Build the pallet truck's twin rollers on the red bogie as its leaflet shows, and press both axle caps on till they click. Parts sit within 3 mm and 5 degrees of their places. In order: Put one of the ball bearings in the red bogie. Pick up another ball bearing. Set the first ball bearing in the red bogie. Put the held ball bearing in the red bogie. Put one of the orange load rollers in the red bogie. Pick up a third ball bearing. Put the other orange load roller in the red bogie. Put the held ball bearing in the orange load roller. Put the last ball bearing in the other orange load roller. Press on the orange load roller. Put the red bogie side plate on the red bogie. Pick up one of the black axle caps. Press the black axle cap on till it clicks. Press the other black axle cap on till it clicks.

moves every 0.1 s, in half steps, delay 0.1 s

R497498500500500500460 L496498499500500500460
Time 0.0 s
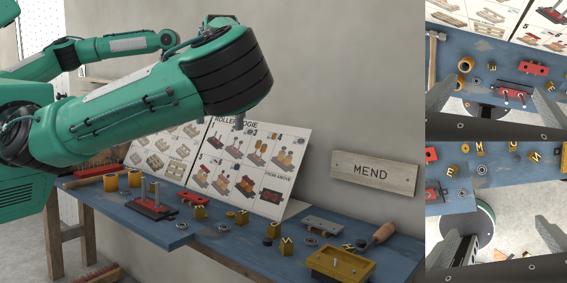C512 R502533460500600500576500435110e502498369 L462532569501600500576500434110e369491573

R503504500500500500460 L491506495500502500460
R513514500500502500460e511520506 L480520493500506500460
R533532500500504500475e515532507 L465544486500512500464
R554550502500506500500e512530501 L450566477500518500500
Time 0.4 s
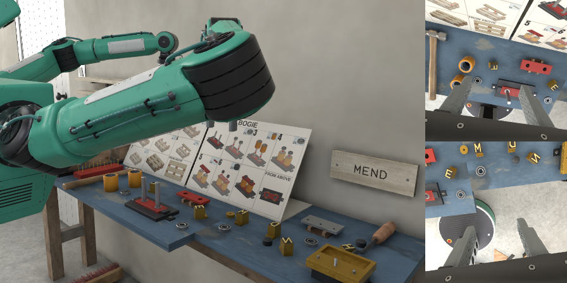C512 R505536460499600500575500434052e503500369 L460535568500600500573500432058e368492575

R567562501501506498500 L439580471500522500500
R570564501500508497500 L433584469498524499500
R572568502498508499500 L433586469498526499500e453536532
R573568501500508500500e514530511 L433588469499526502500
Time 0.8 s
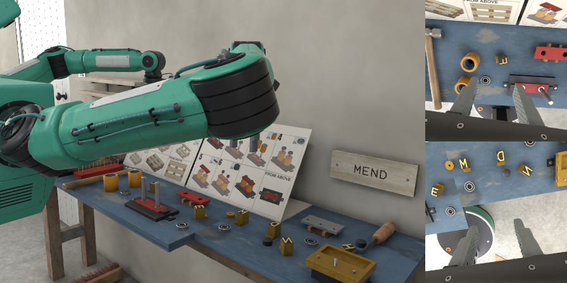C512 R517547461499600500572500431051e505506369 L449550563501600501563500422051e357498582

R574568499501508498500e515532514 L436586468499524502500
R574568499501508498500e515532517 L436586468499524502500
R573568503500508497500 L435588470499524502500
R573568503500508497500 L436590471500524500500
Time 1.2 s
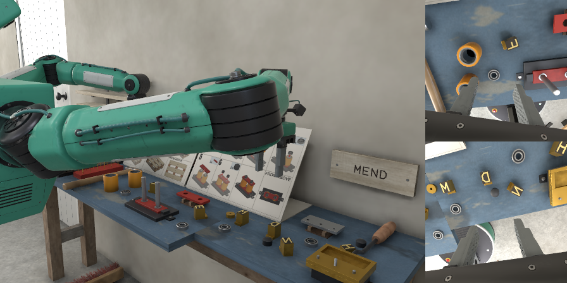C512 R536564461499600500568501426051e508512371 L434572555500600500545500411051e348506588

R573568503500508497500 L444584472500522500500
R570568501501508498500 L453574476500520500500
R571572499501508498500e517524533 L467558484499516502500e490528507
R567574501501506498500 L480540490499510502500e496518505
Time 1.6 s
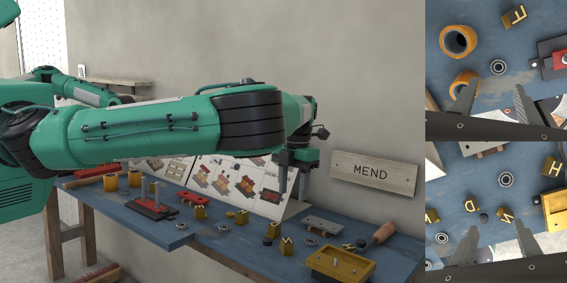C512 R549578462499600500564500423051e511515377 L424588550500600501532500405051e343515591

R557570501500506497500 L491520495500506500500e502508501
R543560503500506497500 L496508499
R526546502501504498500
R513532500501504498500
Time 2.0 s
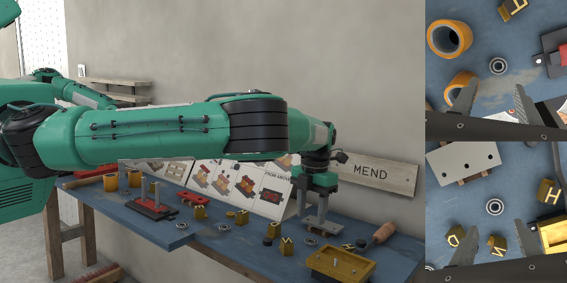C512 R563595463499600499560500420051e514519384 L422594549500600500527500404051e342517591

R503516500 L496498499
hold
R497498500
hold
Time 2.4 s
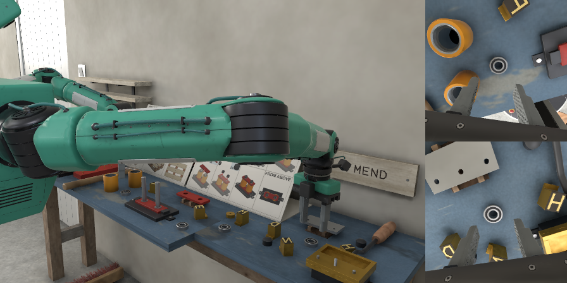C512 R564598463500600500558500419051e515521386 L422594549500600500527500404051e342517591

hold
hold
R497496500
R494494501 L496498499
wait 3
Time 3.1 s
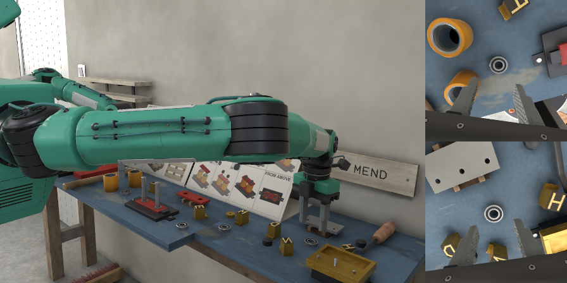C512 R564598463500600500558500419051e515521385 L422594549500600500527500404051e342517591

L504504501
L509510502
L510522500
L510534500
L506546499
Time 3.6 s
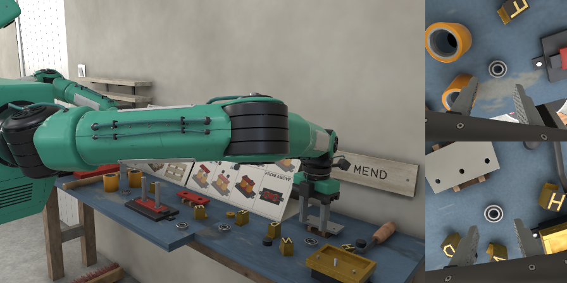C512 R564598463500600500558500419051e515521385 L424596549500600500527500404051e344519591

L500554500
L497548500
L497536500
L498522499
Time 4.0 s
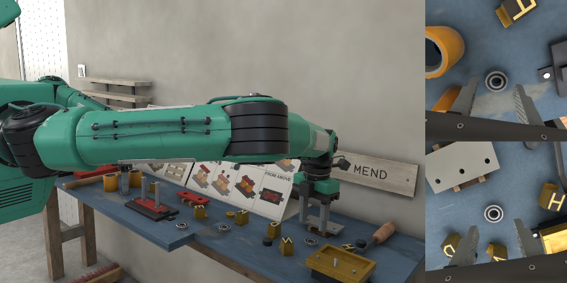C512 R564598463500600500558500419051e515521385 L425607549499600500527500404051e346525591

L498512499
hold
hold
L496498499500500500471
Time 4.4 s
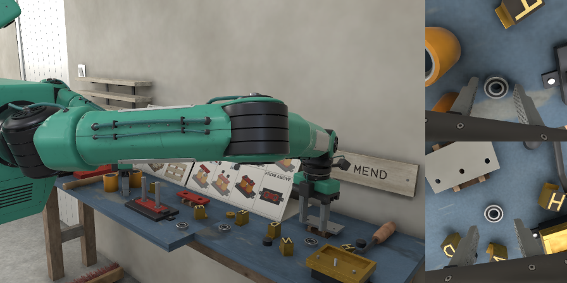C512 R564598463500600500558500419051e515521385 L425610549500600500527500404051e347527591

hold
hold
hold
hold
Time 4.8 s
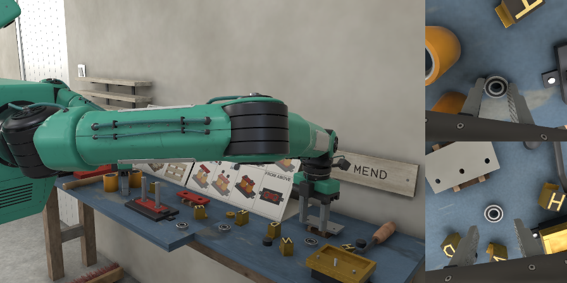C512 R564598463500600500558500419051e515521385 L425610549500600500527500404033e347527591

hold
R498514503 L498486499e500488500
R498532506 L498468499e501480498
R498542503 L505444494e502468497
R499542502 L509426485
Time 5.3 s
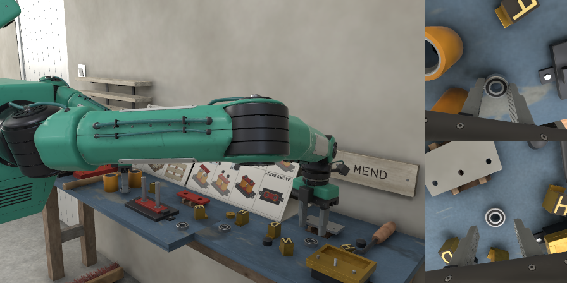C512 R564602464500600500558500419051e515522387 L425606549500600500527500404033e346525591

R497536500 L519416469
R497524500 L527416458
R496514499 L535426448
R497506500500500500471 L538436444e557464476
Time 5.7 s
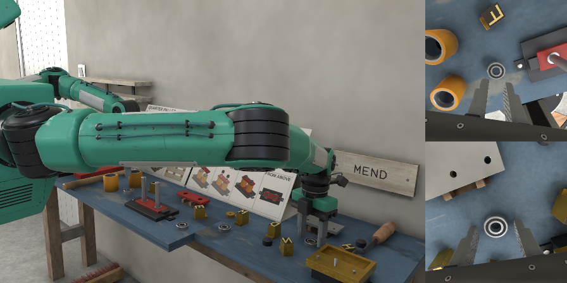C512 R564610464500600500558500419051e516524389 L430589542500600500527500404022e351516589

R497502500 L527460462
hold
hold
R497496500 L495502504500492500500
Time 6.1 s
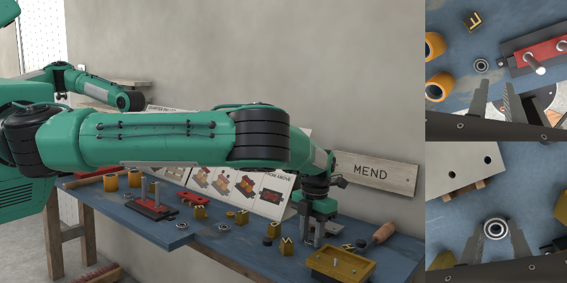C512 R564611464500600500558500419034e516525389 L435582535500600500527500404022e358511586

L495504504500480500529
L491508508500466500500
L486514512501456498500
L485518513501448498500
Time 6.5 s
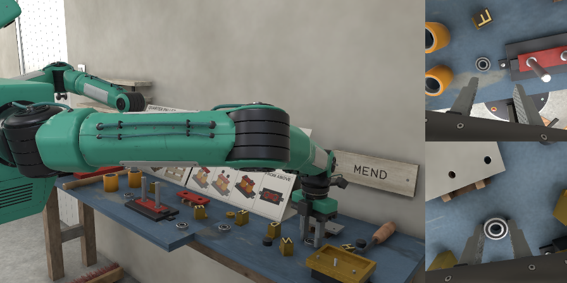C512 R564611464499600500558500419034e516525389 L434584537499600500544500410051e357511586

L486518515500444500500e489502504
L487518513500444500500e489500504
L487518513500444500500
L489520511501442498500
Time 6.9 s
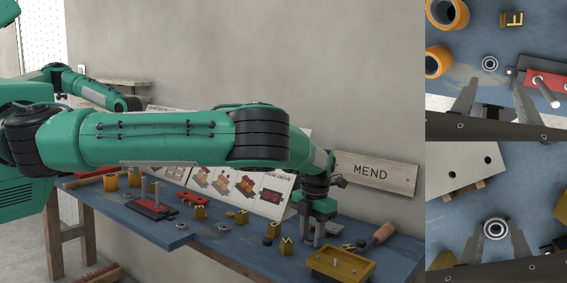C512 R564611464500600500558500419034e516525389 L431588540499600500573500432051e354512587

L489522511501442498500
L490524510500444500500
L492522507500446500500e499506502
L495518504500454500500
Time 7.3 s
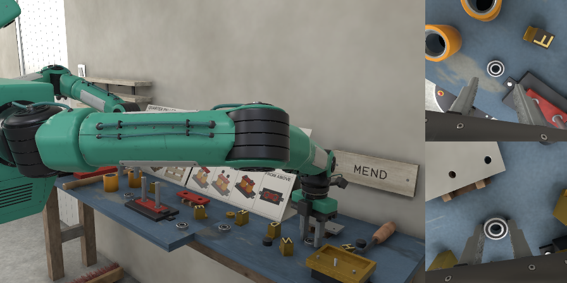C512 R564611464500600500558500419034e516525389 L429593542500600500596500473051e352514588

L496516502501462498500
L496512502501472498500
L497508500500480500500
L497502500500490500500
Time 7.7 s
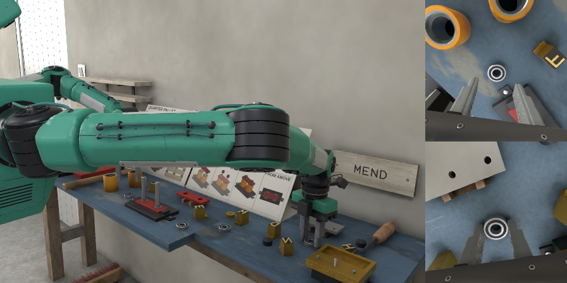C512 R564611464500600500558500419034e516525389 L429597543500600500600500497051e352515589

hold
hold
hold
L498516499
L498536499
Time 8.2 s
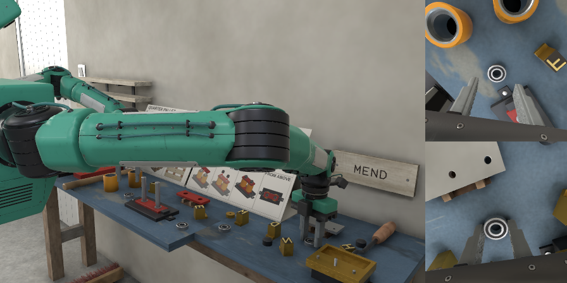C512 R564611464500600500558500419034e516525389 L429597543500600500600500501051e352515589

R497498500 L498546499
L499546502e513524500
L497538500e511516499
L496528499
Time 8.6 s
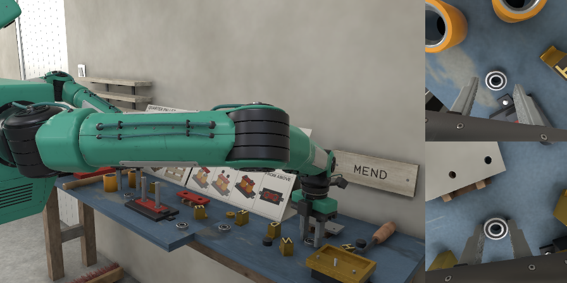C512 R564611464500600500558500419034e516525389 L429606543500600500600500501051e355520589

L497516498
L498508499
hold
hold
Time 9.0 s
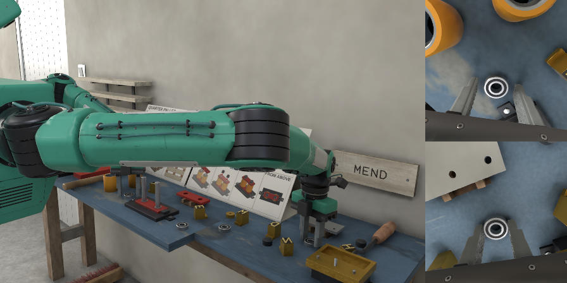C512 R564611464500600500558500419034e516525389 L429610543500600500600500501051e355522589

L497500500500500500471
hold
hold
hold
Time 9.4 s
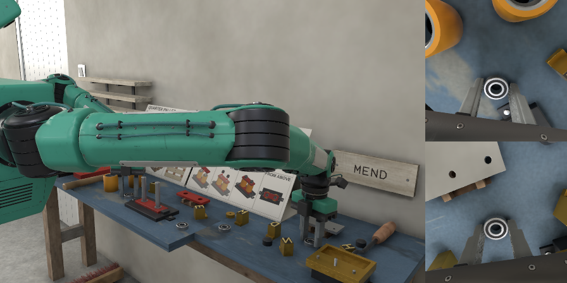C512 R564611464500600500558500419034e516525389 L429611543500600500600500501034e356522589

hold
hold
L498482499
L500464497
L503436492
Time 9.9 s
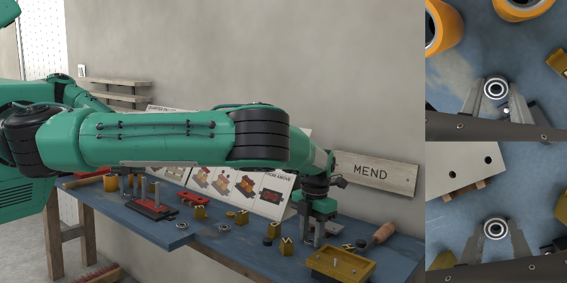C512 R564611464500600500558500419034e516525389 L429609543500600500600500501034e355522589

L511416483
L520408470e518452486
L529410456e536450477
L536418447e548456471
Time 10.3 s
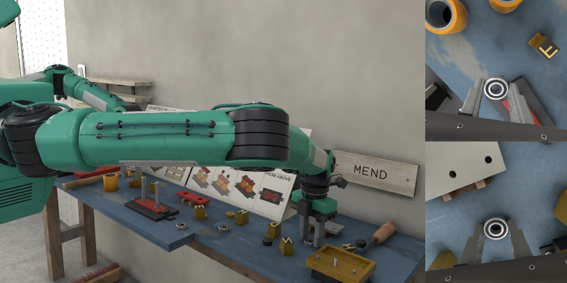C512 R564611464500600500558500419034e516525389 L433591538500600500600500501034e356514587

L540426442e552464469
L540438445e552470469
L532452452e545478471
L521468466e533484477
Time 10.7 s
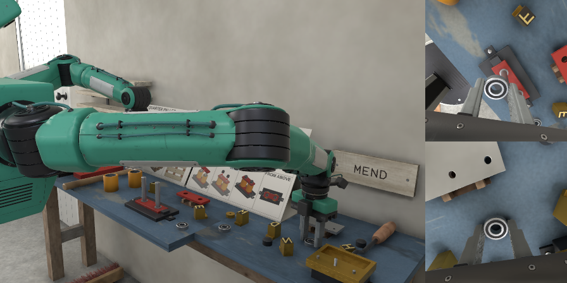C512 R564611464500600500558500419034e516524389 L441578527500600500600500501034e367505581

L513480477e521492486
hold
L500498497
hold
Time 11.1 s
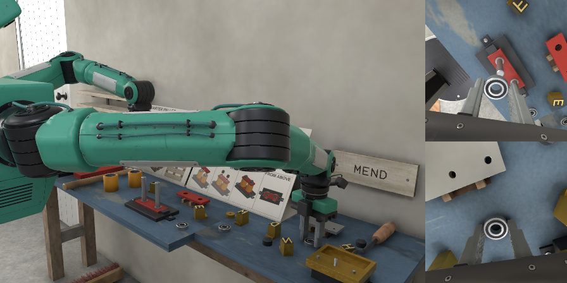C512 R564611464500600500558500419034e516524389 L444573522500600500600500501034e371502577

hold
L502506501
L506516499
L506532499
L506542499
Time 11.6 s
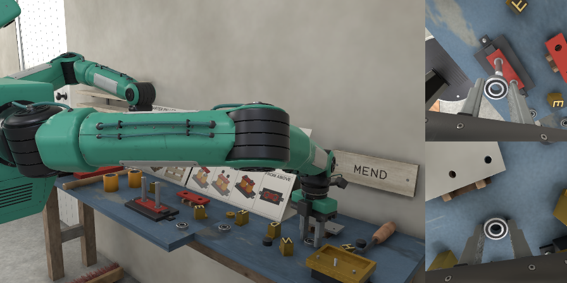C512 R564611464500600500558500419034e516524389 L445575522500600500600500501034e372503577

L503538500
L498528499
L496520499
L497516500
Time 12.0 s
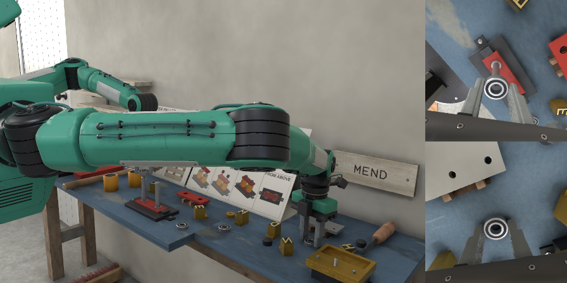C512 R564611464500600500558500419034e516524389 L447583522500600500600500501034e374508577

L497518500
L497524500
L497540500
L497556500e514530498
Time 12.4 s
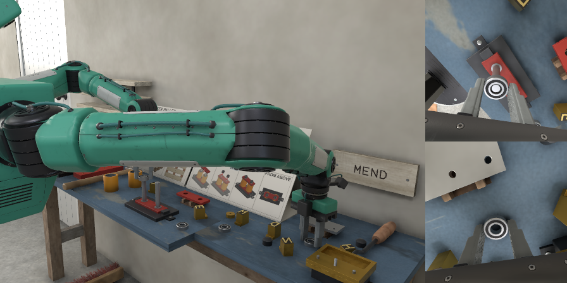C512 R564611464500600500558500419034e516524389 L446588522500600500600500501034e375511578

L497564500e514532498
L497558500e510532500
L497544498e507526500
L497528498
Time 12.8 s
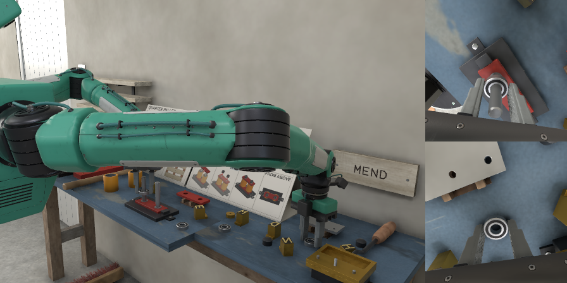C512 R564611464499600500558500419034e516525389 L446599522499600500600501501034e377517578

L498512499
hold
hold
R497482500 L497498500500500500510
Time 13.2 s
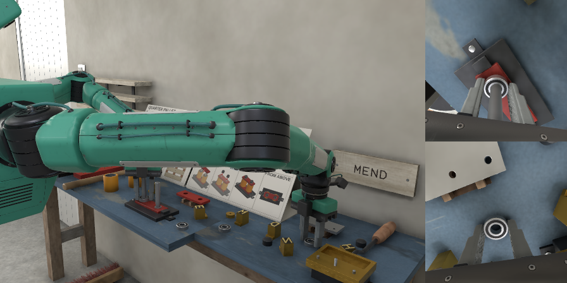C512 R564611464500600500558500419034e516525389 L446605522500600500600500501034e378519577

R494462501
R484436505
R467416513
R446418524
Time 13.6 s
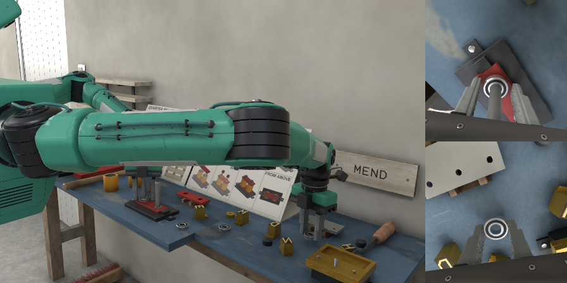C512 R563604464500600500558500419034e515523387 L447605522499600500600501501044e378519577

R427432532e495472496 L496496499
R414446540 L497484500
R407458542 L497464500
R403472541 L498436499
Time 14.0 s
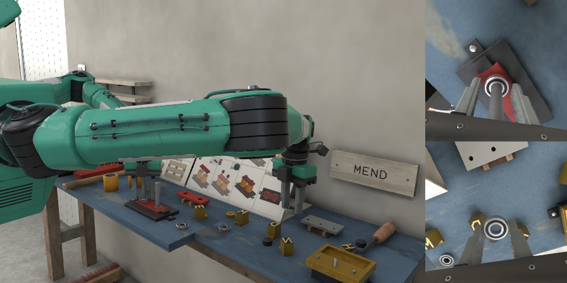C512 R551590469500600500558500419034e514517385 L446605522499600500600501501044e378518577

R401478543 L498414499
R400482544502500501500e504482528 L499408502
R400484544e504478534 L495420506500504500524e483458499
R400484544e505480539 L489442524500514500500e473472509
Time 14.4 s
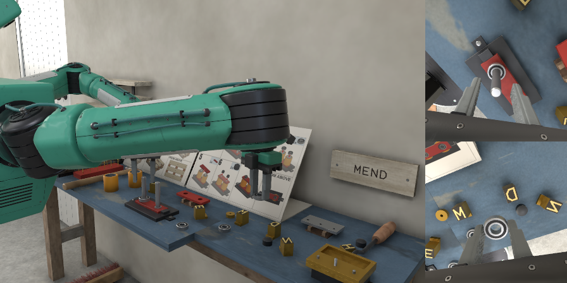C512 R528584479500600500558500419034e514515388 L446588522500600500600500501044e375510578

R400484544e506480548 L479462547500524500500e457488520
R399486546500500500500e505480552 L472480569498532499500e445504528
R399484546e503478558 L469492580500536500500
R400484544e502478562 L466500583500536500500
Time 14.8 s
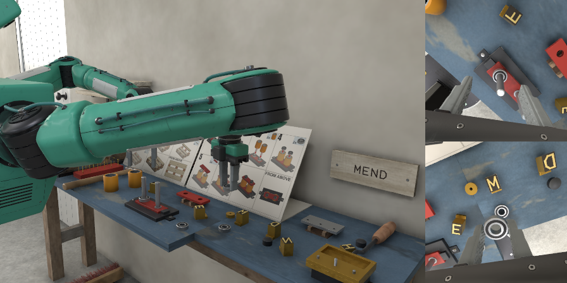C512 R508582488500600500558500419034e515510397 L443579531500600500599500485068e366506581

R401484543e500476566 L466504583500536500500
R401484543e497474573 L466508583500536500500
R400484544e493474578 L466510583500536500500
R400484544e489474583 L468512581500536500500
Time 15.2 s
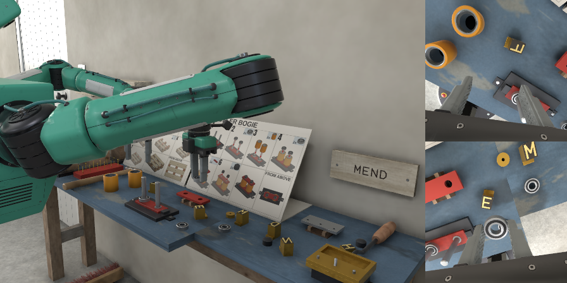C512 R489579496500600499558499419034e515504411 L437579547500600500593500462068e352510588

R401486543e485476585 L467514578500536500500
R412486538e483478578 L472518569500532500500
R428490531e483484565 L477522556500526500500
R451492521 L487520533500518500500
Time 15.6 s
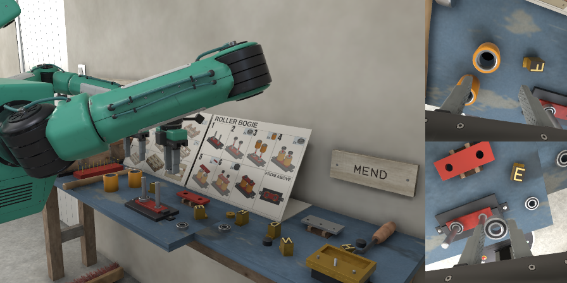C512 R466576506500600499558499419034e512499428 L430583566500600499578499437068e341514591

R469494511 L495516514503512500500
R485496503 L498508503
hold
hold
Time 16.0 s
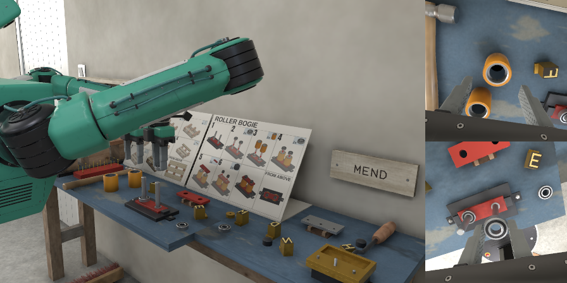C512 R459575510500600499558499419034e510497435 L428587571500600500571500430068e339517592

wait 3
R501498498 L500498497
hold
R500500497 L500498497
R500500497501500498500
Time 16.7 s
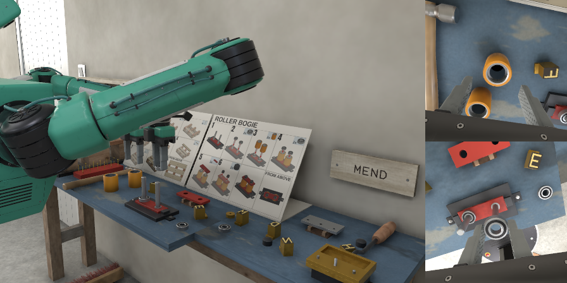C512 R459575510500600499558499419034e510497435 L428587571500600500572500430068e339517592

hold
R497498498 L498500499
R492504497 L501516498
R486510495 L501534498
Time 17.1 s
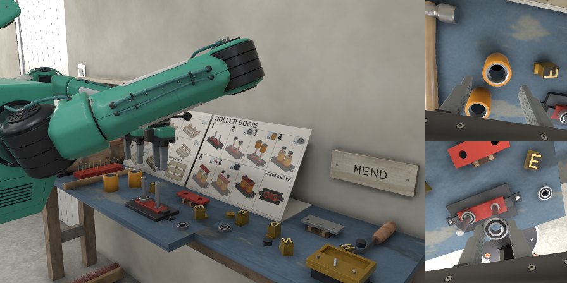C512 R459575510500600500558500419034e510497434 L428587571500600500572500430068e339517592

R486524495 L501546498
R488534496 L501546498
R492534497 L501540498
R497526498 L500528500500500500500
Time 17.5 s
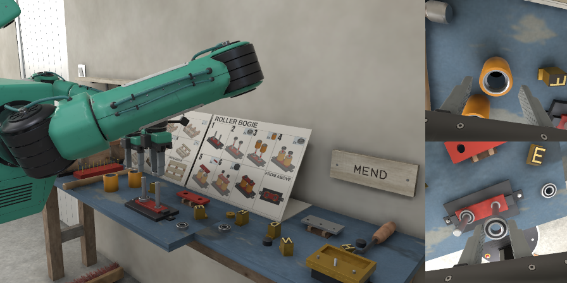C512 R457580509501600500558499419034e510499437 L429596571500600500572500430068e340521592

R497520498 L498516499e508506499
R497516498e501506506 L498508499500500500471e506500499
R498518499e501508508 L498502499
R500526497e503514510
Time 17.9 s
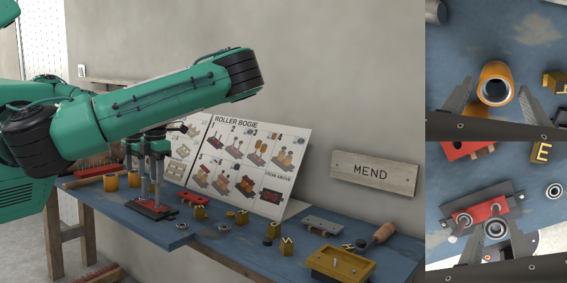C512 R456585509500600500558500419034e510501438 L429601571500600500572500430058e341523592

R500544497e505526514
R498558499e504530518
R498562499e503534520
R498558499e504536518
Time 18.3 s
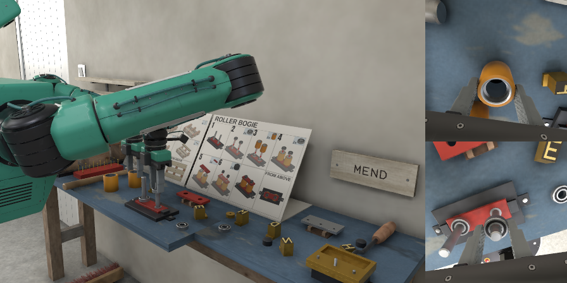C512 R457594509500600500558499419034e511505441 L429601571500600500572500430051e341523592

R500544497e503526512
R500528497
R498514499
hold
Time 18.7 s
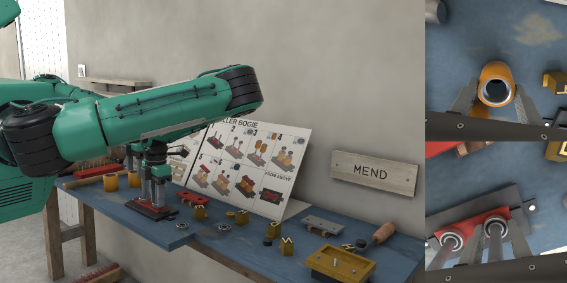C512 R457604509500600500558500419034e511511443 L429601571500600500572500430051e341523592

hold
R500498497500500500510
hold
hold
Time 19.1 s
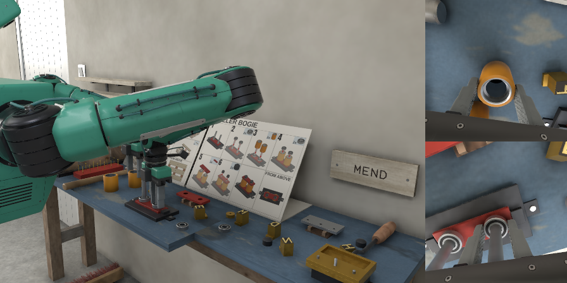C512 R456605509500600500558500419035e511511444 L429601571500600500572500430051e341523592

hold
R500496500 L498496499
R500484500 L498482499
R498466499 L500460497
R497436498 L503428490
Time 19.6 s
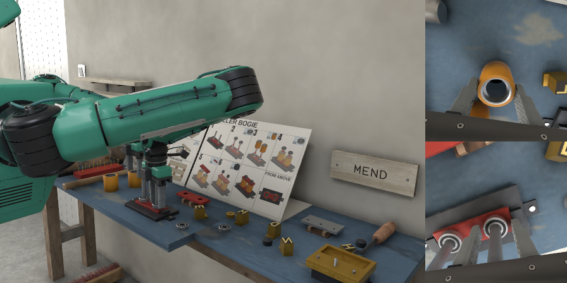C512 R457604509500600500558500419044e511511443 L429600571500600500572500430051e341522592

R497414498 L507404480
R500410497e493454477 L517398462e521452489
R504420495500500500507e494460475 L527408442e538450484
R527444485500496500500e505480458 L536426424e554458479
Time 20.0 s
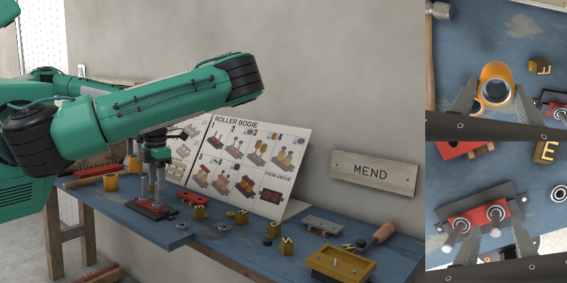C512 R457588509500600500558500419044e511503439 L431583567500600500572500430051e342514591

R553470470500494500500e515500438 L543446412e566468477
R577494456499494502500e521516420 L547466403e575478472
R588506449500492500500e520524412 L550478399e580484468
R590514448500492500500e517530412 L548490398e584490464
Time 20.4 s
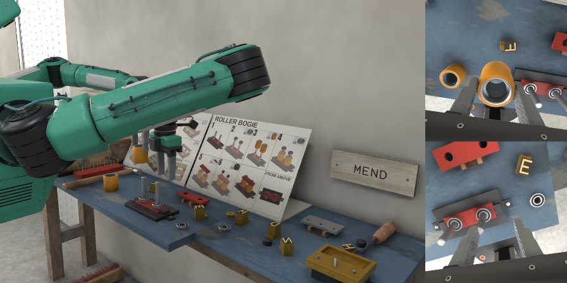C512 R467581503500600500561500421051e513501426 L440571549500600500572500430051e355507586

R588516449500492500500e512530419 L547494400e583492458
R589520450498492499500e507532422 L547498400e585496455
R588522452498492499500e505532428 L546498401e582498450
R585528452498492499500e502532436 L541500411e572500452
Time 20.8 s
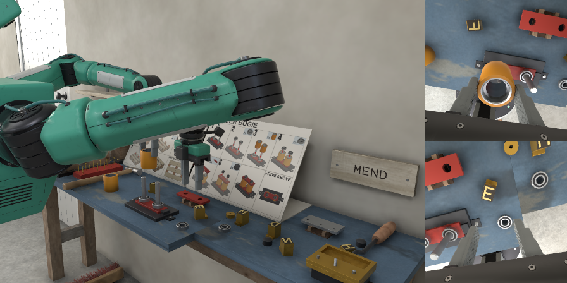C512 R486585493500600500566500425051e516507407 L451570528499600500572500430051e373504577

R581534454500492497500e498530443 L534500423e561500456
R567538463500492497500 L523500444
R549540472500494500500 L513500467
R528534484500496500500 L504498488
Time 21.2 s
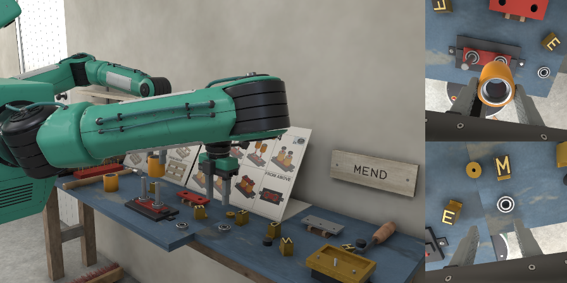C512 R504592484500600500571500429051e515514394 L459570511500600500572500430051e386504568

R510522493
R500510497
hold
hold
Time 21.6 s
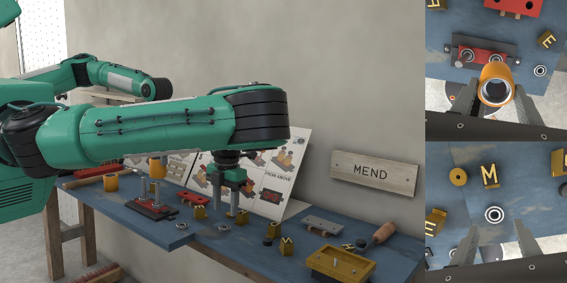C512 R508598482500600500572500430051e516517392 L460570509500600500572500430051e387504567

hold
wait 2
R496496502 L494498501
hold
R496496502
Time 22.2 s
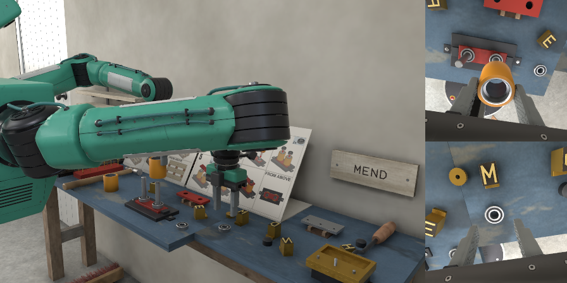C512 R508598482500600500572500430051e516517392 L459570509500600500572500430051e387504567

L497496500
hold
hold
L496512499
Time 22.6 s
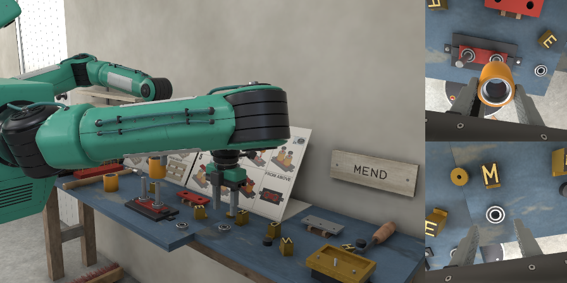C512 R508597482500600500572500430051e516517392 L459571510500600500572500430051e387504567

L497528498
L497548498
L496560499
L496568499e513536500
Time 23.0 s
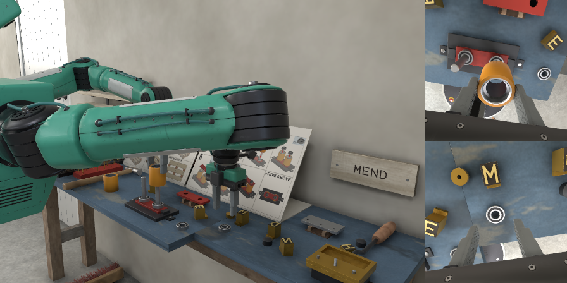C512 R508597482500600500572500430051e516517392 L459578509500600500572500430051e388507567

L497564500e511530499
L497546500
L496528499
L496516499
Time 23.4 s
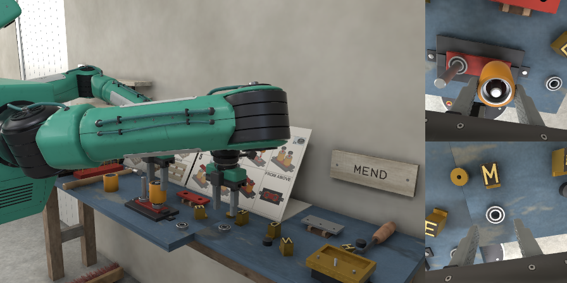C512 R508598482500600500572500430051e516517392 L459591510500600500572500430051e390514568

L498510499
L498508499
L498508499
hold
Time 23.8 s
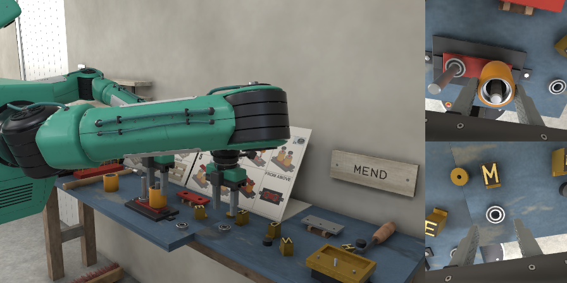C512 R508597482500600500572500430051e516517392 L459594509500600500572500430051e390516568

L497498500
hold
hold
L497498500500500500510
hold
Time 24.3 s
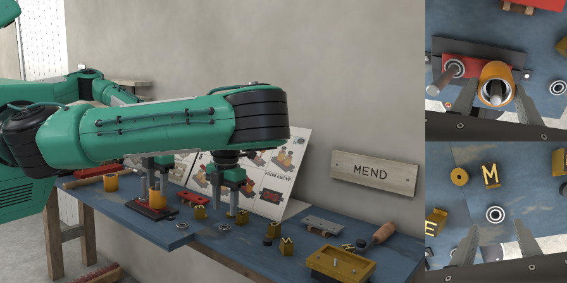C512 R508597482500600500572500430051e516517392 L459595509500600500572500430051e390516568

hold
hold
R497502500 L496496499
R497514500 L496484499
R497530500 L498466499
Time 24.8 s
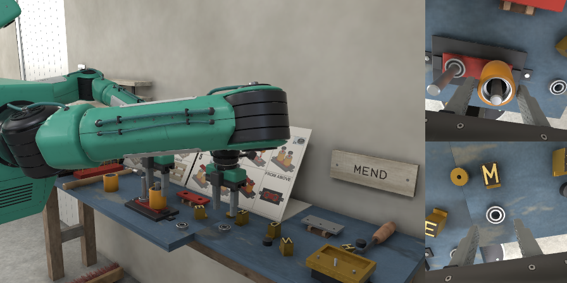C512 R508598482500600500572500430051e516517392 L459594509500600500572500430061e390516568

R497540500 L498446499
R497542500e504506521 L495432504500500500506
R497534500e504504518 L476442522
R497524500e503508512 L455458541
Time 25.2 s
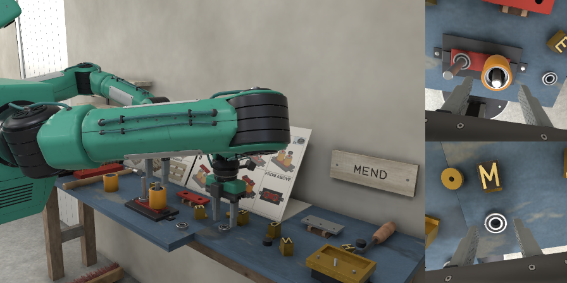C512 R508606482500600500572500430051e516519394 L459584509500600500572500430066e388511568

R497514500 L436476560
R497508500498500499471 L428486571e418490550
L423494574e411494550
L423498574e408500548
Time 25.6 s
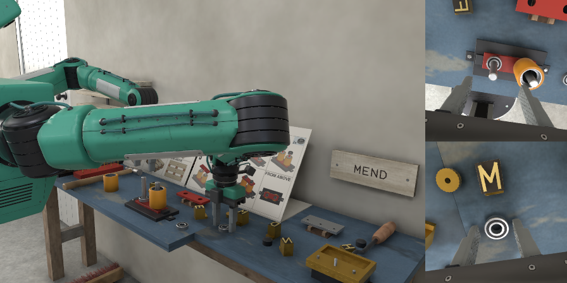C512 R508610482500600500572500430037e517520396 L445578523500600500572500430067e374507577

L423502574e410506542
L424504573e404510540
L424506573e404512532
L423512574e400514529
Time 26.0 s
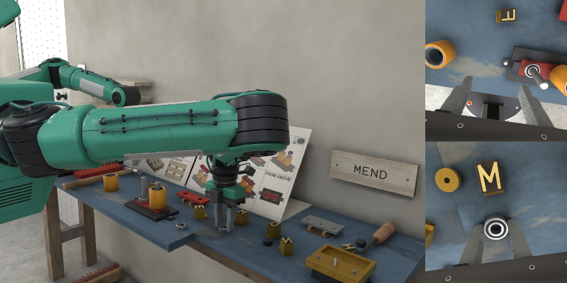C512 R508610482500600500572500430034e517520396 L429579539500600500572500430067e354508587

L424518573e402518523
L428522571500502500500e407522516
L440532558
L454536543
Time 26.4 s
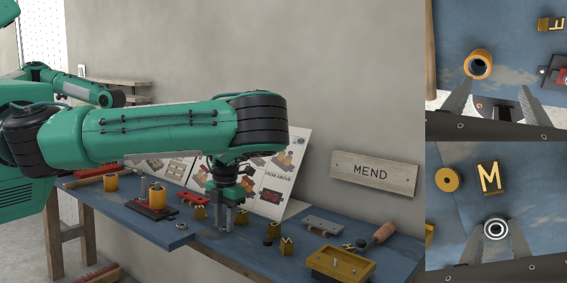C512 R508610482500600500572500430034e517520396 L415583553500600500571499430067e332511592

L472534524
L487526510
L496512502
hold
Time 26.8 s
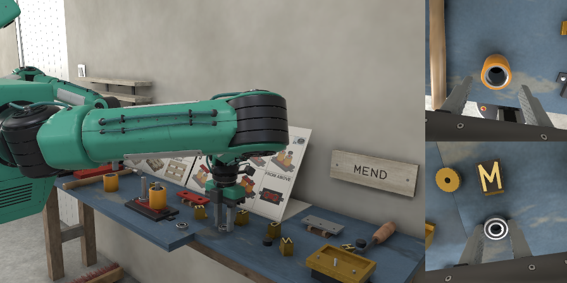C512 R508610482500600499572500430034e517520396 L409590559500600499571500429067e324516593

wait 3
R498498499
R500498497 L500498497
hold
hold
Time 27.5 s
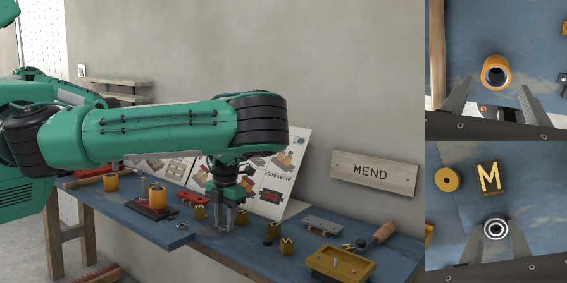C512 R508610482500600499572500430034e517520396 L409590559500600500571500429067e324516593

hold
L497514500
L499528502
L500536500
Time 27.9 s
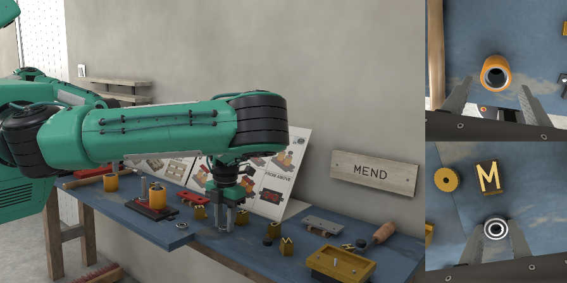C512 R508610482500600500572500430034e517520396 L409591559500600500571500429067e324517593

L498534499
L497528498
L497520500e507506500
L497514500
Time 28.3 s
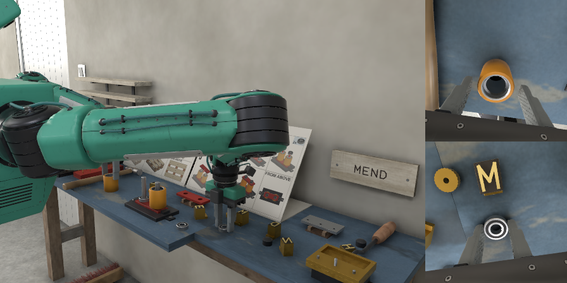C512 R508610482500600499572500430034e517520396 L409599559500600500571500429067e326521593

L498508499
L498504499
hold
L498498499500500500472
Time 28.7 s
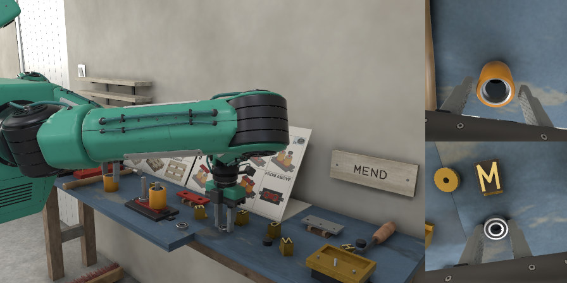C512 R508610482500600499572500430034e517520396 L409601559500600500571500429067e326521594

hold
hold
hold
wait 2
L497482500
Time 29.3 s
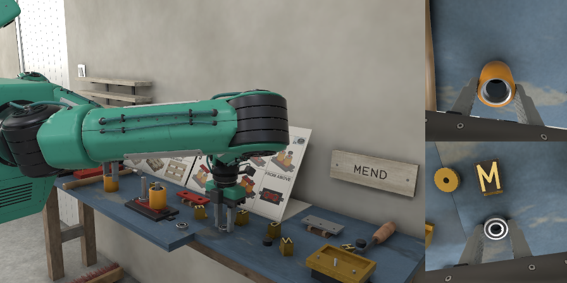C512 R508610482500600499572500430034e517520396 L409601559500600500571500429050e326521594

L498462499
L502432494
L509406489
L520398477e520450490
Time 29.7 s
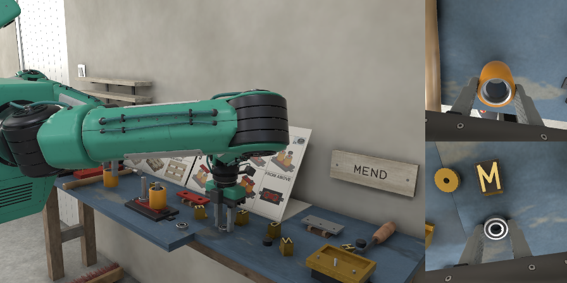C512 R508610482500600499572500430034e517520396 L410594559500600500571500430050e325518593

L534406463e543446487
L552422446e568452484
L563444435e589464480
L571466428e598476477
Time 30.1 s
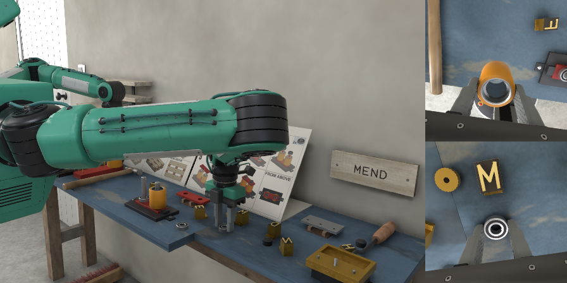C512 R508610482500600499572500430034e517520396 L417574552500600500571500429050e333507591

L573482425e601484474
L573494422e607490466
L573498422501500498500
L567500430
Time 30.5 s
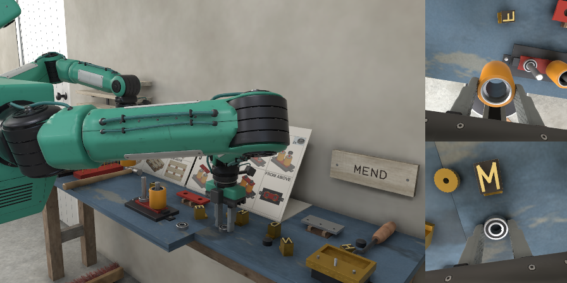C512 R508610482500600499572500430034e517520396 L433570536499600500571500429050e355502585

L554500443
L535500461
L520500477
L507500490
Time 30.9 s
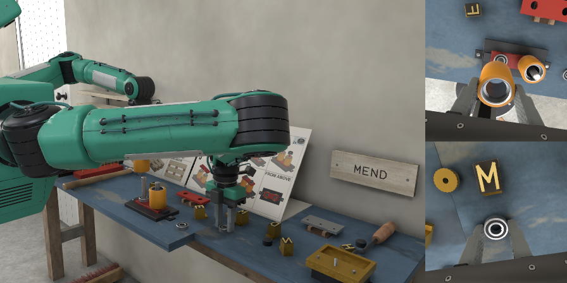C512 R508610482500600500572500430034e517520396 L445570523500600500571500430050e371502578

hold
hold
hold
hold
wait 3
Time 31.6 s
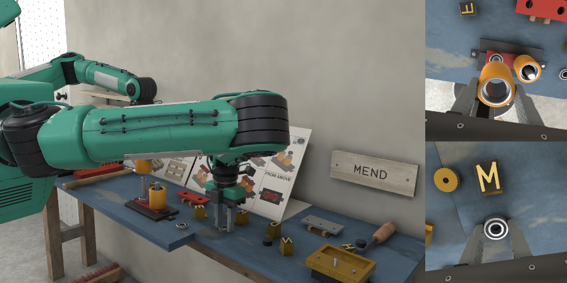C512 R508610482500600500572500430034e517520396 L446571522500600500571500429050e372503577

L497512500
L497530500e504510501
L496550499
L496560499
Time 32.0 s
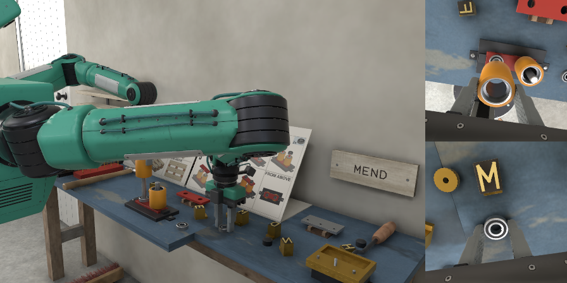C512 R508610482500600500572500430034e517520396 L446574522500600500571500429050e373504577

L497566500
L497564500
L496548499
L497528498
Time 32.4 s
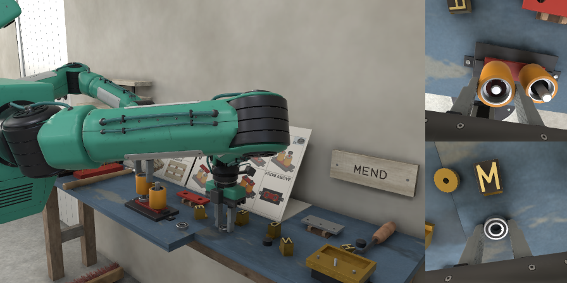C512 R508610482500600500572500430034e517520396 L446588522500600500571500430050e375511578

L498514499
L497510500
L497510500
L497508500
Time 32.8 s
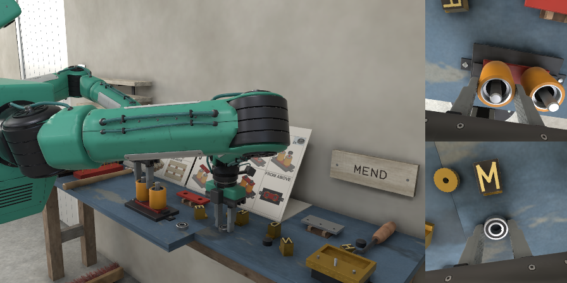C512 R508610482500600500572500430034e517520396 L446593522500600500571500429050e376514578

L497504500
hold
hold
L497500500500500500510
hold
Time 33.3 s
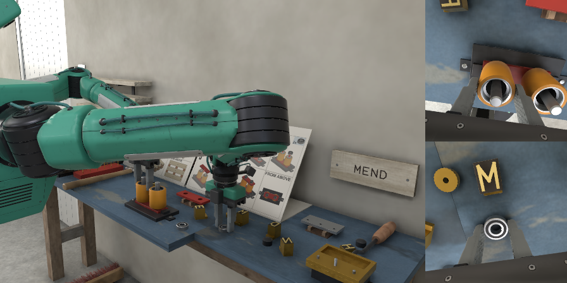C512 R508610482500600500572500430034e517520396 L446595522500600500571500429050e376515578

hold
hold
R497490500 L497490498e502492497
R497474500 L498476499e501482496
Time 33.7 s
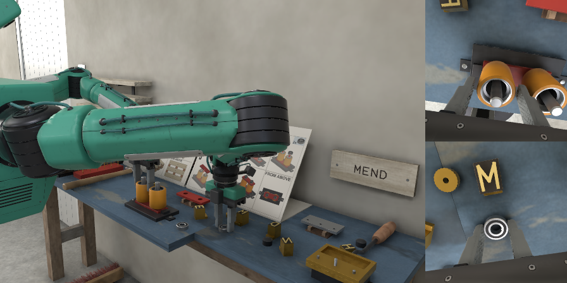C512 R508610482500600500572500430034e517520396 L446595522500600500571500429060e376516578

R490448503 L497458500
R477422510 L496440499
R456412521 L488434509
R437418532500500500500 L473446522
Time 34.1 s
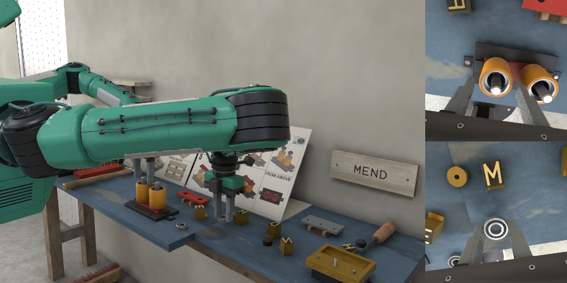C512 R506601483500600500572500430034e516517394 L446587522500600500571500430060e375510578

R423432541e499460550 L455464541
R413444547e498458564 L440478558
R407454549e498462572 L429484569
R404464550502500501500e495466579 L425490571
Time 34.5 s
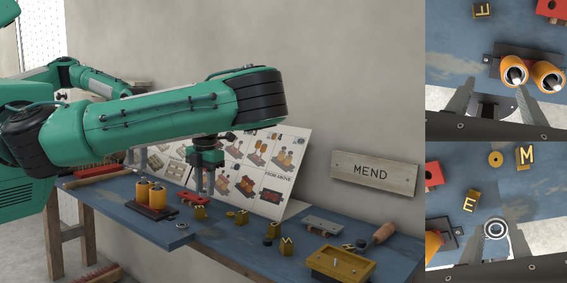C512 R491586491500600500572499430034e516509404 L438579530500600500571500429060e363507583

R404470550e491468584 L425496568
R404472550e486472590 L426500569
R409474546e482472585 L425500571
R420478542e480476578 L426500569
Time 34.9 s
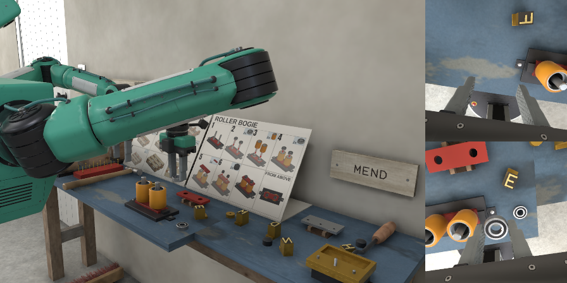C512 R473580500500600500572500430034e514501421 L425578543500600500571500429060e342507589

R438484531e482484562 L432500561
R460488519 L443500554
R478494509 L457498540
L473498525
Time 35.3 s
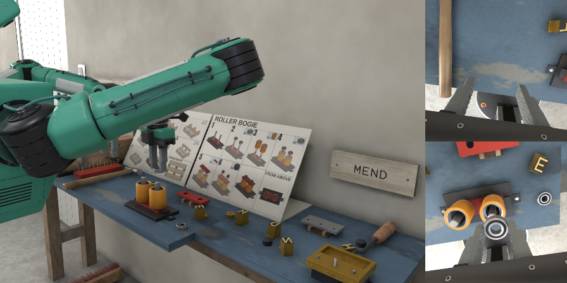C512 R457576508500600500572500430034e510497434 L408578560500600500571500429060e322510592

L486498512
hold
L498498499500498500500
hold
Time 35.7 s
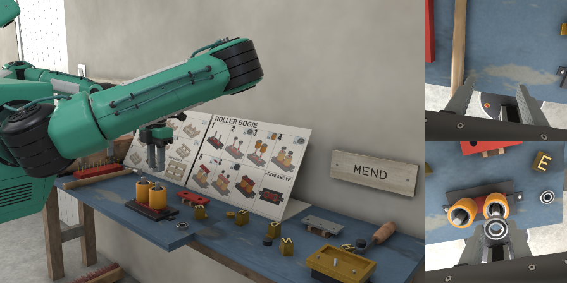C512 R456576509500600500572500430034e510497435 L404578563500600500571500429060e316511592

hold
hold
hold
L502498497
R500498497
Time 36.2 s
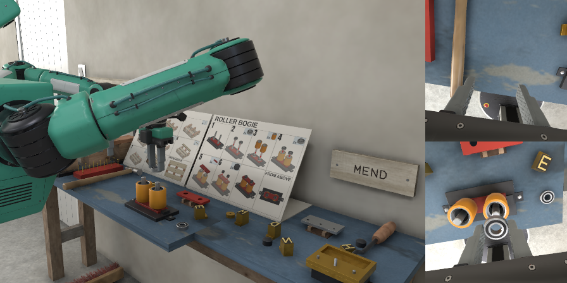C512 R456576509500600500572500430034e510497435 L404578563500600500572500430060e316511592

hold
hold
hold
R500518500
R500538500
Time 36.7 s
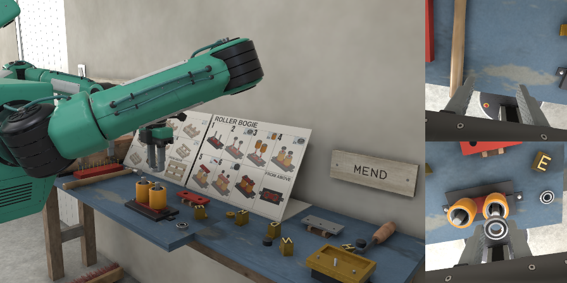C512 R457576508500600500572500430034e510497435 L405578563500600500572500430060e317511592

R500540497
R500528497
R500520497
R498516499
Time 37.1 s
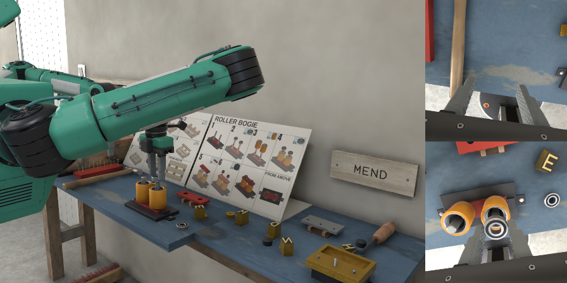C512 R457583509500600500572500430034e511501437 L405578563500600500572500430060e317511592

R498518499
R498522499e498504509
R500520497e498504509 Le504494498
R500514497e501508506 L500498497
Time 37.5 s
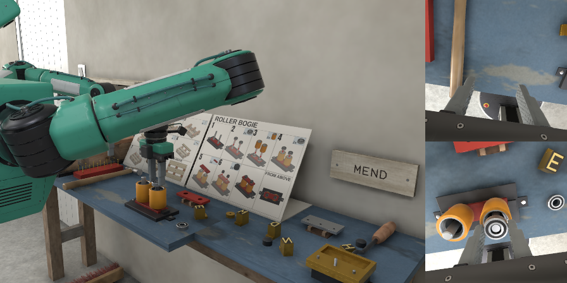C512 R457588509500600500572500430034e511503438 L405578563500600500572500430060e317511592

R500512497
R500512497
hold
hold
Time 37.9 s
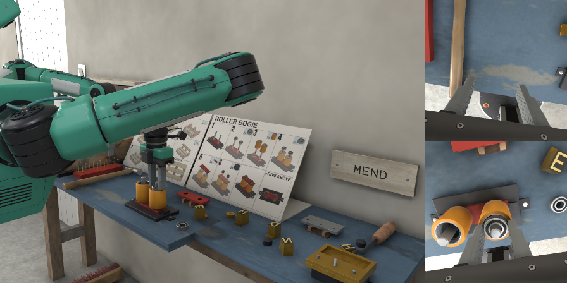C512 R457591509500600500572500430034e511504439 L405578563500600500572500430060e317510591

hold
R500498497501500498510
hold
hold
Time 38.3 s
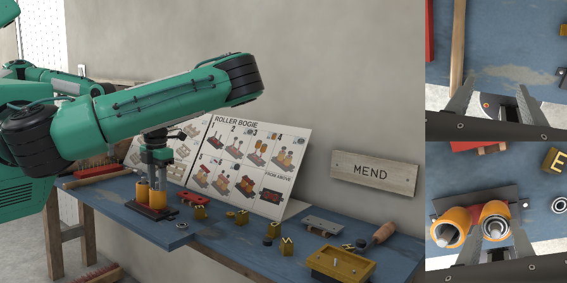C512 R457591509500600500572500430044e511504439 L405578563500600500571500430060e317510591

hold
R498492499
R498478499
R500460497
R503446492500498500500
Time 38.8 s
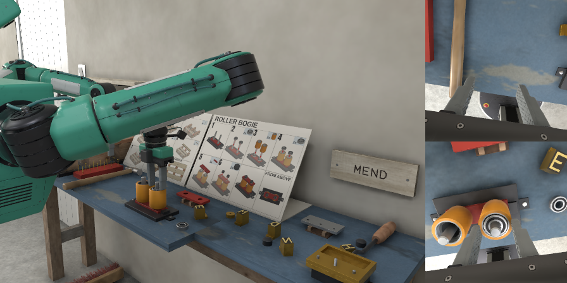C512 R457589509500600500572500430044e511503439 L405578563500600500572500430060e317510591

R516450477499498502507
R536470457500496500500
R552492436500494500500e518508415
R560510425500494500500e517518402
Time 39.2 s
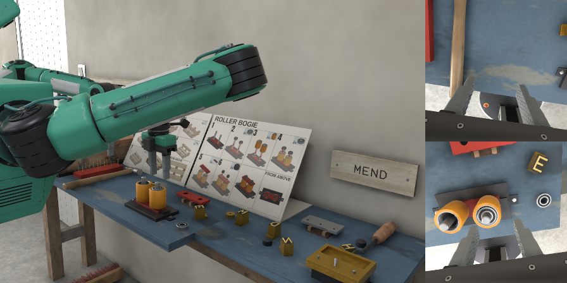C512 R461580504500600500573500432051e512501430 L405578563500600500572500430060e317510591

R560526425500494500500e516530404
R555544432498494499500e514540417
R544554443498496499500e510540435
R528560464498496499500e507536468
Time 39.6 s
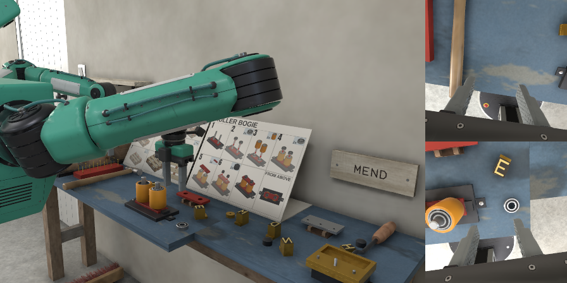C512 R473586489500600501576500435051e515506409 L405578563500600500572500430060e317510591

R515550481500496500500e505526486
R505536491
R500518497
R498508499
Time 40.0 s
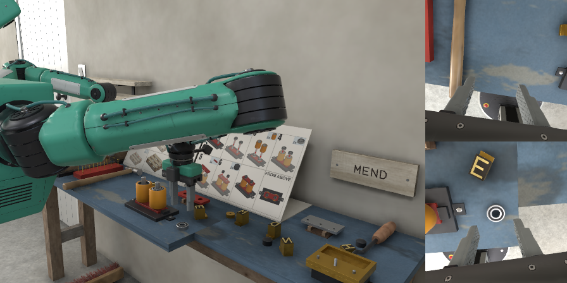C512 R478596484500600501578501437051e517512404 L405578563500600500572500430060e317510591

R498500499
hold
hold
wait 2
R497498500
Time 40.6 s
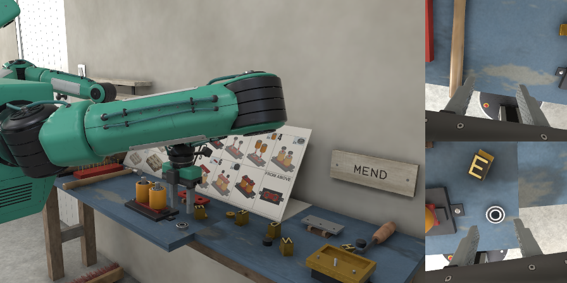C512 R478597484500600500577500437051e517513404 L405578563500600500571500430060e317510591

hold
hold
hold
R500516500
R500532500
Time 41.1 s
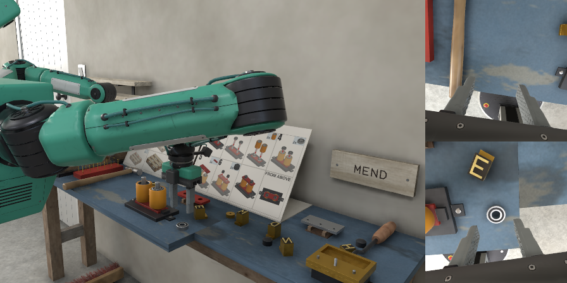C512 R478597484500600500577500437051e517513404 L405578563500600500572500430060e317510591

R500542500
R498542499
R498536499498498499500
R498526499e502506517
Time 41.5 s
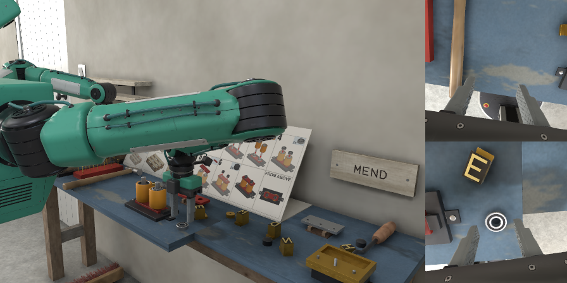C512 R478604484500600500577500437051e518517407 L405578563500600500572500430060e317510591

R498516499500500500500
R498508499
R498504499
hold
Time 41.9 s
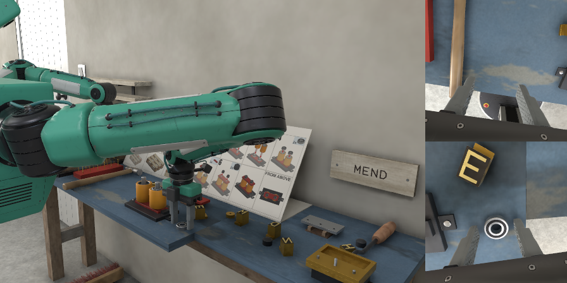C512 R478610484500600500578500437051e518518409 L405578563500600500572500430060e317510591

hold
R498498499500500500471
hold
hold
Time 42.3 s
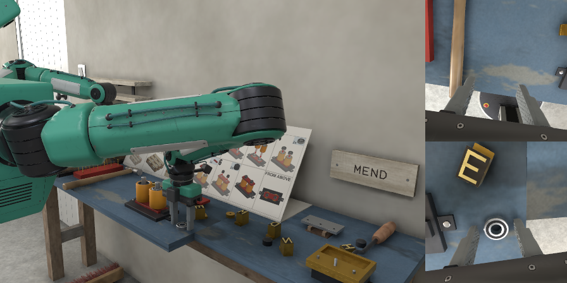C512 R478610484500600500578500437043e518518409 L405578563500600500572500430060e317510591

hold
hold
hold
R498482499
R496464499
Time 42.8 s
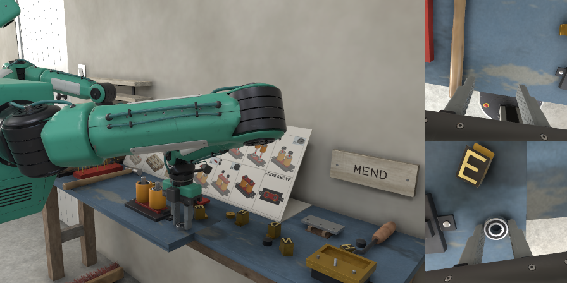C512 R478610484500600500578500437034e518518409 L405578563500600500572500430060e317510591

R483438502
R466420504e494460505
R445418513e492452527
R429426523500500500500e490454553
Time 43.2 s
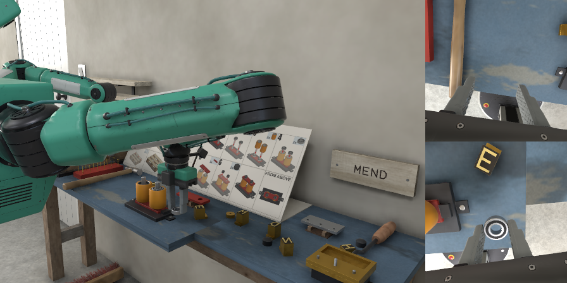C512 R473596485500600500578500437034e517513408 L405578563500600500572500430060e317510591

R419438536500500500500e487458576
R418446548e483458591
R424456560e477462598
R432462571e472470602
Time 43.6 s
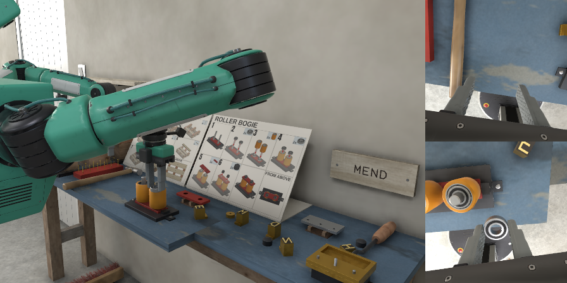C512 R457584493501600500578499437034e514503422 L405578563500600500572500430060e317510591

R444468583e469480600
R456472590e468488594
R471478584e471494576
R483482571e475496559
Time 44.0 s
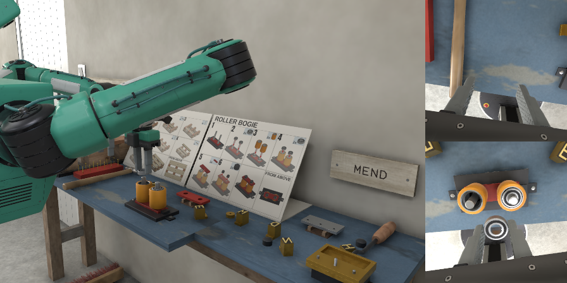C512 R446578511500600499578499437034e507497444 L405578563500600500571500430060e317510591

R491488548e482498539
R495492529
R499496512
hold
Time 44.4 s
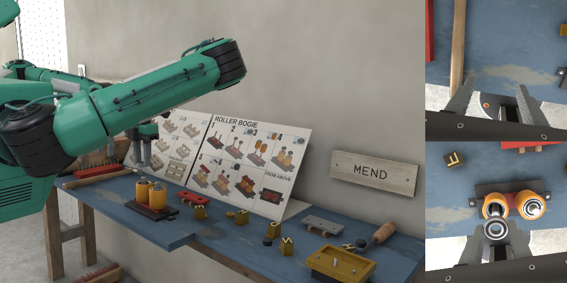C512 R444576521500600499578500437034e503496453 L405578563500600500571500430060e317510591

hold
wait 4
R501498496
hold
hold
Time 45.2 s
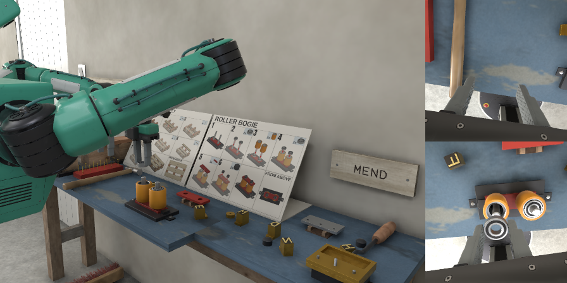C512 R444576521500600500578500437034e503496453 L405578563500600500572500430060e317510591

hold
R500520497
R500540497
R500542497
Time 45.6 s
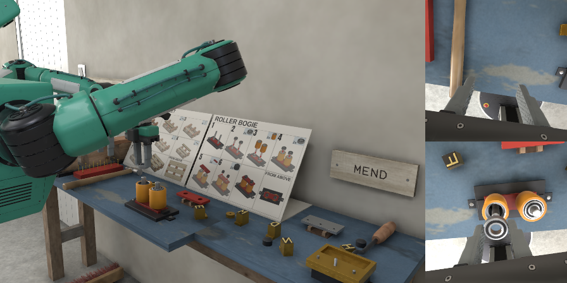C512 R444579521500600500578500437034e503497453 L405578563500600500572500430060e317510591

R498528499
R498520499
R500514497
R500516497
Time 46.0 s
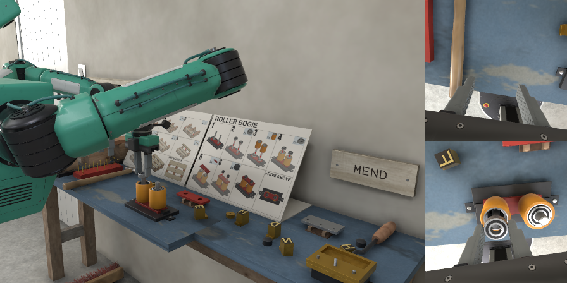C512 R444585521500600500578500437034e504501455 L405578563500600500572500430060e317510591

R500522497
R500520497
R500516497e498504506
R500512497
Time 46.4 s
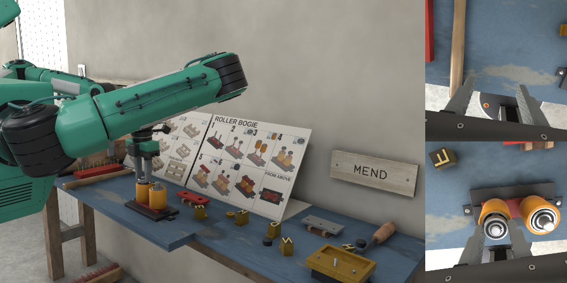C512 R444589521500600500578500437034e504504456 L405578563500600500572500430060e317510591

R500510497
hold
hold
hold
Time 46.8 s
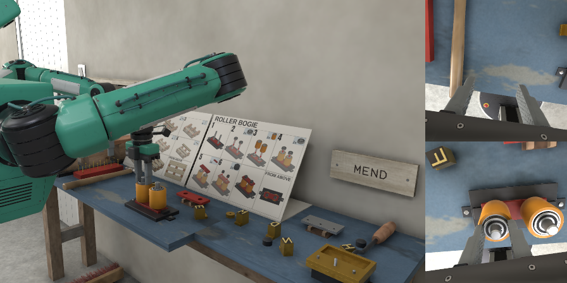C512 R444591521500600500578500437034e504504457 L405578563500600500572500430060e317510591

R500500497500500500510
hold
hold
hold
R498490499
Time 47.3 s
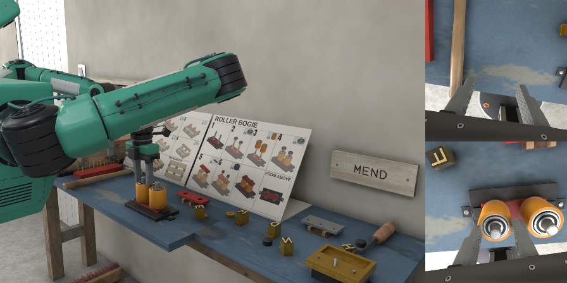C512 R444591521500600500578500437044e504504457 L405578563500600500572500430060e317510591

R498474499
R505458496501502498493 L506500495500504500495
R513448493501506498500 L519500489500512500500
R536452482500512500500 L540504481500524500500
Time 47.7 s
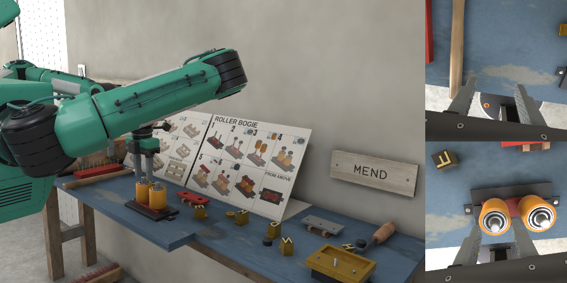C512 R445585521501600500577500436037e504502455 L406578563500600500570500428055e318510591

R569466470500520500500 L568508471500536500500
R593484461499526502500e532500416 L587510463500544500500
R604494457500528500500e531504410 L595510459500550500500
R601498457500528500500e529514414 L593512461501552498500
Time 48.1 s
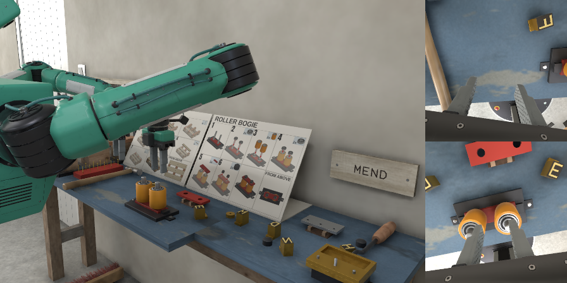C512 R457580516500600500568500427037e508499442 L418580558500600499552500414055e333511592

R600502456500528500500e524516417 L593512461501552498500
R599504457500528500500e517518425 L592512462500550500500
R600504459501528498500e513518427 L592512462500550500500
R601506457500528497500e511520430 L593512461500552497500
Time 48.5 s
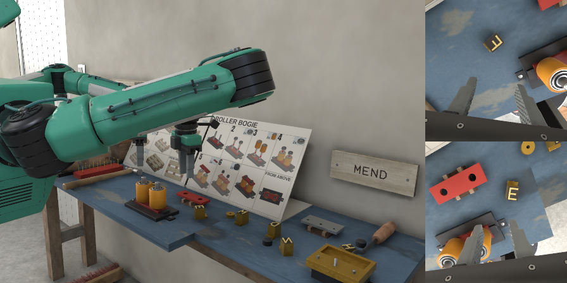C512 R482580506500600500549500413037e514502423 L441583549499600500511500401055e355513587

R600506456498526499500e508520438 L592510462500552497500
R600504459500528500500e506520444 L592512462500550497500
R600504459500528500500e503518450 L592514462500550497500
R597506459498528499500e501518456 L589518463501550498500
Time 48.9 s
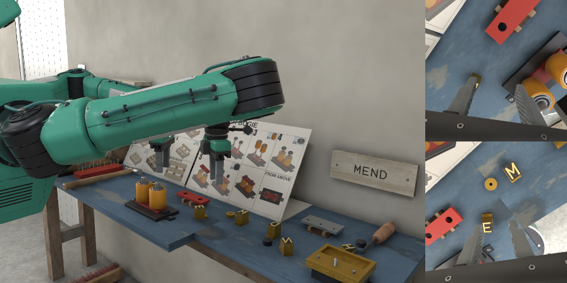C512 R502581499500600500533500405037e515506408 L459586542499600500477500403055e375517579

R597506459498528499500e501518463 L588520464501552498500
R599504460501528498500e500516467 L581522467498548499500
R600504459501528498500 L568524474498540499500
R597504459498528499500 L546524483501530498500
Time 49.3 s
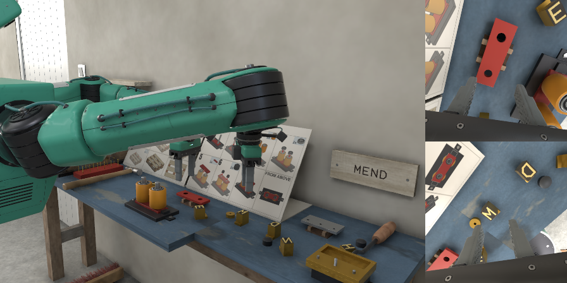C512 R526583489499600501510501400037e515510398 L480591533499600499441499420055e392523567

R597504459498528499500 L525520491502520497500
R597504459500528497500 L510514497500510497500
R597504459500526497500e502508501
R597504459500526500500e503506510
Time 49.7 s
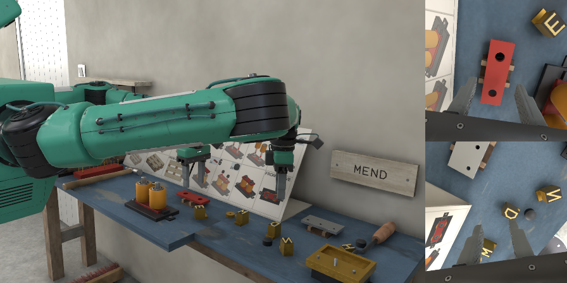C512 R548585481500600500489500401037e516514394 L486595531500600500431499428055e398527561

R599502460501528498500e505506519
R600504459500528497500
R599504460500528497500
R596508460498528499500
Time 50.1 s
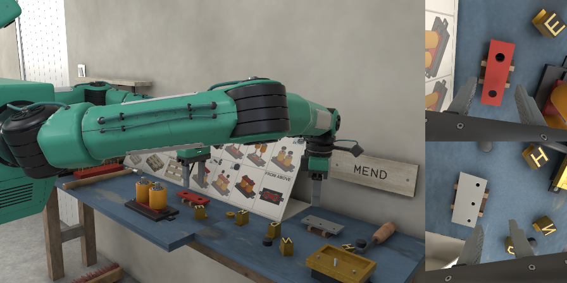C512 R570587472500600500469500405037e516515396 L486595531500600500431500428055e398527562

R597510459500528497500
R591512464500526497500
R577514469500522497500
R556516477500518497500
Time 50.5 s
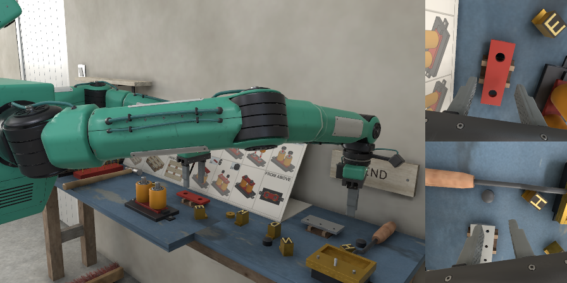C512 R591590464499600500451500413037e518519405 L486595531500600500431500428055e398527562

R533516487501512498500
R512512494501506498500
R501504498
R496498499498500499500
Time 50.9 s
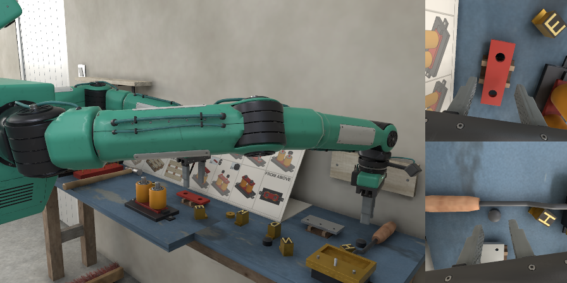C512 R598593462500600500444500417037e519524412 L486595531500600500431500428055e398527562

hold
hold
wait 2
R494496501 L494498501
R493494502
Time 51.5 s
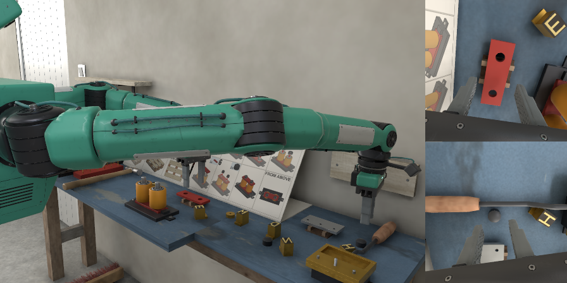C512 R598593462500600500444500417037e519524413 L486595531500600500431500428055e398527562

hold
hold
hold
R495504504 L496514499500502500500
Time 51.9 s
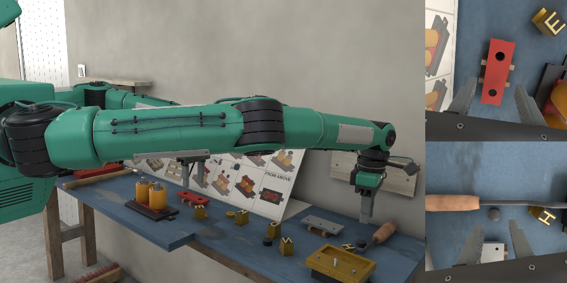C512 R598593462500600500444500417037e519524412 L486595531500600500431500428055e398527562

R491510508 L494530501e506514495
R489522511 L494538501
R490534510 L494536501501500498500
R494548505 L496532499
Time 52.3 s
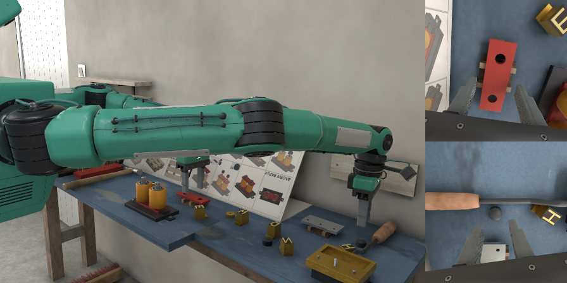C512 R597596464500600500444500417037e519524413 L485600531500600500430500429055e398529562

R496556502 L497522500
R497550500 L498514499
R496536499 L497508500500500500471
R496520499 L496502499
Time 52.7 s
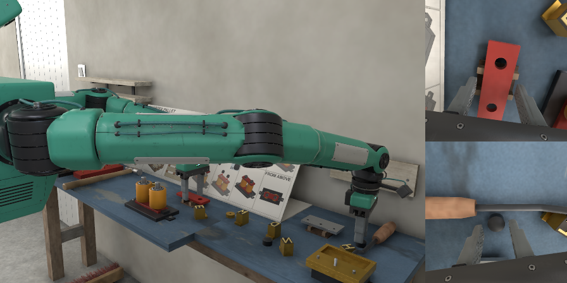C512 R596608464500600500444500417037e519530415 L485606531500600500430500429055e398533562

R496508499
R496502499
hold
hold
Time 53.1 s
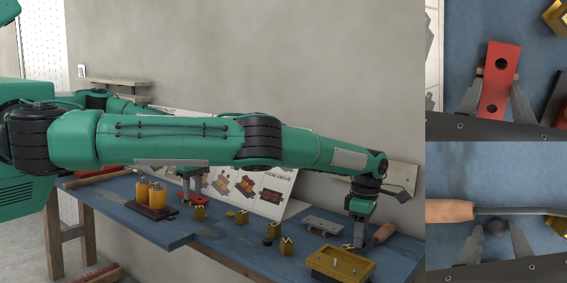C512 R596611464500600500444500417037e519532416 L485607531500600500430500429039e398533562

R496494499500500500476
hold
hold
hold
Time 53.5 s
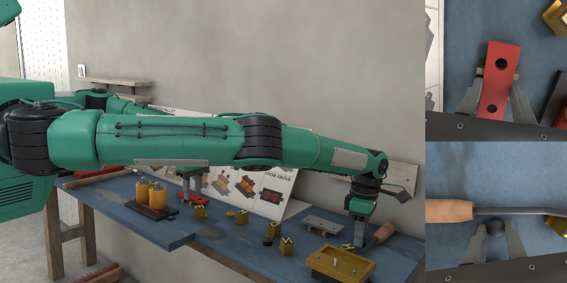C512 R596611464500600500444500417025e519532416 L485607531500600500430500429039e398533562

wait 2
L497486500
L496470499
L488444496
R497496498 L476424492e486454512
Re500504513 L457420487
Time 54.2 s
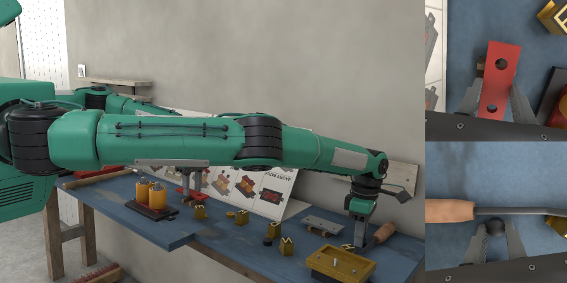C512 R596611464500600500444500417025e519532416 L484603531500600500430500429039e397530563

L441426482
L430436479
L427446477
L431458477
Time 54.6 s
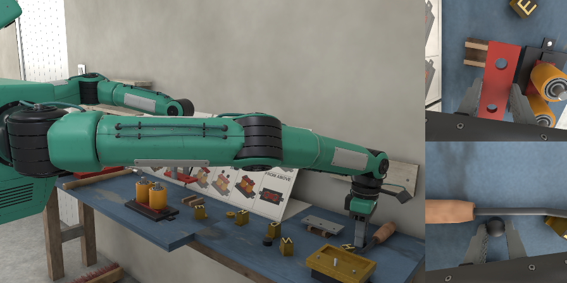C512 R596611464500600500444500417025e519532416 L475588528501600500430501429039e390519569

L442468480
L460478487e483482509
L473486492
L486492495
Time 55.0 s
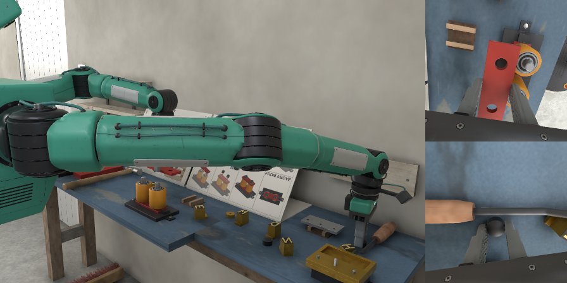C512 R596611464500600500444500417025e519532416 L462580524500600500430500429039e383514573

hold
hold
L489498491
L478500483
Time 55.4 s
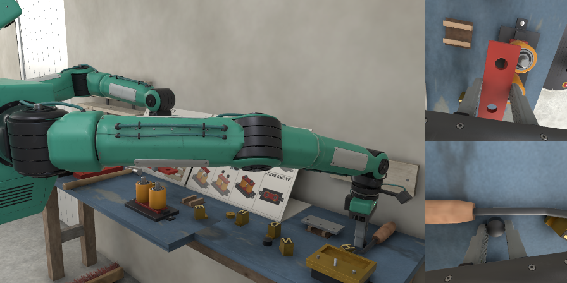C512 R596611464500600500444500417025e519532416 L460579523500600500430500429039e382514574

L468504476
L468508473500498500500
L473514476
L479516484
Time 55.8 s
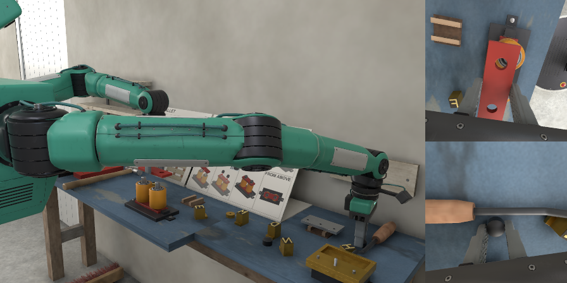C512 R596611464500600500444500417025e519532416 L456580519500600500430500428039e381514574

L489514491
L494510498
L497508500
L497508500
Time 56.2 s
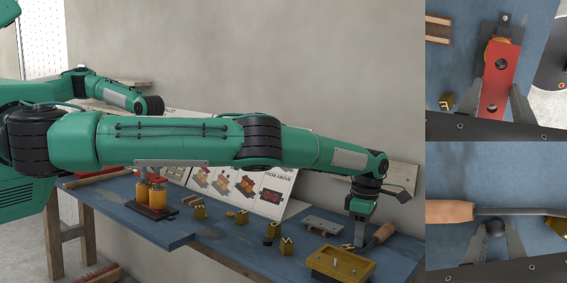C512 R596611464500600500444500417025e519532416 L453584516500600500431500428039e381516575

L498512499
L498516499
L497516500
L497512500
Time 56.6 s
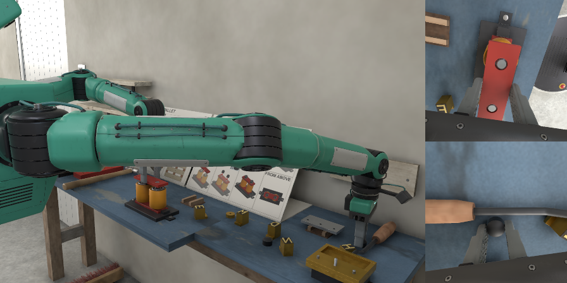C512 R596611464500600500444500417025e519532416 L453587516500600500431500428039e382518575

L497506500
hold
hold
R496478499 L497498500500500500510
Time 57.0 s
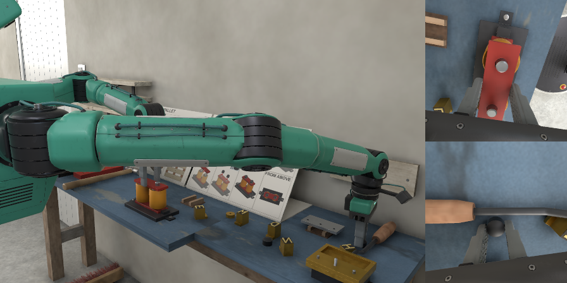C512 R596611464500600500444500417025e519532416 L453590516500600500431500428039e382519575

R492458501501498498500
R478432506500494500500 L496498499
R459416511500490500500e497444468
R434418520500488500500e494444452
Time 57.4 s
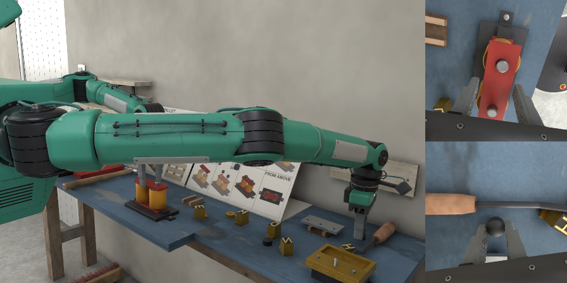C512 R595604465500600500446500416025e519528413 L453590516500600500431500428049e382519575

R414434527500488500500e492456448 L497496500e501492498
R403454531499488502500 L497484500e504488495
R396466533500488503500 L497468500501498498500
R392476535500488503500 L491456505500490500500
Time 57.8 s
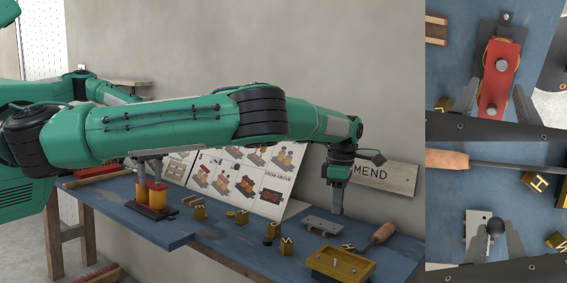C512 R579589470501600500454500411025e517517400 L453588516500600500431500428049e382517575

R389482536502488501500 L481452515500478500500
R389486536500488500500 L463460535500464500500
R389488536499488502500e496488495 L444474550500452500500
R389488539499486502500e498486506 L436486560500444500500
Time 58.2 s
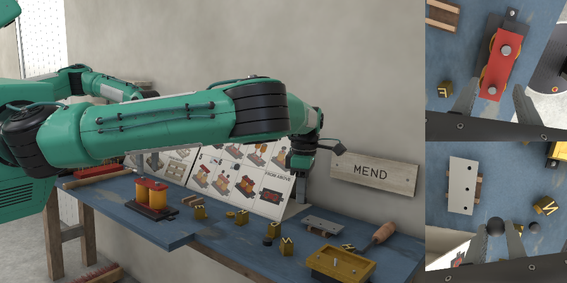C512 R556586477501600500462501408025e515514393 L449580520500600500443500418049e376513577

R387490539500486503500e500486510 L435490561500442500500e424484533
R389490536502488501500 L434494560502442501500e424486530
R390488534502488501500 L434496560502442501500e420492529
R392488535500488500500 L434500560500444500500e420500525
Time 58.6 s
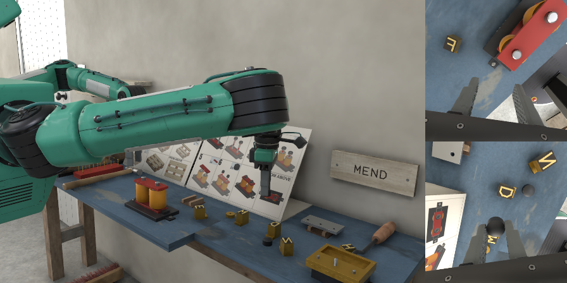C512 R536584483500600500470500405025e515511394 L437578531500600500476500403049e360509585

R389488539499488502500 L435500561500444500500e417500522
R389488539499486502500 L435500561500442500500e418502518
R389488536502486501500 L435498561500442500500e416500514
R390488534502488501500 L434500560502444501500
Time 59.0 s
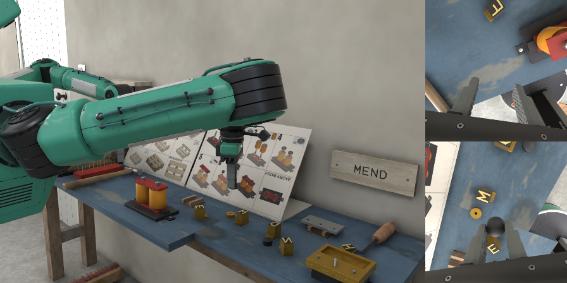C512 R510582492501600499480500402025e515507400 L422578546500600500524500403049e341509590

R390488534502488501500 L435500558502444501500
R392488535500488500500e495476569 L444500553500450500500
R392488535500488500500e490472575 L453500545500460500500
R392488535502488501500e486474580 L467498530500472500500
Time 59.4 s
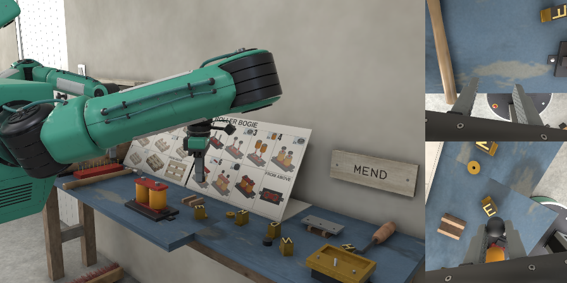C512 R487579499501600500489500401025e514502412 L409578558500600500560500420049e323510592

R393488534500488503500e485476579 L479498517500482500500
R407490529500488503500 L490498507
R419492526500490500500 L496500502502498501500
R442494516500494500500
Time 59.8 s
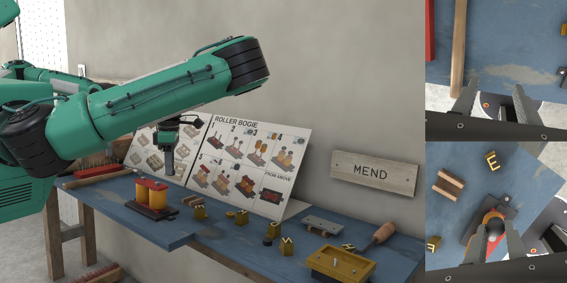C512 R465577506500600500498500400025e511496429 L404578563500600500572500430049e316511591

R463496509500496500500
R483498502502498501500
R496498499
hold
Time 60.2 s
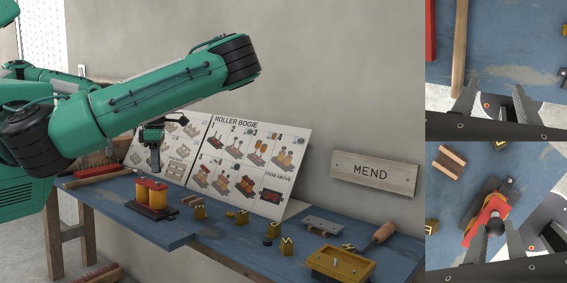C512 R456577509500600500501500400025e509495436 L404578563500600500572500430049e316510591

L500498497
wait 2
L500498497
R502500497 L501498496
hold
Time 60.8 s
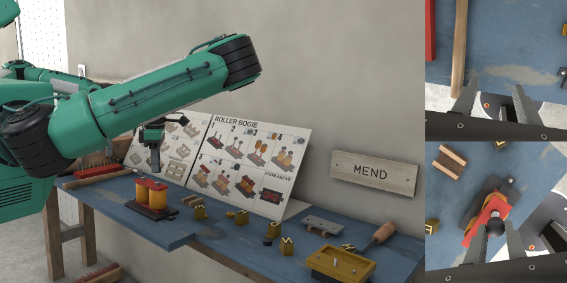C512 R456577509500600500501500400025e509495436 L404578563500600500572500430049e316510591

hold
hold
R498518499
R497536500e499512517
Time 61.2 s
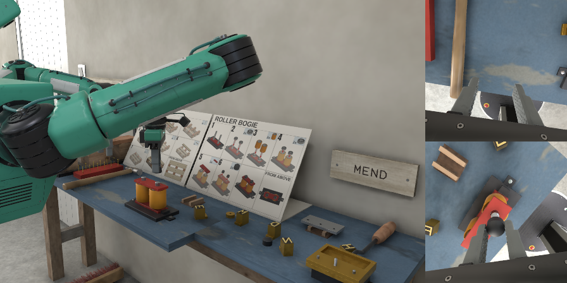C512 R456577508500600500501500400025e509495435 L404578563500600500572500430049e317510591

R497536500e499514517
R500526500e501512511 L500498500
R500518497e502510507
R500514497e502510507
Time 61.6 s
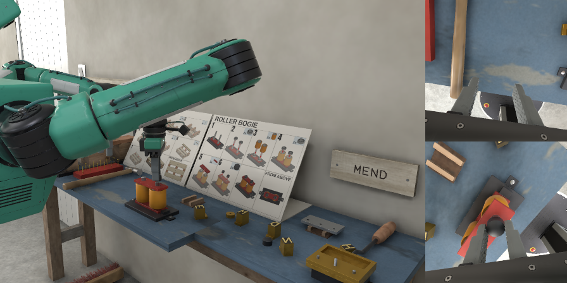C512 R456584509500600500501500400025e509498438 L404578563500600500572500430049e317510591

R500512497
R498512499
R498510499
R500508497
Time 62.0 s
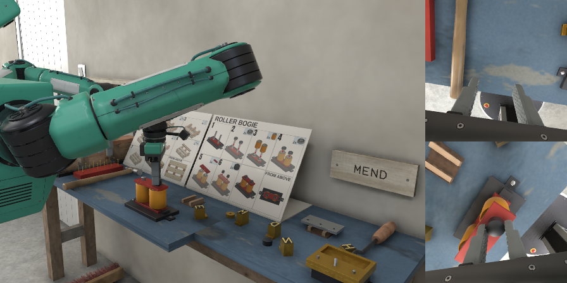C512 R456587509500600500501500400025e509499439 L404578563500600500572500430049e317510591

R500510497
R500512497
R500512497
hold
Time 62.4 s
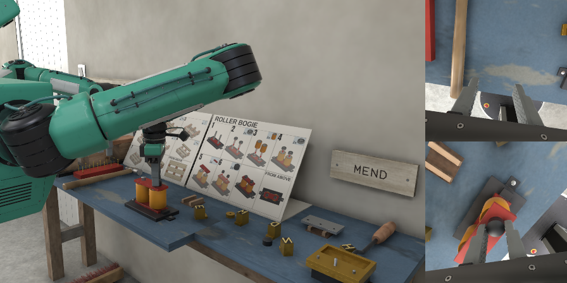C512 R456588509500600500501500400025e510500439 L404578563500600500572500430049e317510591

hold
R500504497
R500496497
R500494497
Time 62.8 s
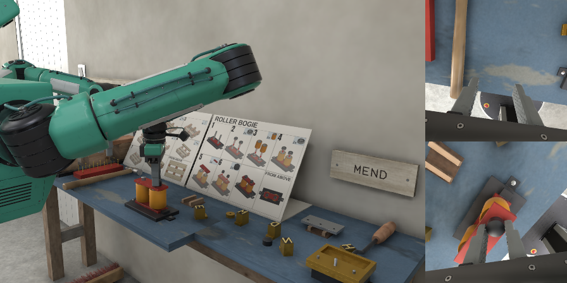C512 R456588509500600500501500400025e510500439 L404578563500600500572500430049e317510591

hold
hold
hold
R500498497
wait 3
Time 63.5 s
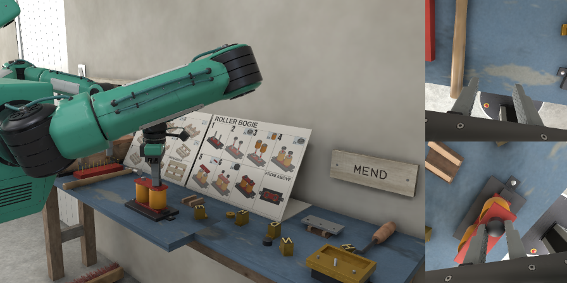C512 R456588509500600500501500400025e510500439 L404578563500600500572500430049e317510591

R500498497500500500510
hold
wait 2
R498498499
R498486499
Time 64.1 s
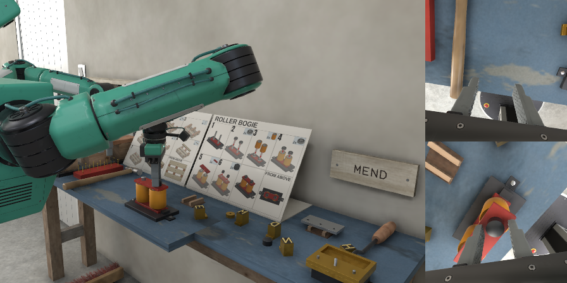C512 R456588509500600500501500400035e510500439 L404578563500600500572500430049e317510591

R500470497
R518464486500498500500
R542468472498496499500
R565478459500494500500
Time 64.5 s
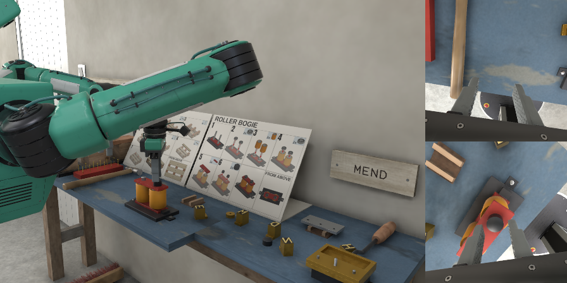C512 R457583508500600500502500400035e510498436 L404578563500600500572500430049e317510591

R580492448500492500500e520514409
R588502444500492500500e516520407
R588506444498492499500e513526411
R587510446498492499500e509530416
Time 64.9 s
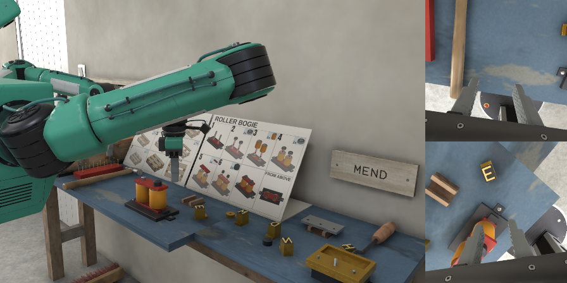C512 R471580500500600500506500400035e514501417 L404578563500600500572500430049e317510591

R588512444498492499500e505530418
R588512444498492499500e501528420
R588514444500492500500e496530426
R587514446500492500500
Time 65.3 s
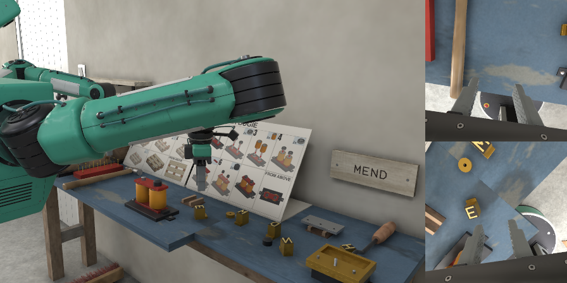C512 R493583487500600500513500401035e515507398 L404578563500600500572500430049e317510591

R586512445498492499500
R586514445498492499500
R586516445498492499500
R587520446498492499500e491520460
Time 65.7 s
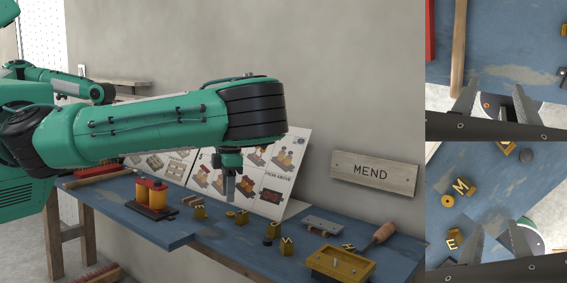C512 R510586477500600500519500402035e513514384 L404578563500600500572500430049e317510591

R583522448500492497500e492518468
R573528455501492498500e494526472
R555532464500494500500e498528486
R536528477498496499500
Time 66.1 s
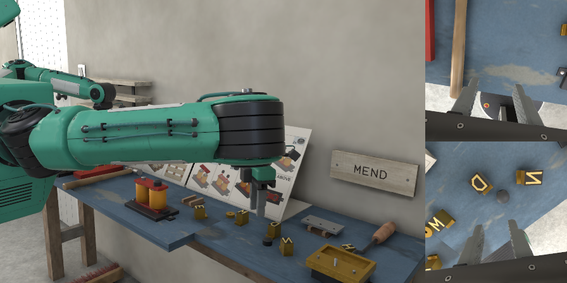C512 R528591467500600500525500403035e511520375 L404578563500600500572500430049e317510591

R517522488
R504512495
hold
hold
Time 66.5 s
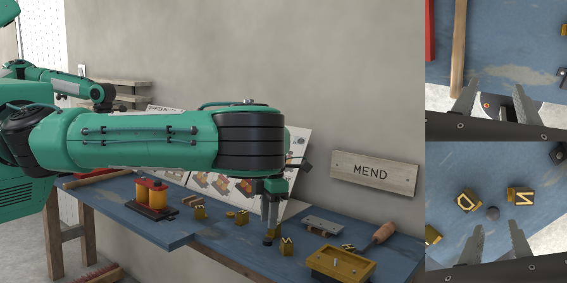C512 R535597462500600500527500404035e511522374 L404578563500600500572500430049e317510591

hold
hold
hold
R496496502
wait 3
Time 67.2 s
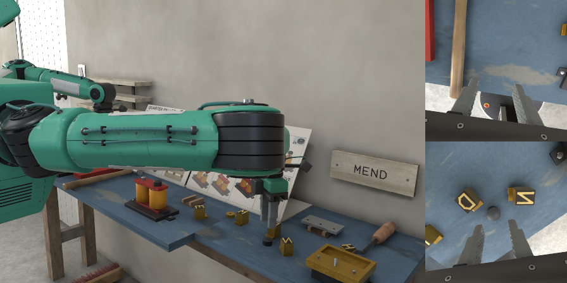C512 R535597463500600500527500404035e511522374 L404578563500600500572500430049e317510591

R499516502
R498534503
R498546503
R498546503
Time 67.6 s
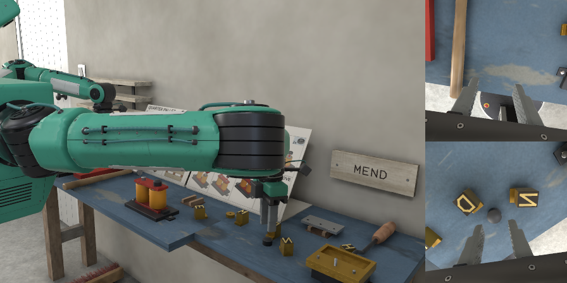C512 R535601463500600500527500404035e511523375 L404578563500600500572500430049e317510591

R496536502
R497526500
R498516499
R498510499
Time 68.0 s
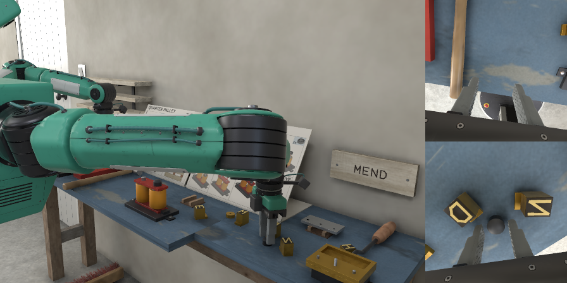C512 R535608464500600500527500404035e512525377 L404578563500600500572500430049e317510591

hold
hold
R498498499500498500478
hold
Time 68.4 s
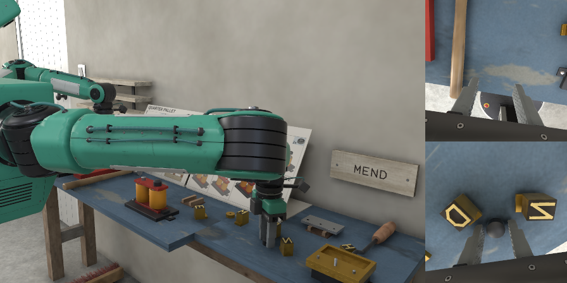C512 R535611464500600500527500404035e513525378 L404578563500600500572500430049e317510591

hold
hold
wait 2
R497480500
R494460501
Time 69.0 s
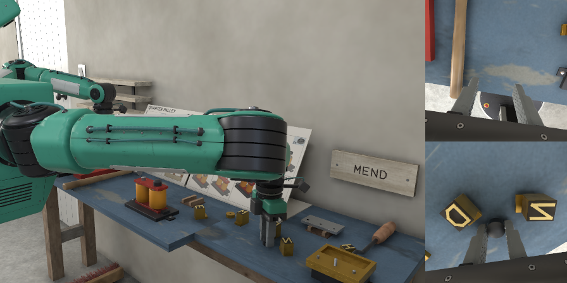C512 R535611464500600500528500404025e513525378 L404578563500600500572500430049e317510591

R483434509
R466416522e499474504
R445418536500500500500e504472518
R426432547e508474532
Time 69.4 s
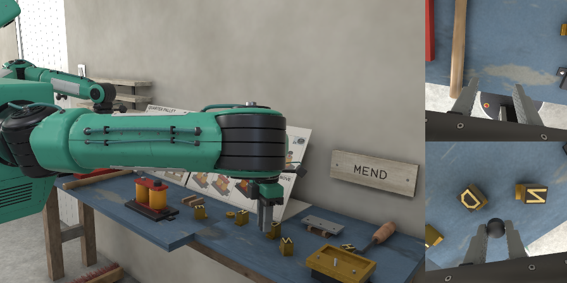C512 R532599466500600500528500404025e512523376 L404578563500600500572500430049e317510591

R416450554e511472541
R409464559e512470553
R408474558e512470563
R406478559
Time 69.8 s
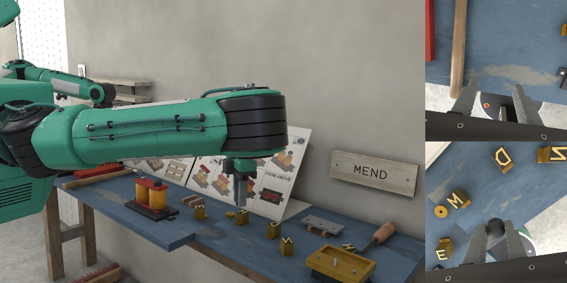C512 R515587476500600500528500404025e514517384 L404578563500600500572500430049e317510591

R405482561503500500500
R405484561
R405486558e504472586
R406486559e499468593
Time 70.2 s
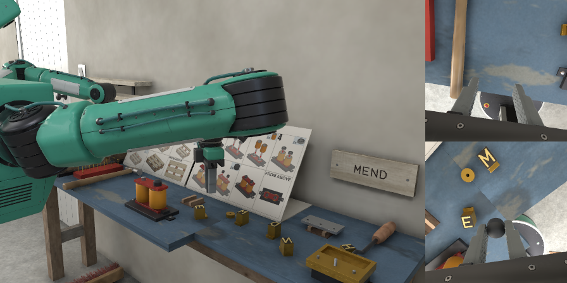C512 R495584489501600500528500404025e516511399 L404578563500600500572500430049e317510591

R406486559e494472599
R406484559e489478603
R405484558e485478602
R405486558e479476600
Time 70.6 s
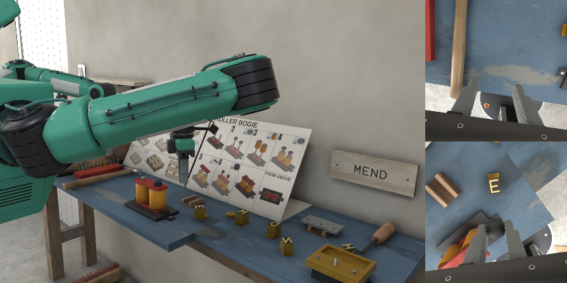C512 R478582500501600500528500404025e515505420 L404578563500600500572500430049e317510591

R406484559
R409484559
R417486552
R430490542e467486573
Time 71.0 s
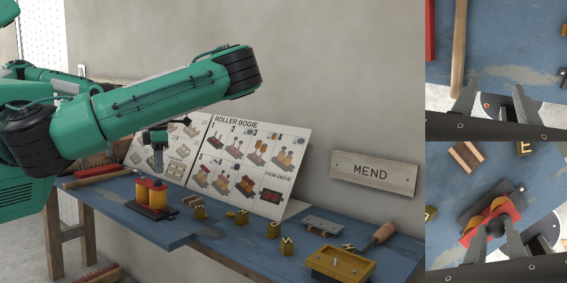C512 R458579513500600500528500404025e509500441 L404578563500600500572500430049e317510591

R451492528
R469494517
R485496506
R497498500
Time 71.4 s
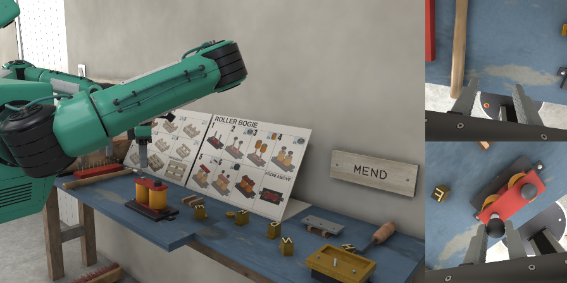C512 R444577521500600500528500404025e503497453 L404578563500600500572500430049e317510591

hold
hold
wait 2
R501498496
hold
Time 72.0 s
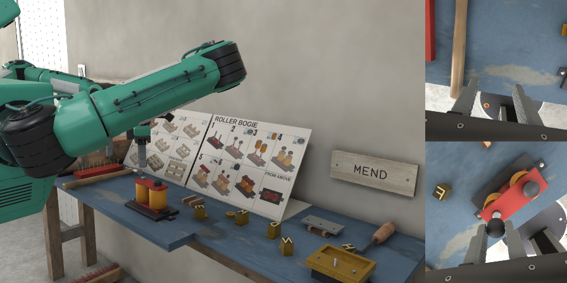C512 R443577522500600500528500404025e503497454 L404578563500600500572500430049e317510591

hold
hold
R502520497
R502540497
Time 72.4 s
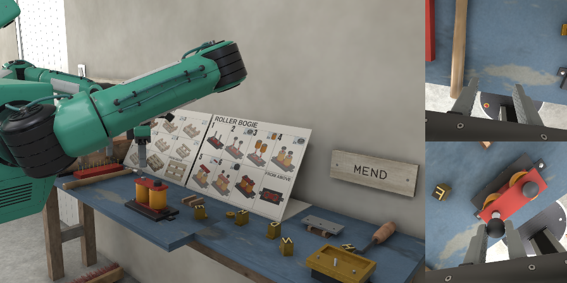C512 R443577521500600500528500404025e503497453 L404578563500600500572500430049e317510591

R501540496
R500528497
R500518497
R500514497
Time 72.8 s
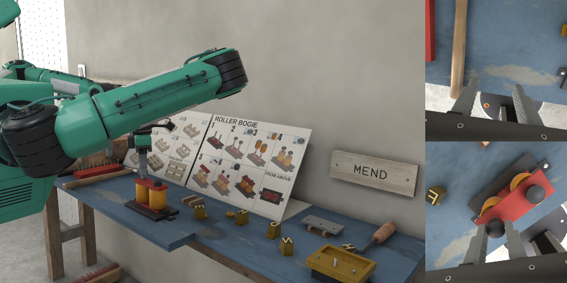C512 R444584521500600500528500404025e504502455 L404578563500600500572500430049e317510591

R500512497
R500514497
R500512497
R500508497
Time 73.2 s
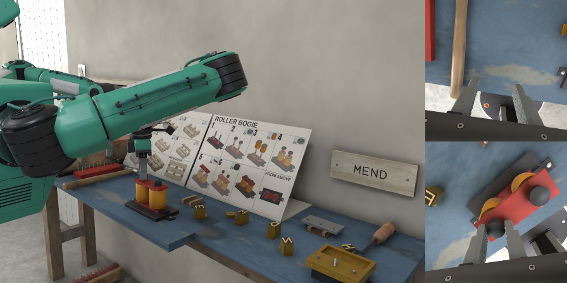C512 R444587521500600500528500404025e504503456 L404578563500600500572500430049e317510591

R500510497
R500512497
R501512496
R501514496
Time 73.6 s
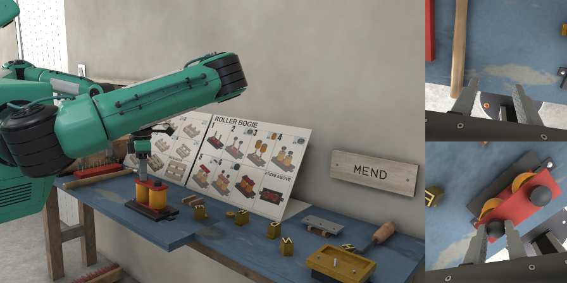C512 R444588521500600500528500404025e504504456 L404578563500600500572500430049e317510591

hold
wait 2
R501504496
R501496496
R501494496
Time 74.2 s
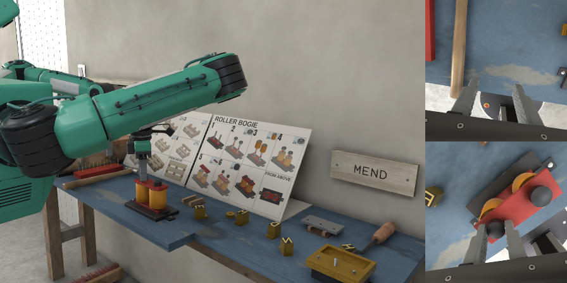C512 R444588521500600500528500404025e504504456 L404578563500600500572500430049e317510591

hold
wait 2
R500498497
hold
hold
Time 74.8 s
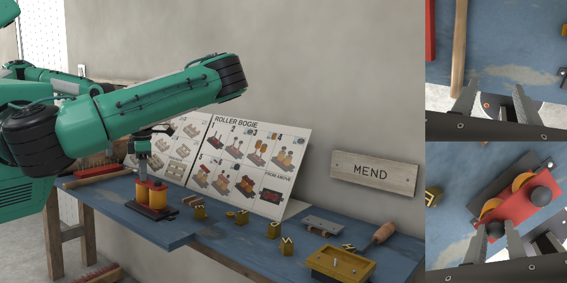C512 R444588521500600500528500404025e504504456 L404578563500600500572500430049e317510591

hold
R500498497500500500510
hold
hold
hold
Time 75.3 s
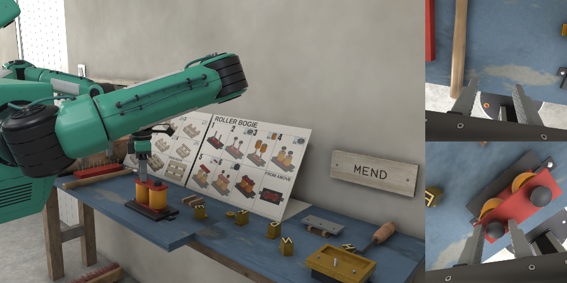C512 R444588521500600500528500404035e504504456 L404578563500600500572500430049e317510591

R500498497
R500484497
R500462497
R500432497
R500408497500500500525
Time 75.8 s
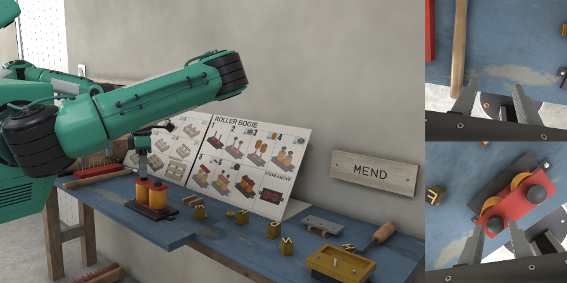C512 R444585521500600500528500404035e504502455 L404578563500600500572500430049e317510591

R500402497e491454478
R500410497e489458481
R498432499e493470487
R498456499
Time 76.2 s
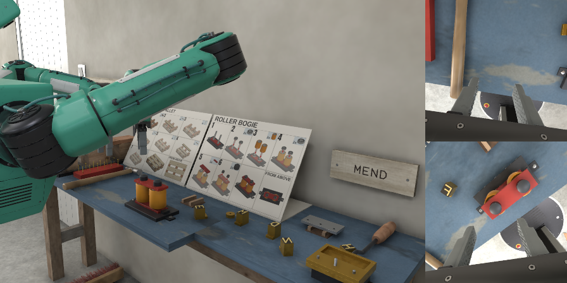C512 R444564521500600500528500404060e503493450 L404578563500600500572500430049e317511591

R500480497
R500494497
hold
hold
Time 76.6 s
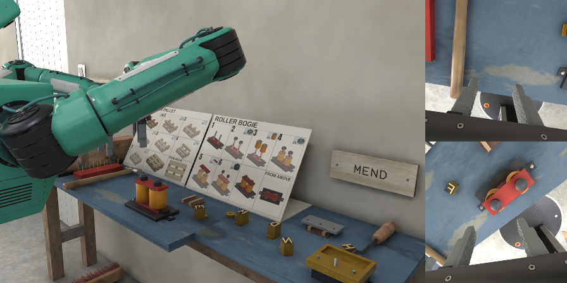C512 R444560521500600500528500404060e502491449 L404578563500600500572500430049e317510591

hold
hold
hold
hold
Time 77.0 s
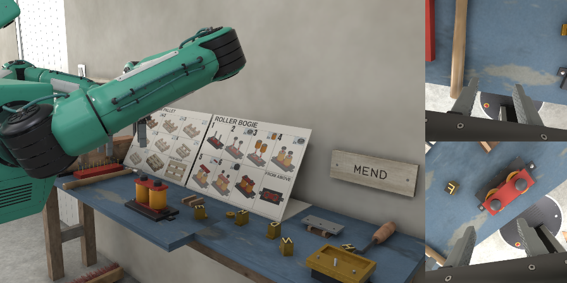C512 R444560521500600500528500404060e502491449 L404578563500600500572500430049e317510591

hold
hold
hold
hold
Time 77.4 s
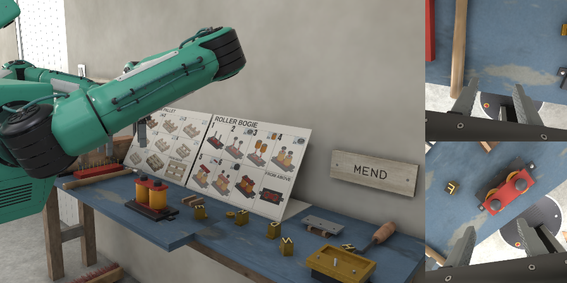C512 R444560521500600500528500404060e502491449 L404578563500600500572500430049e317510591

done
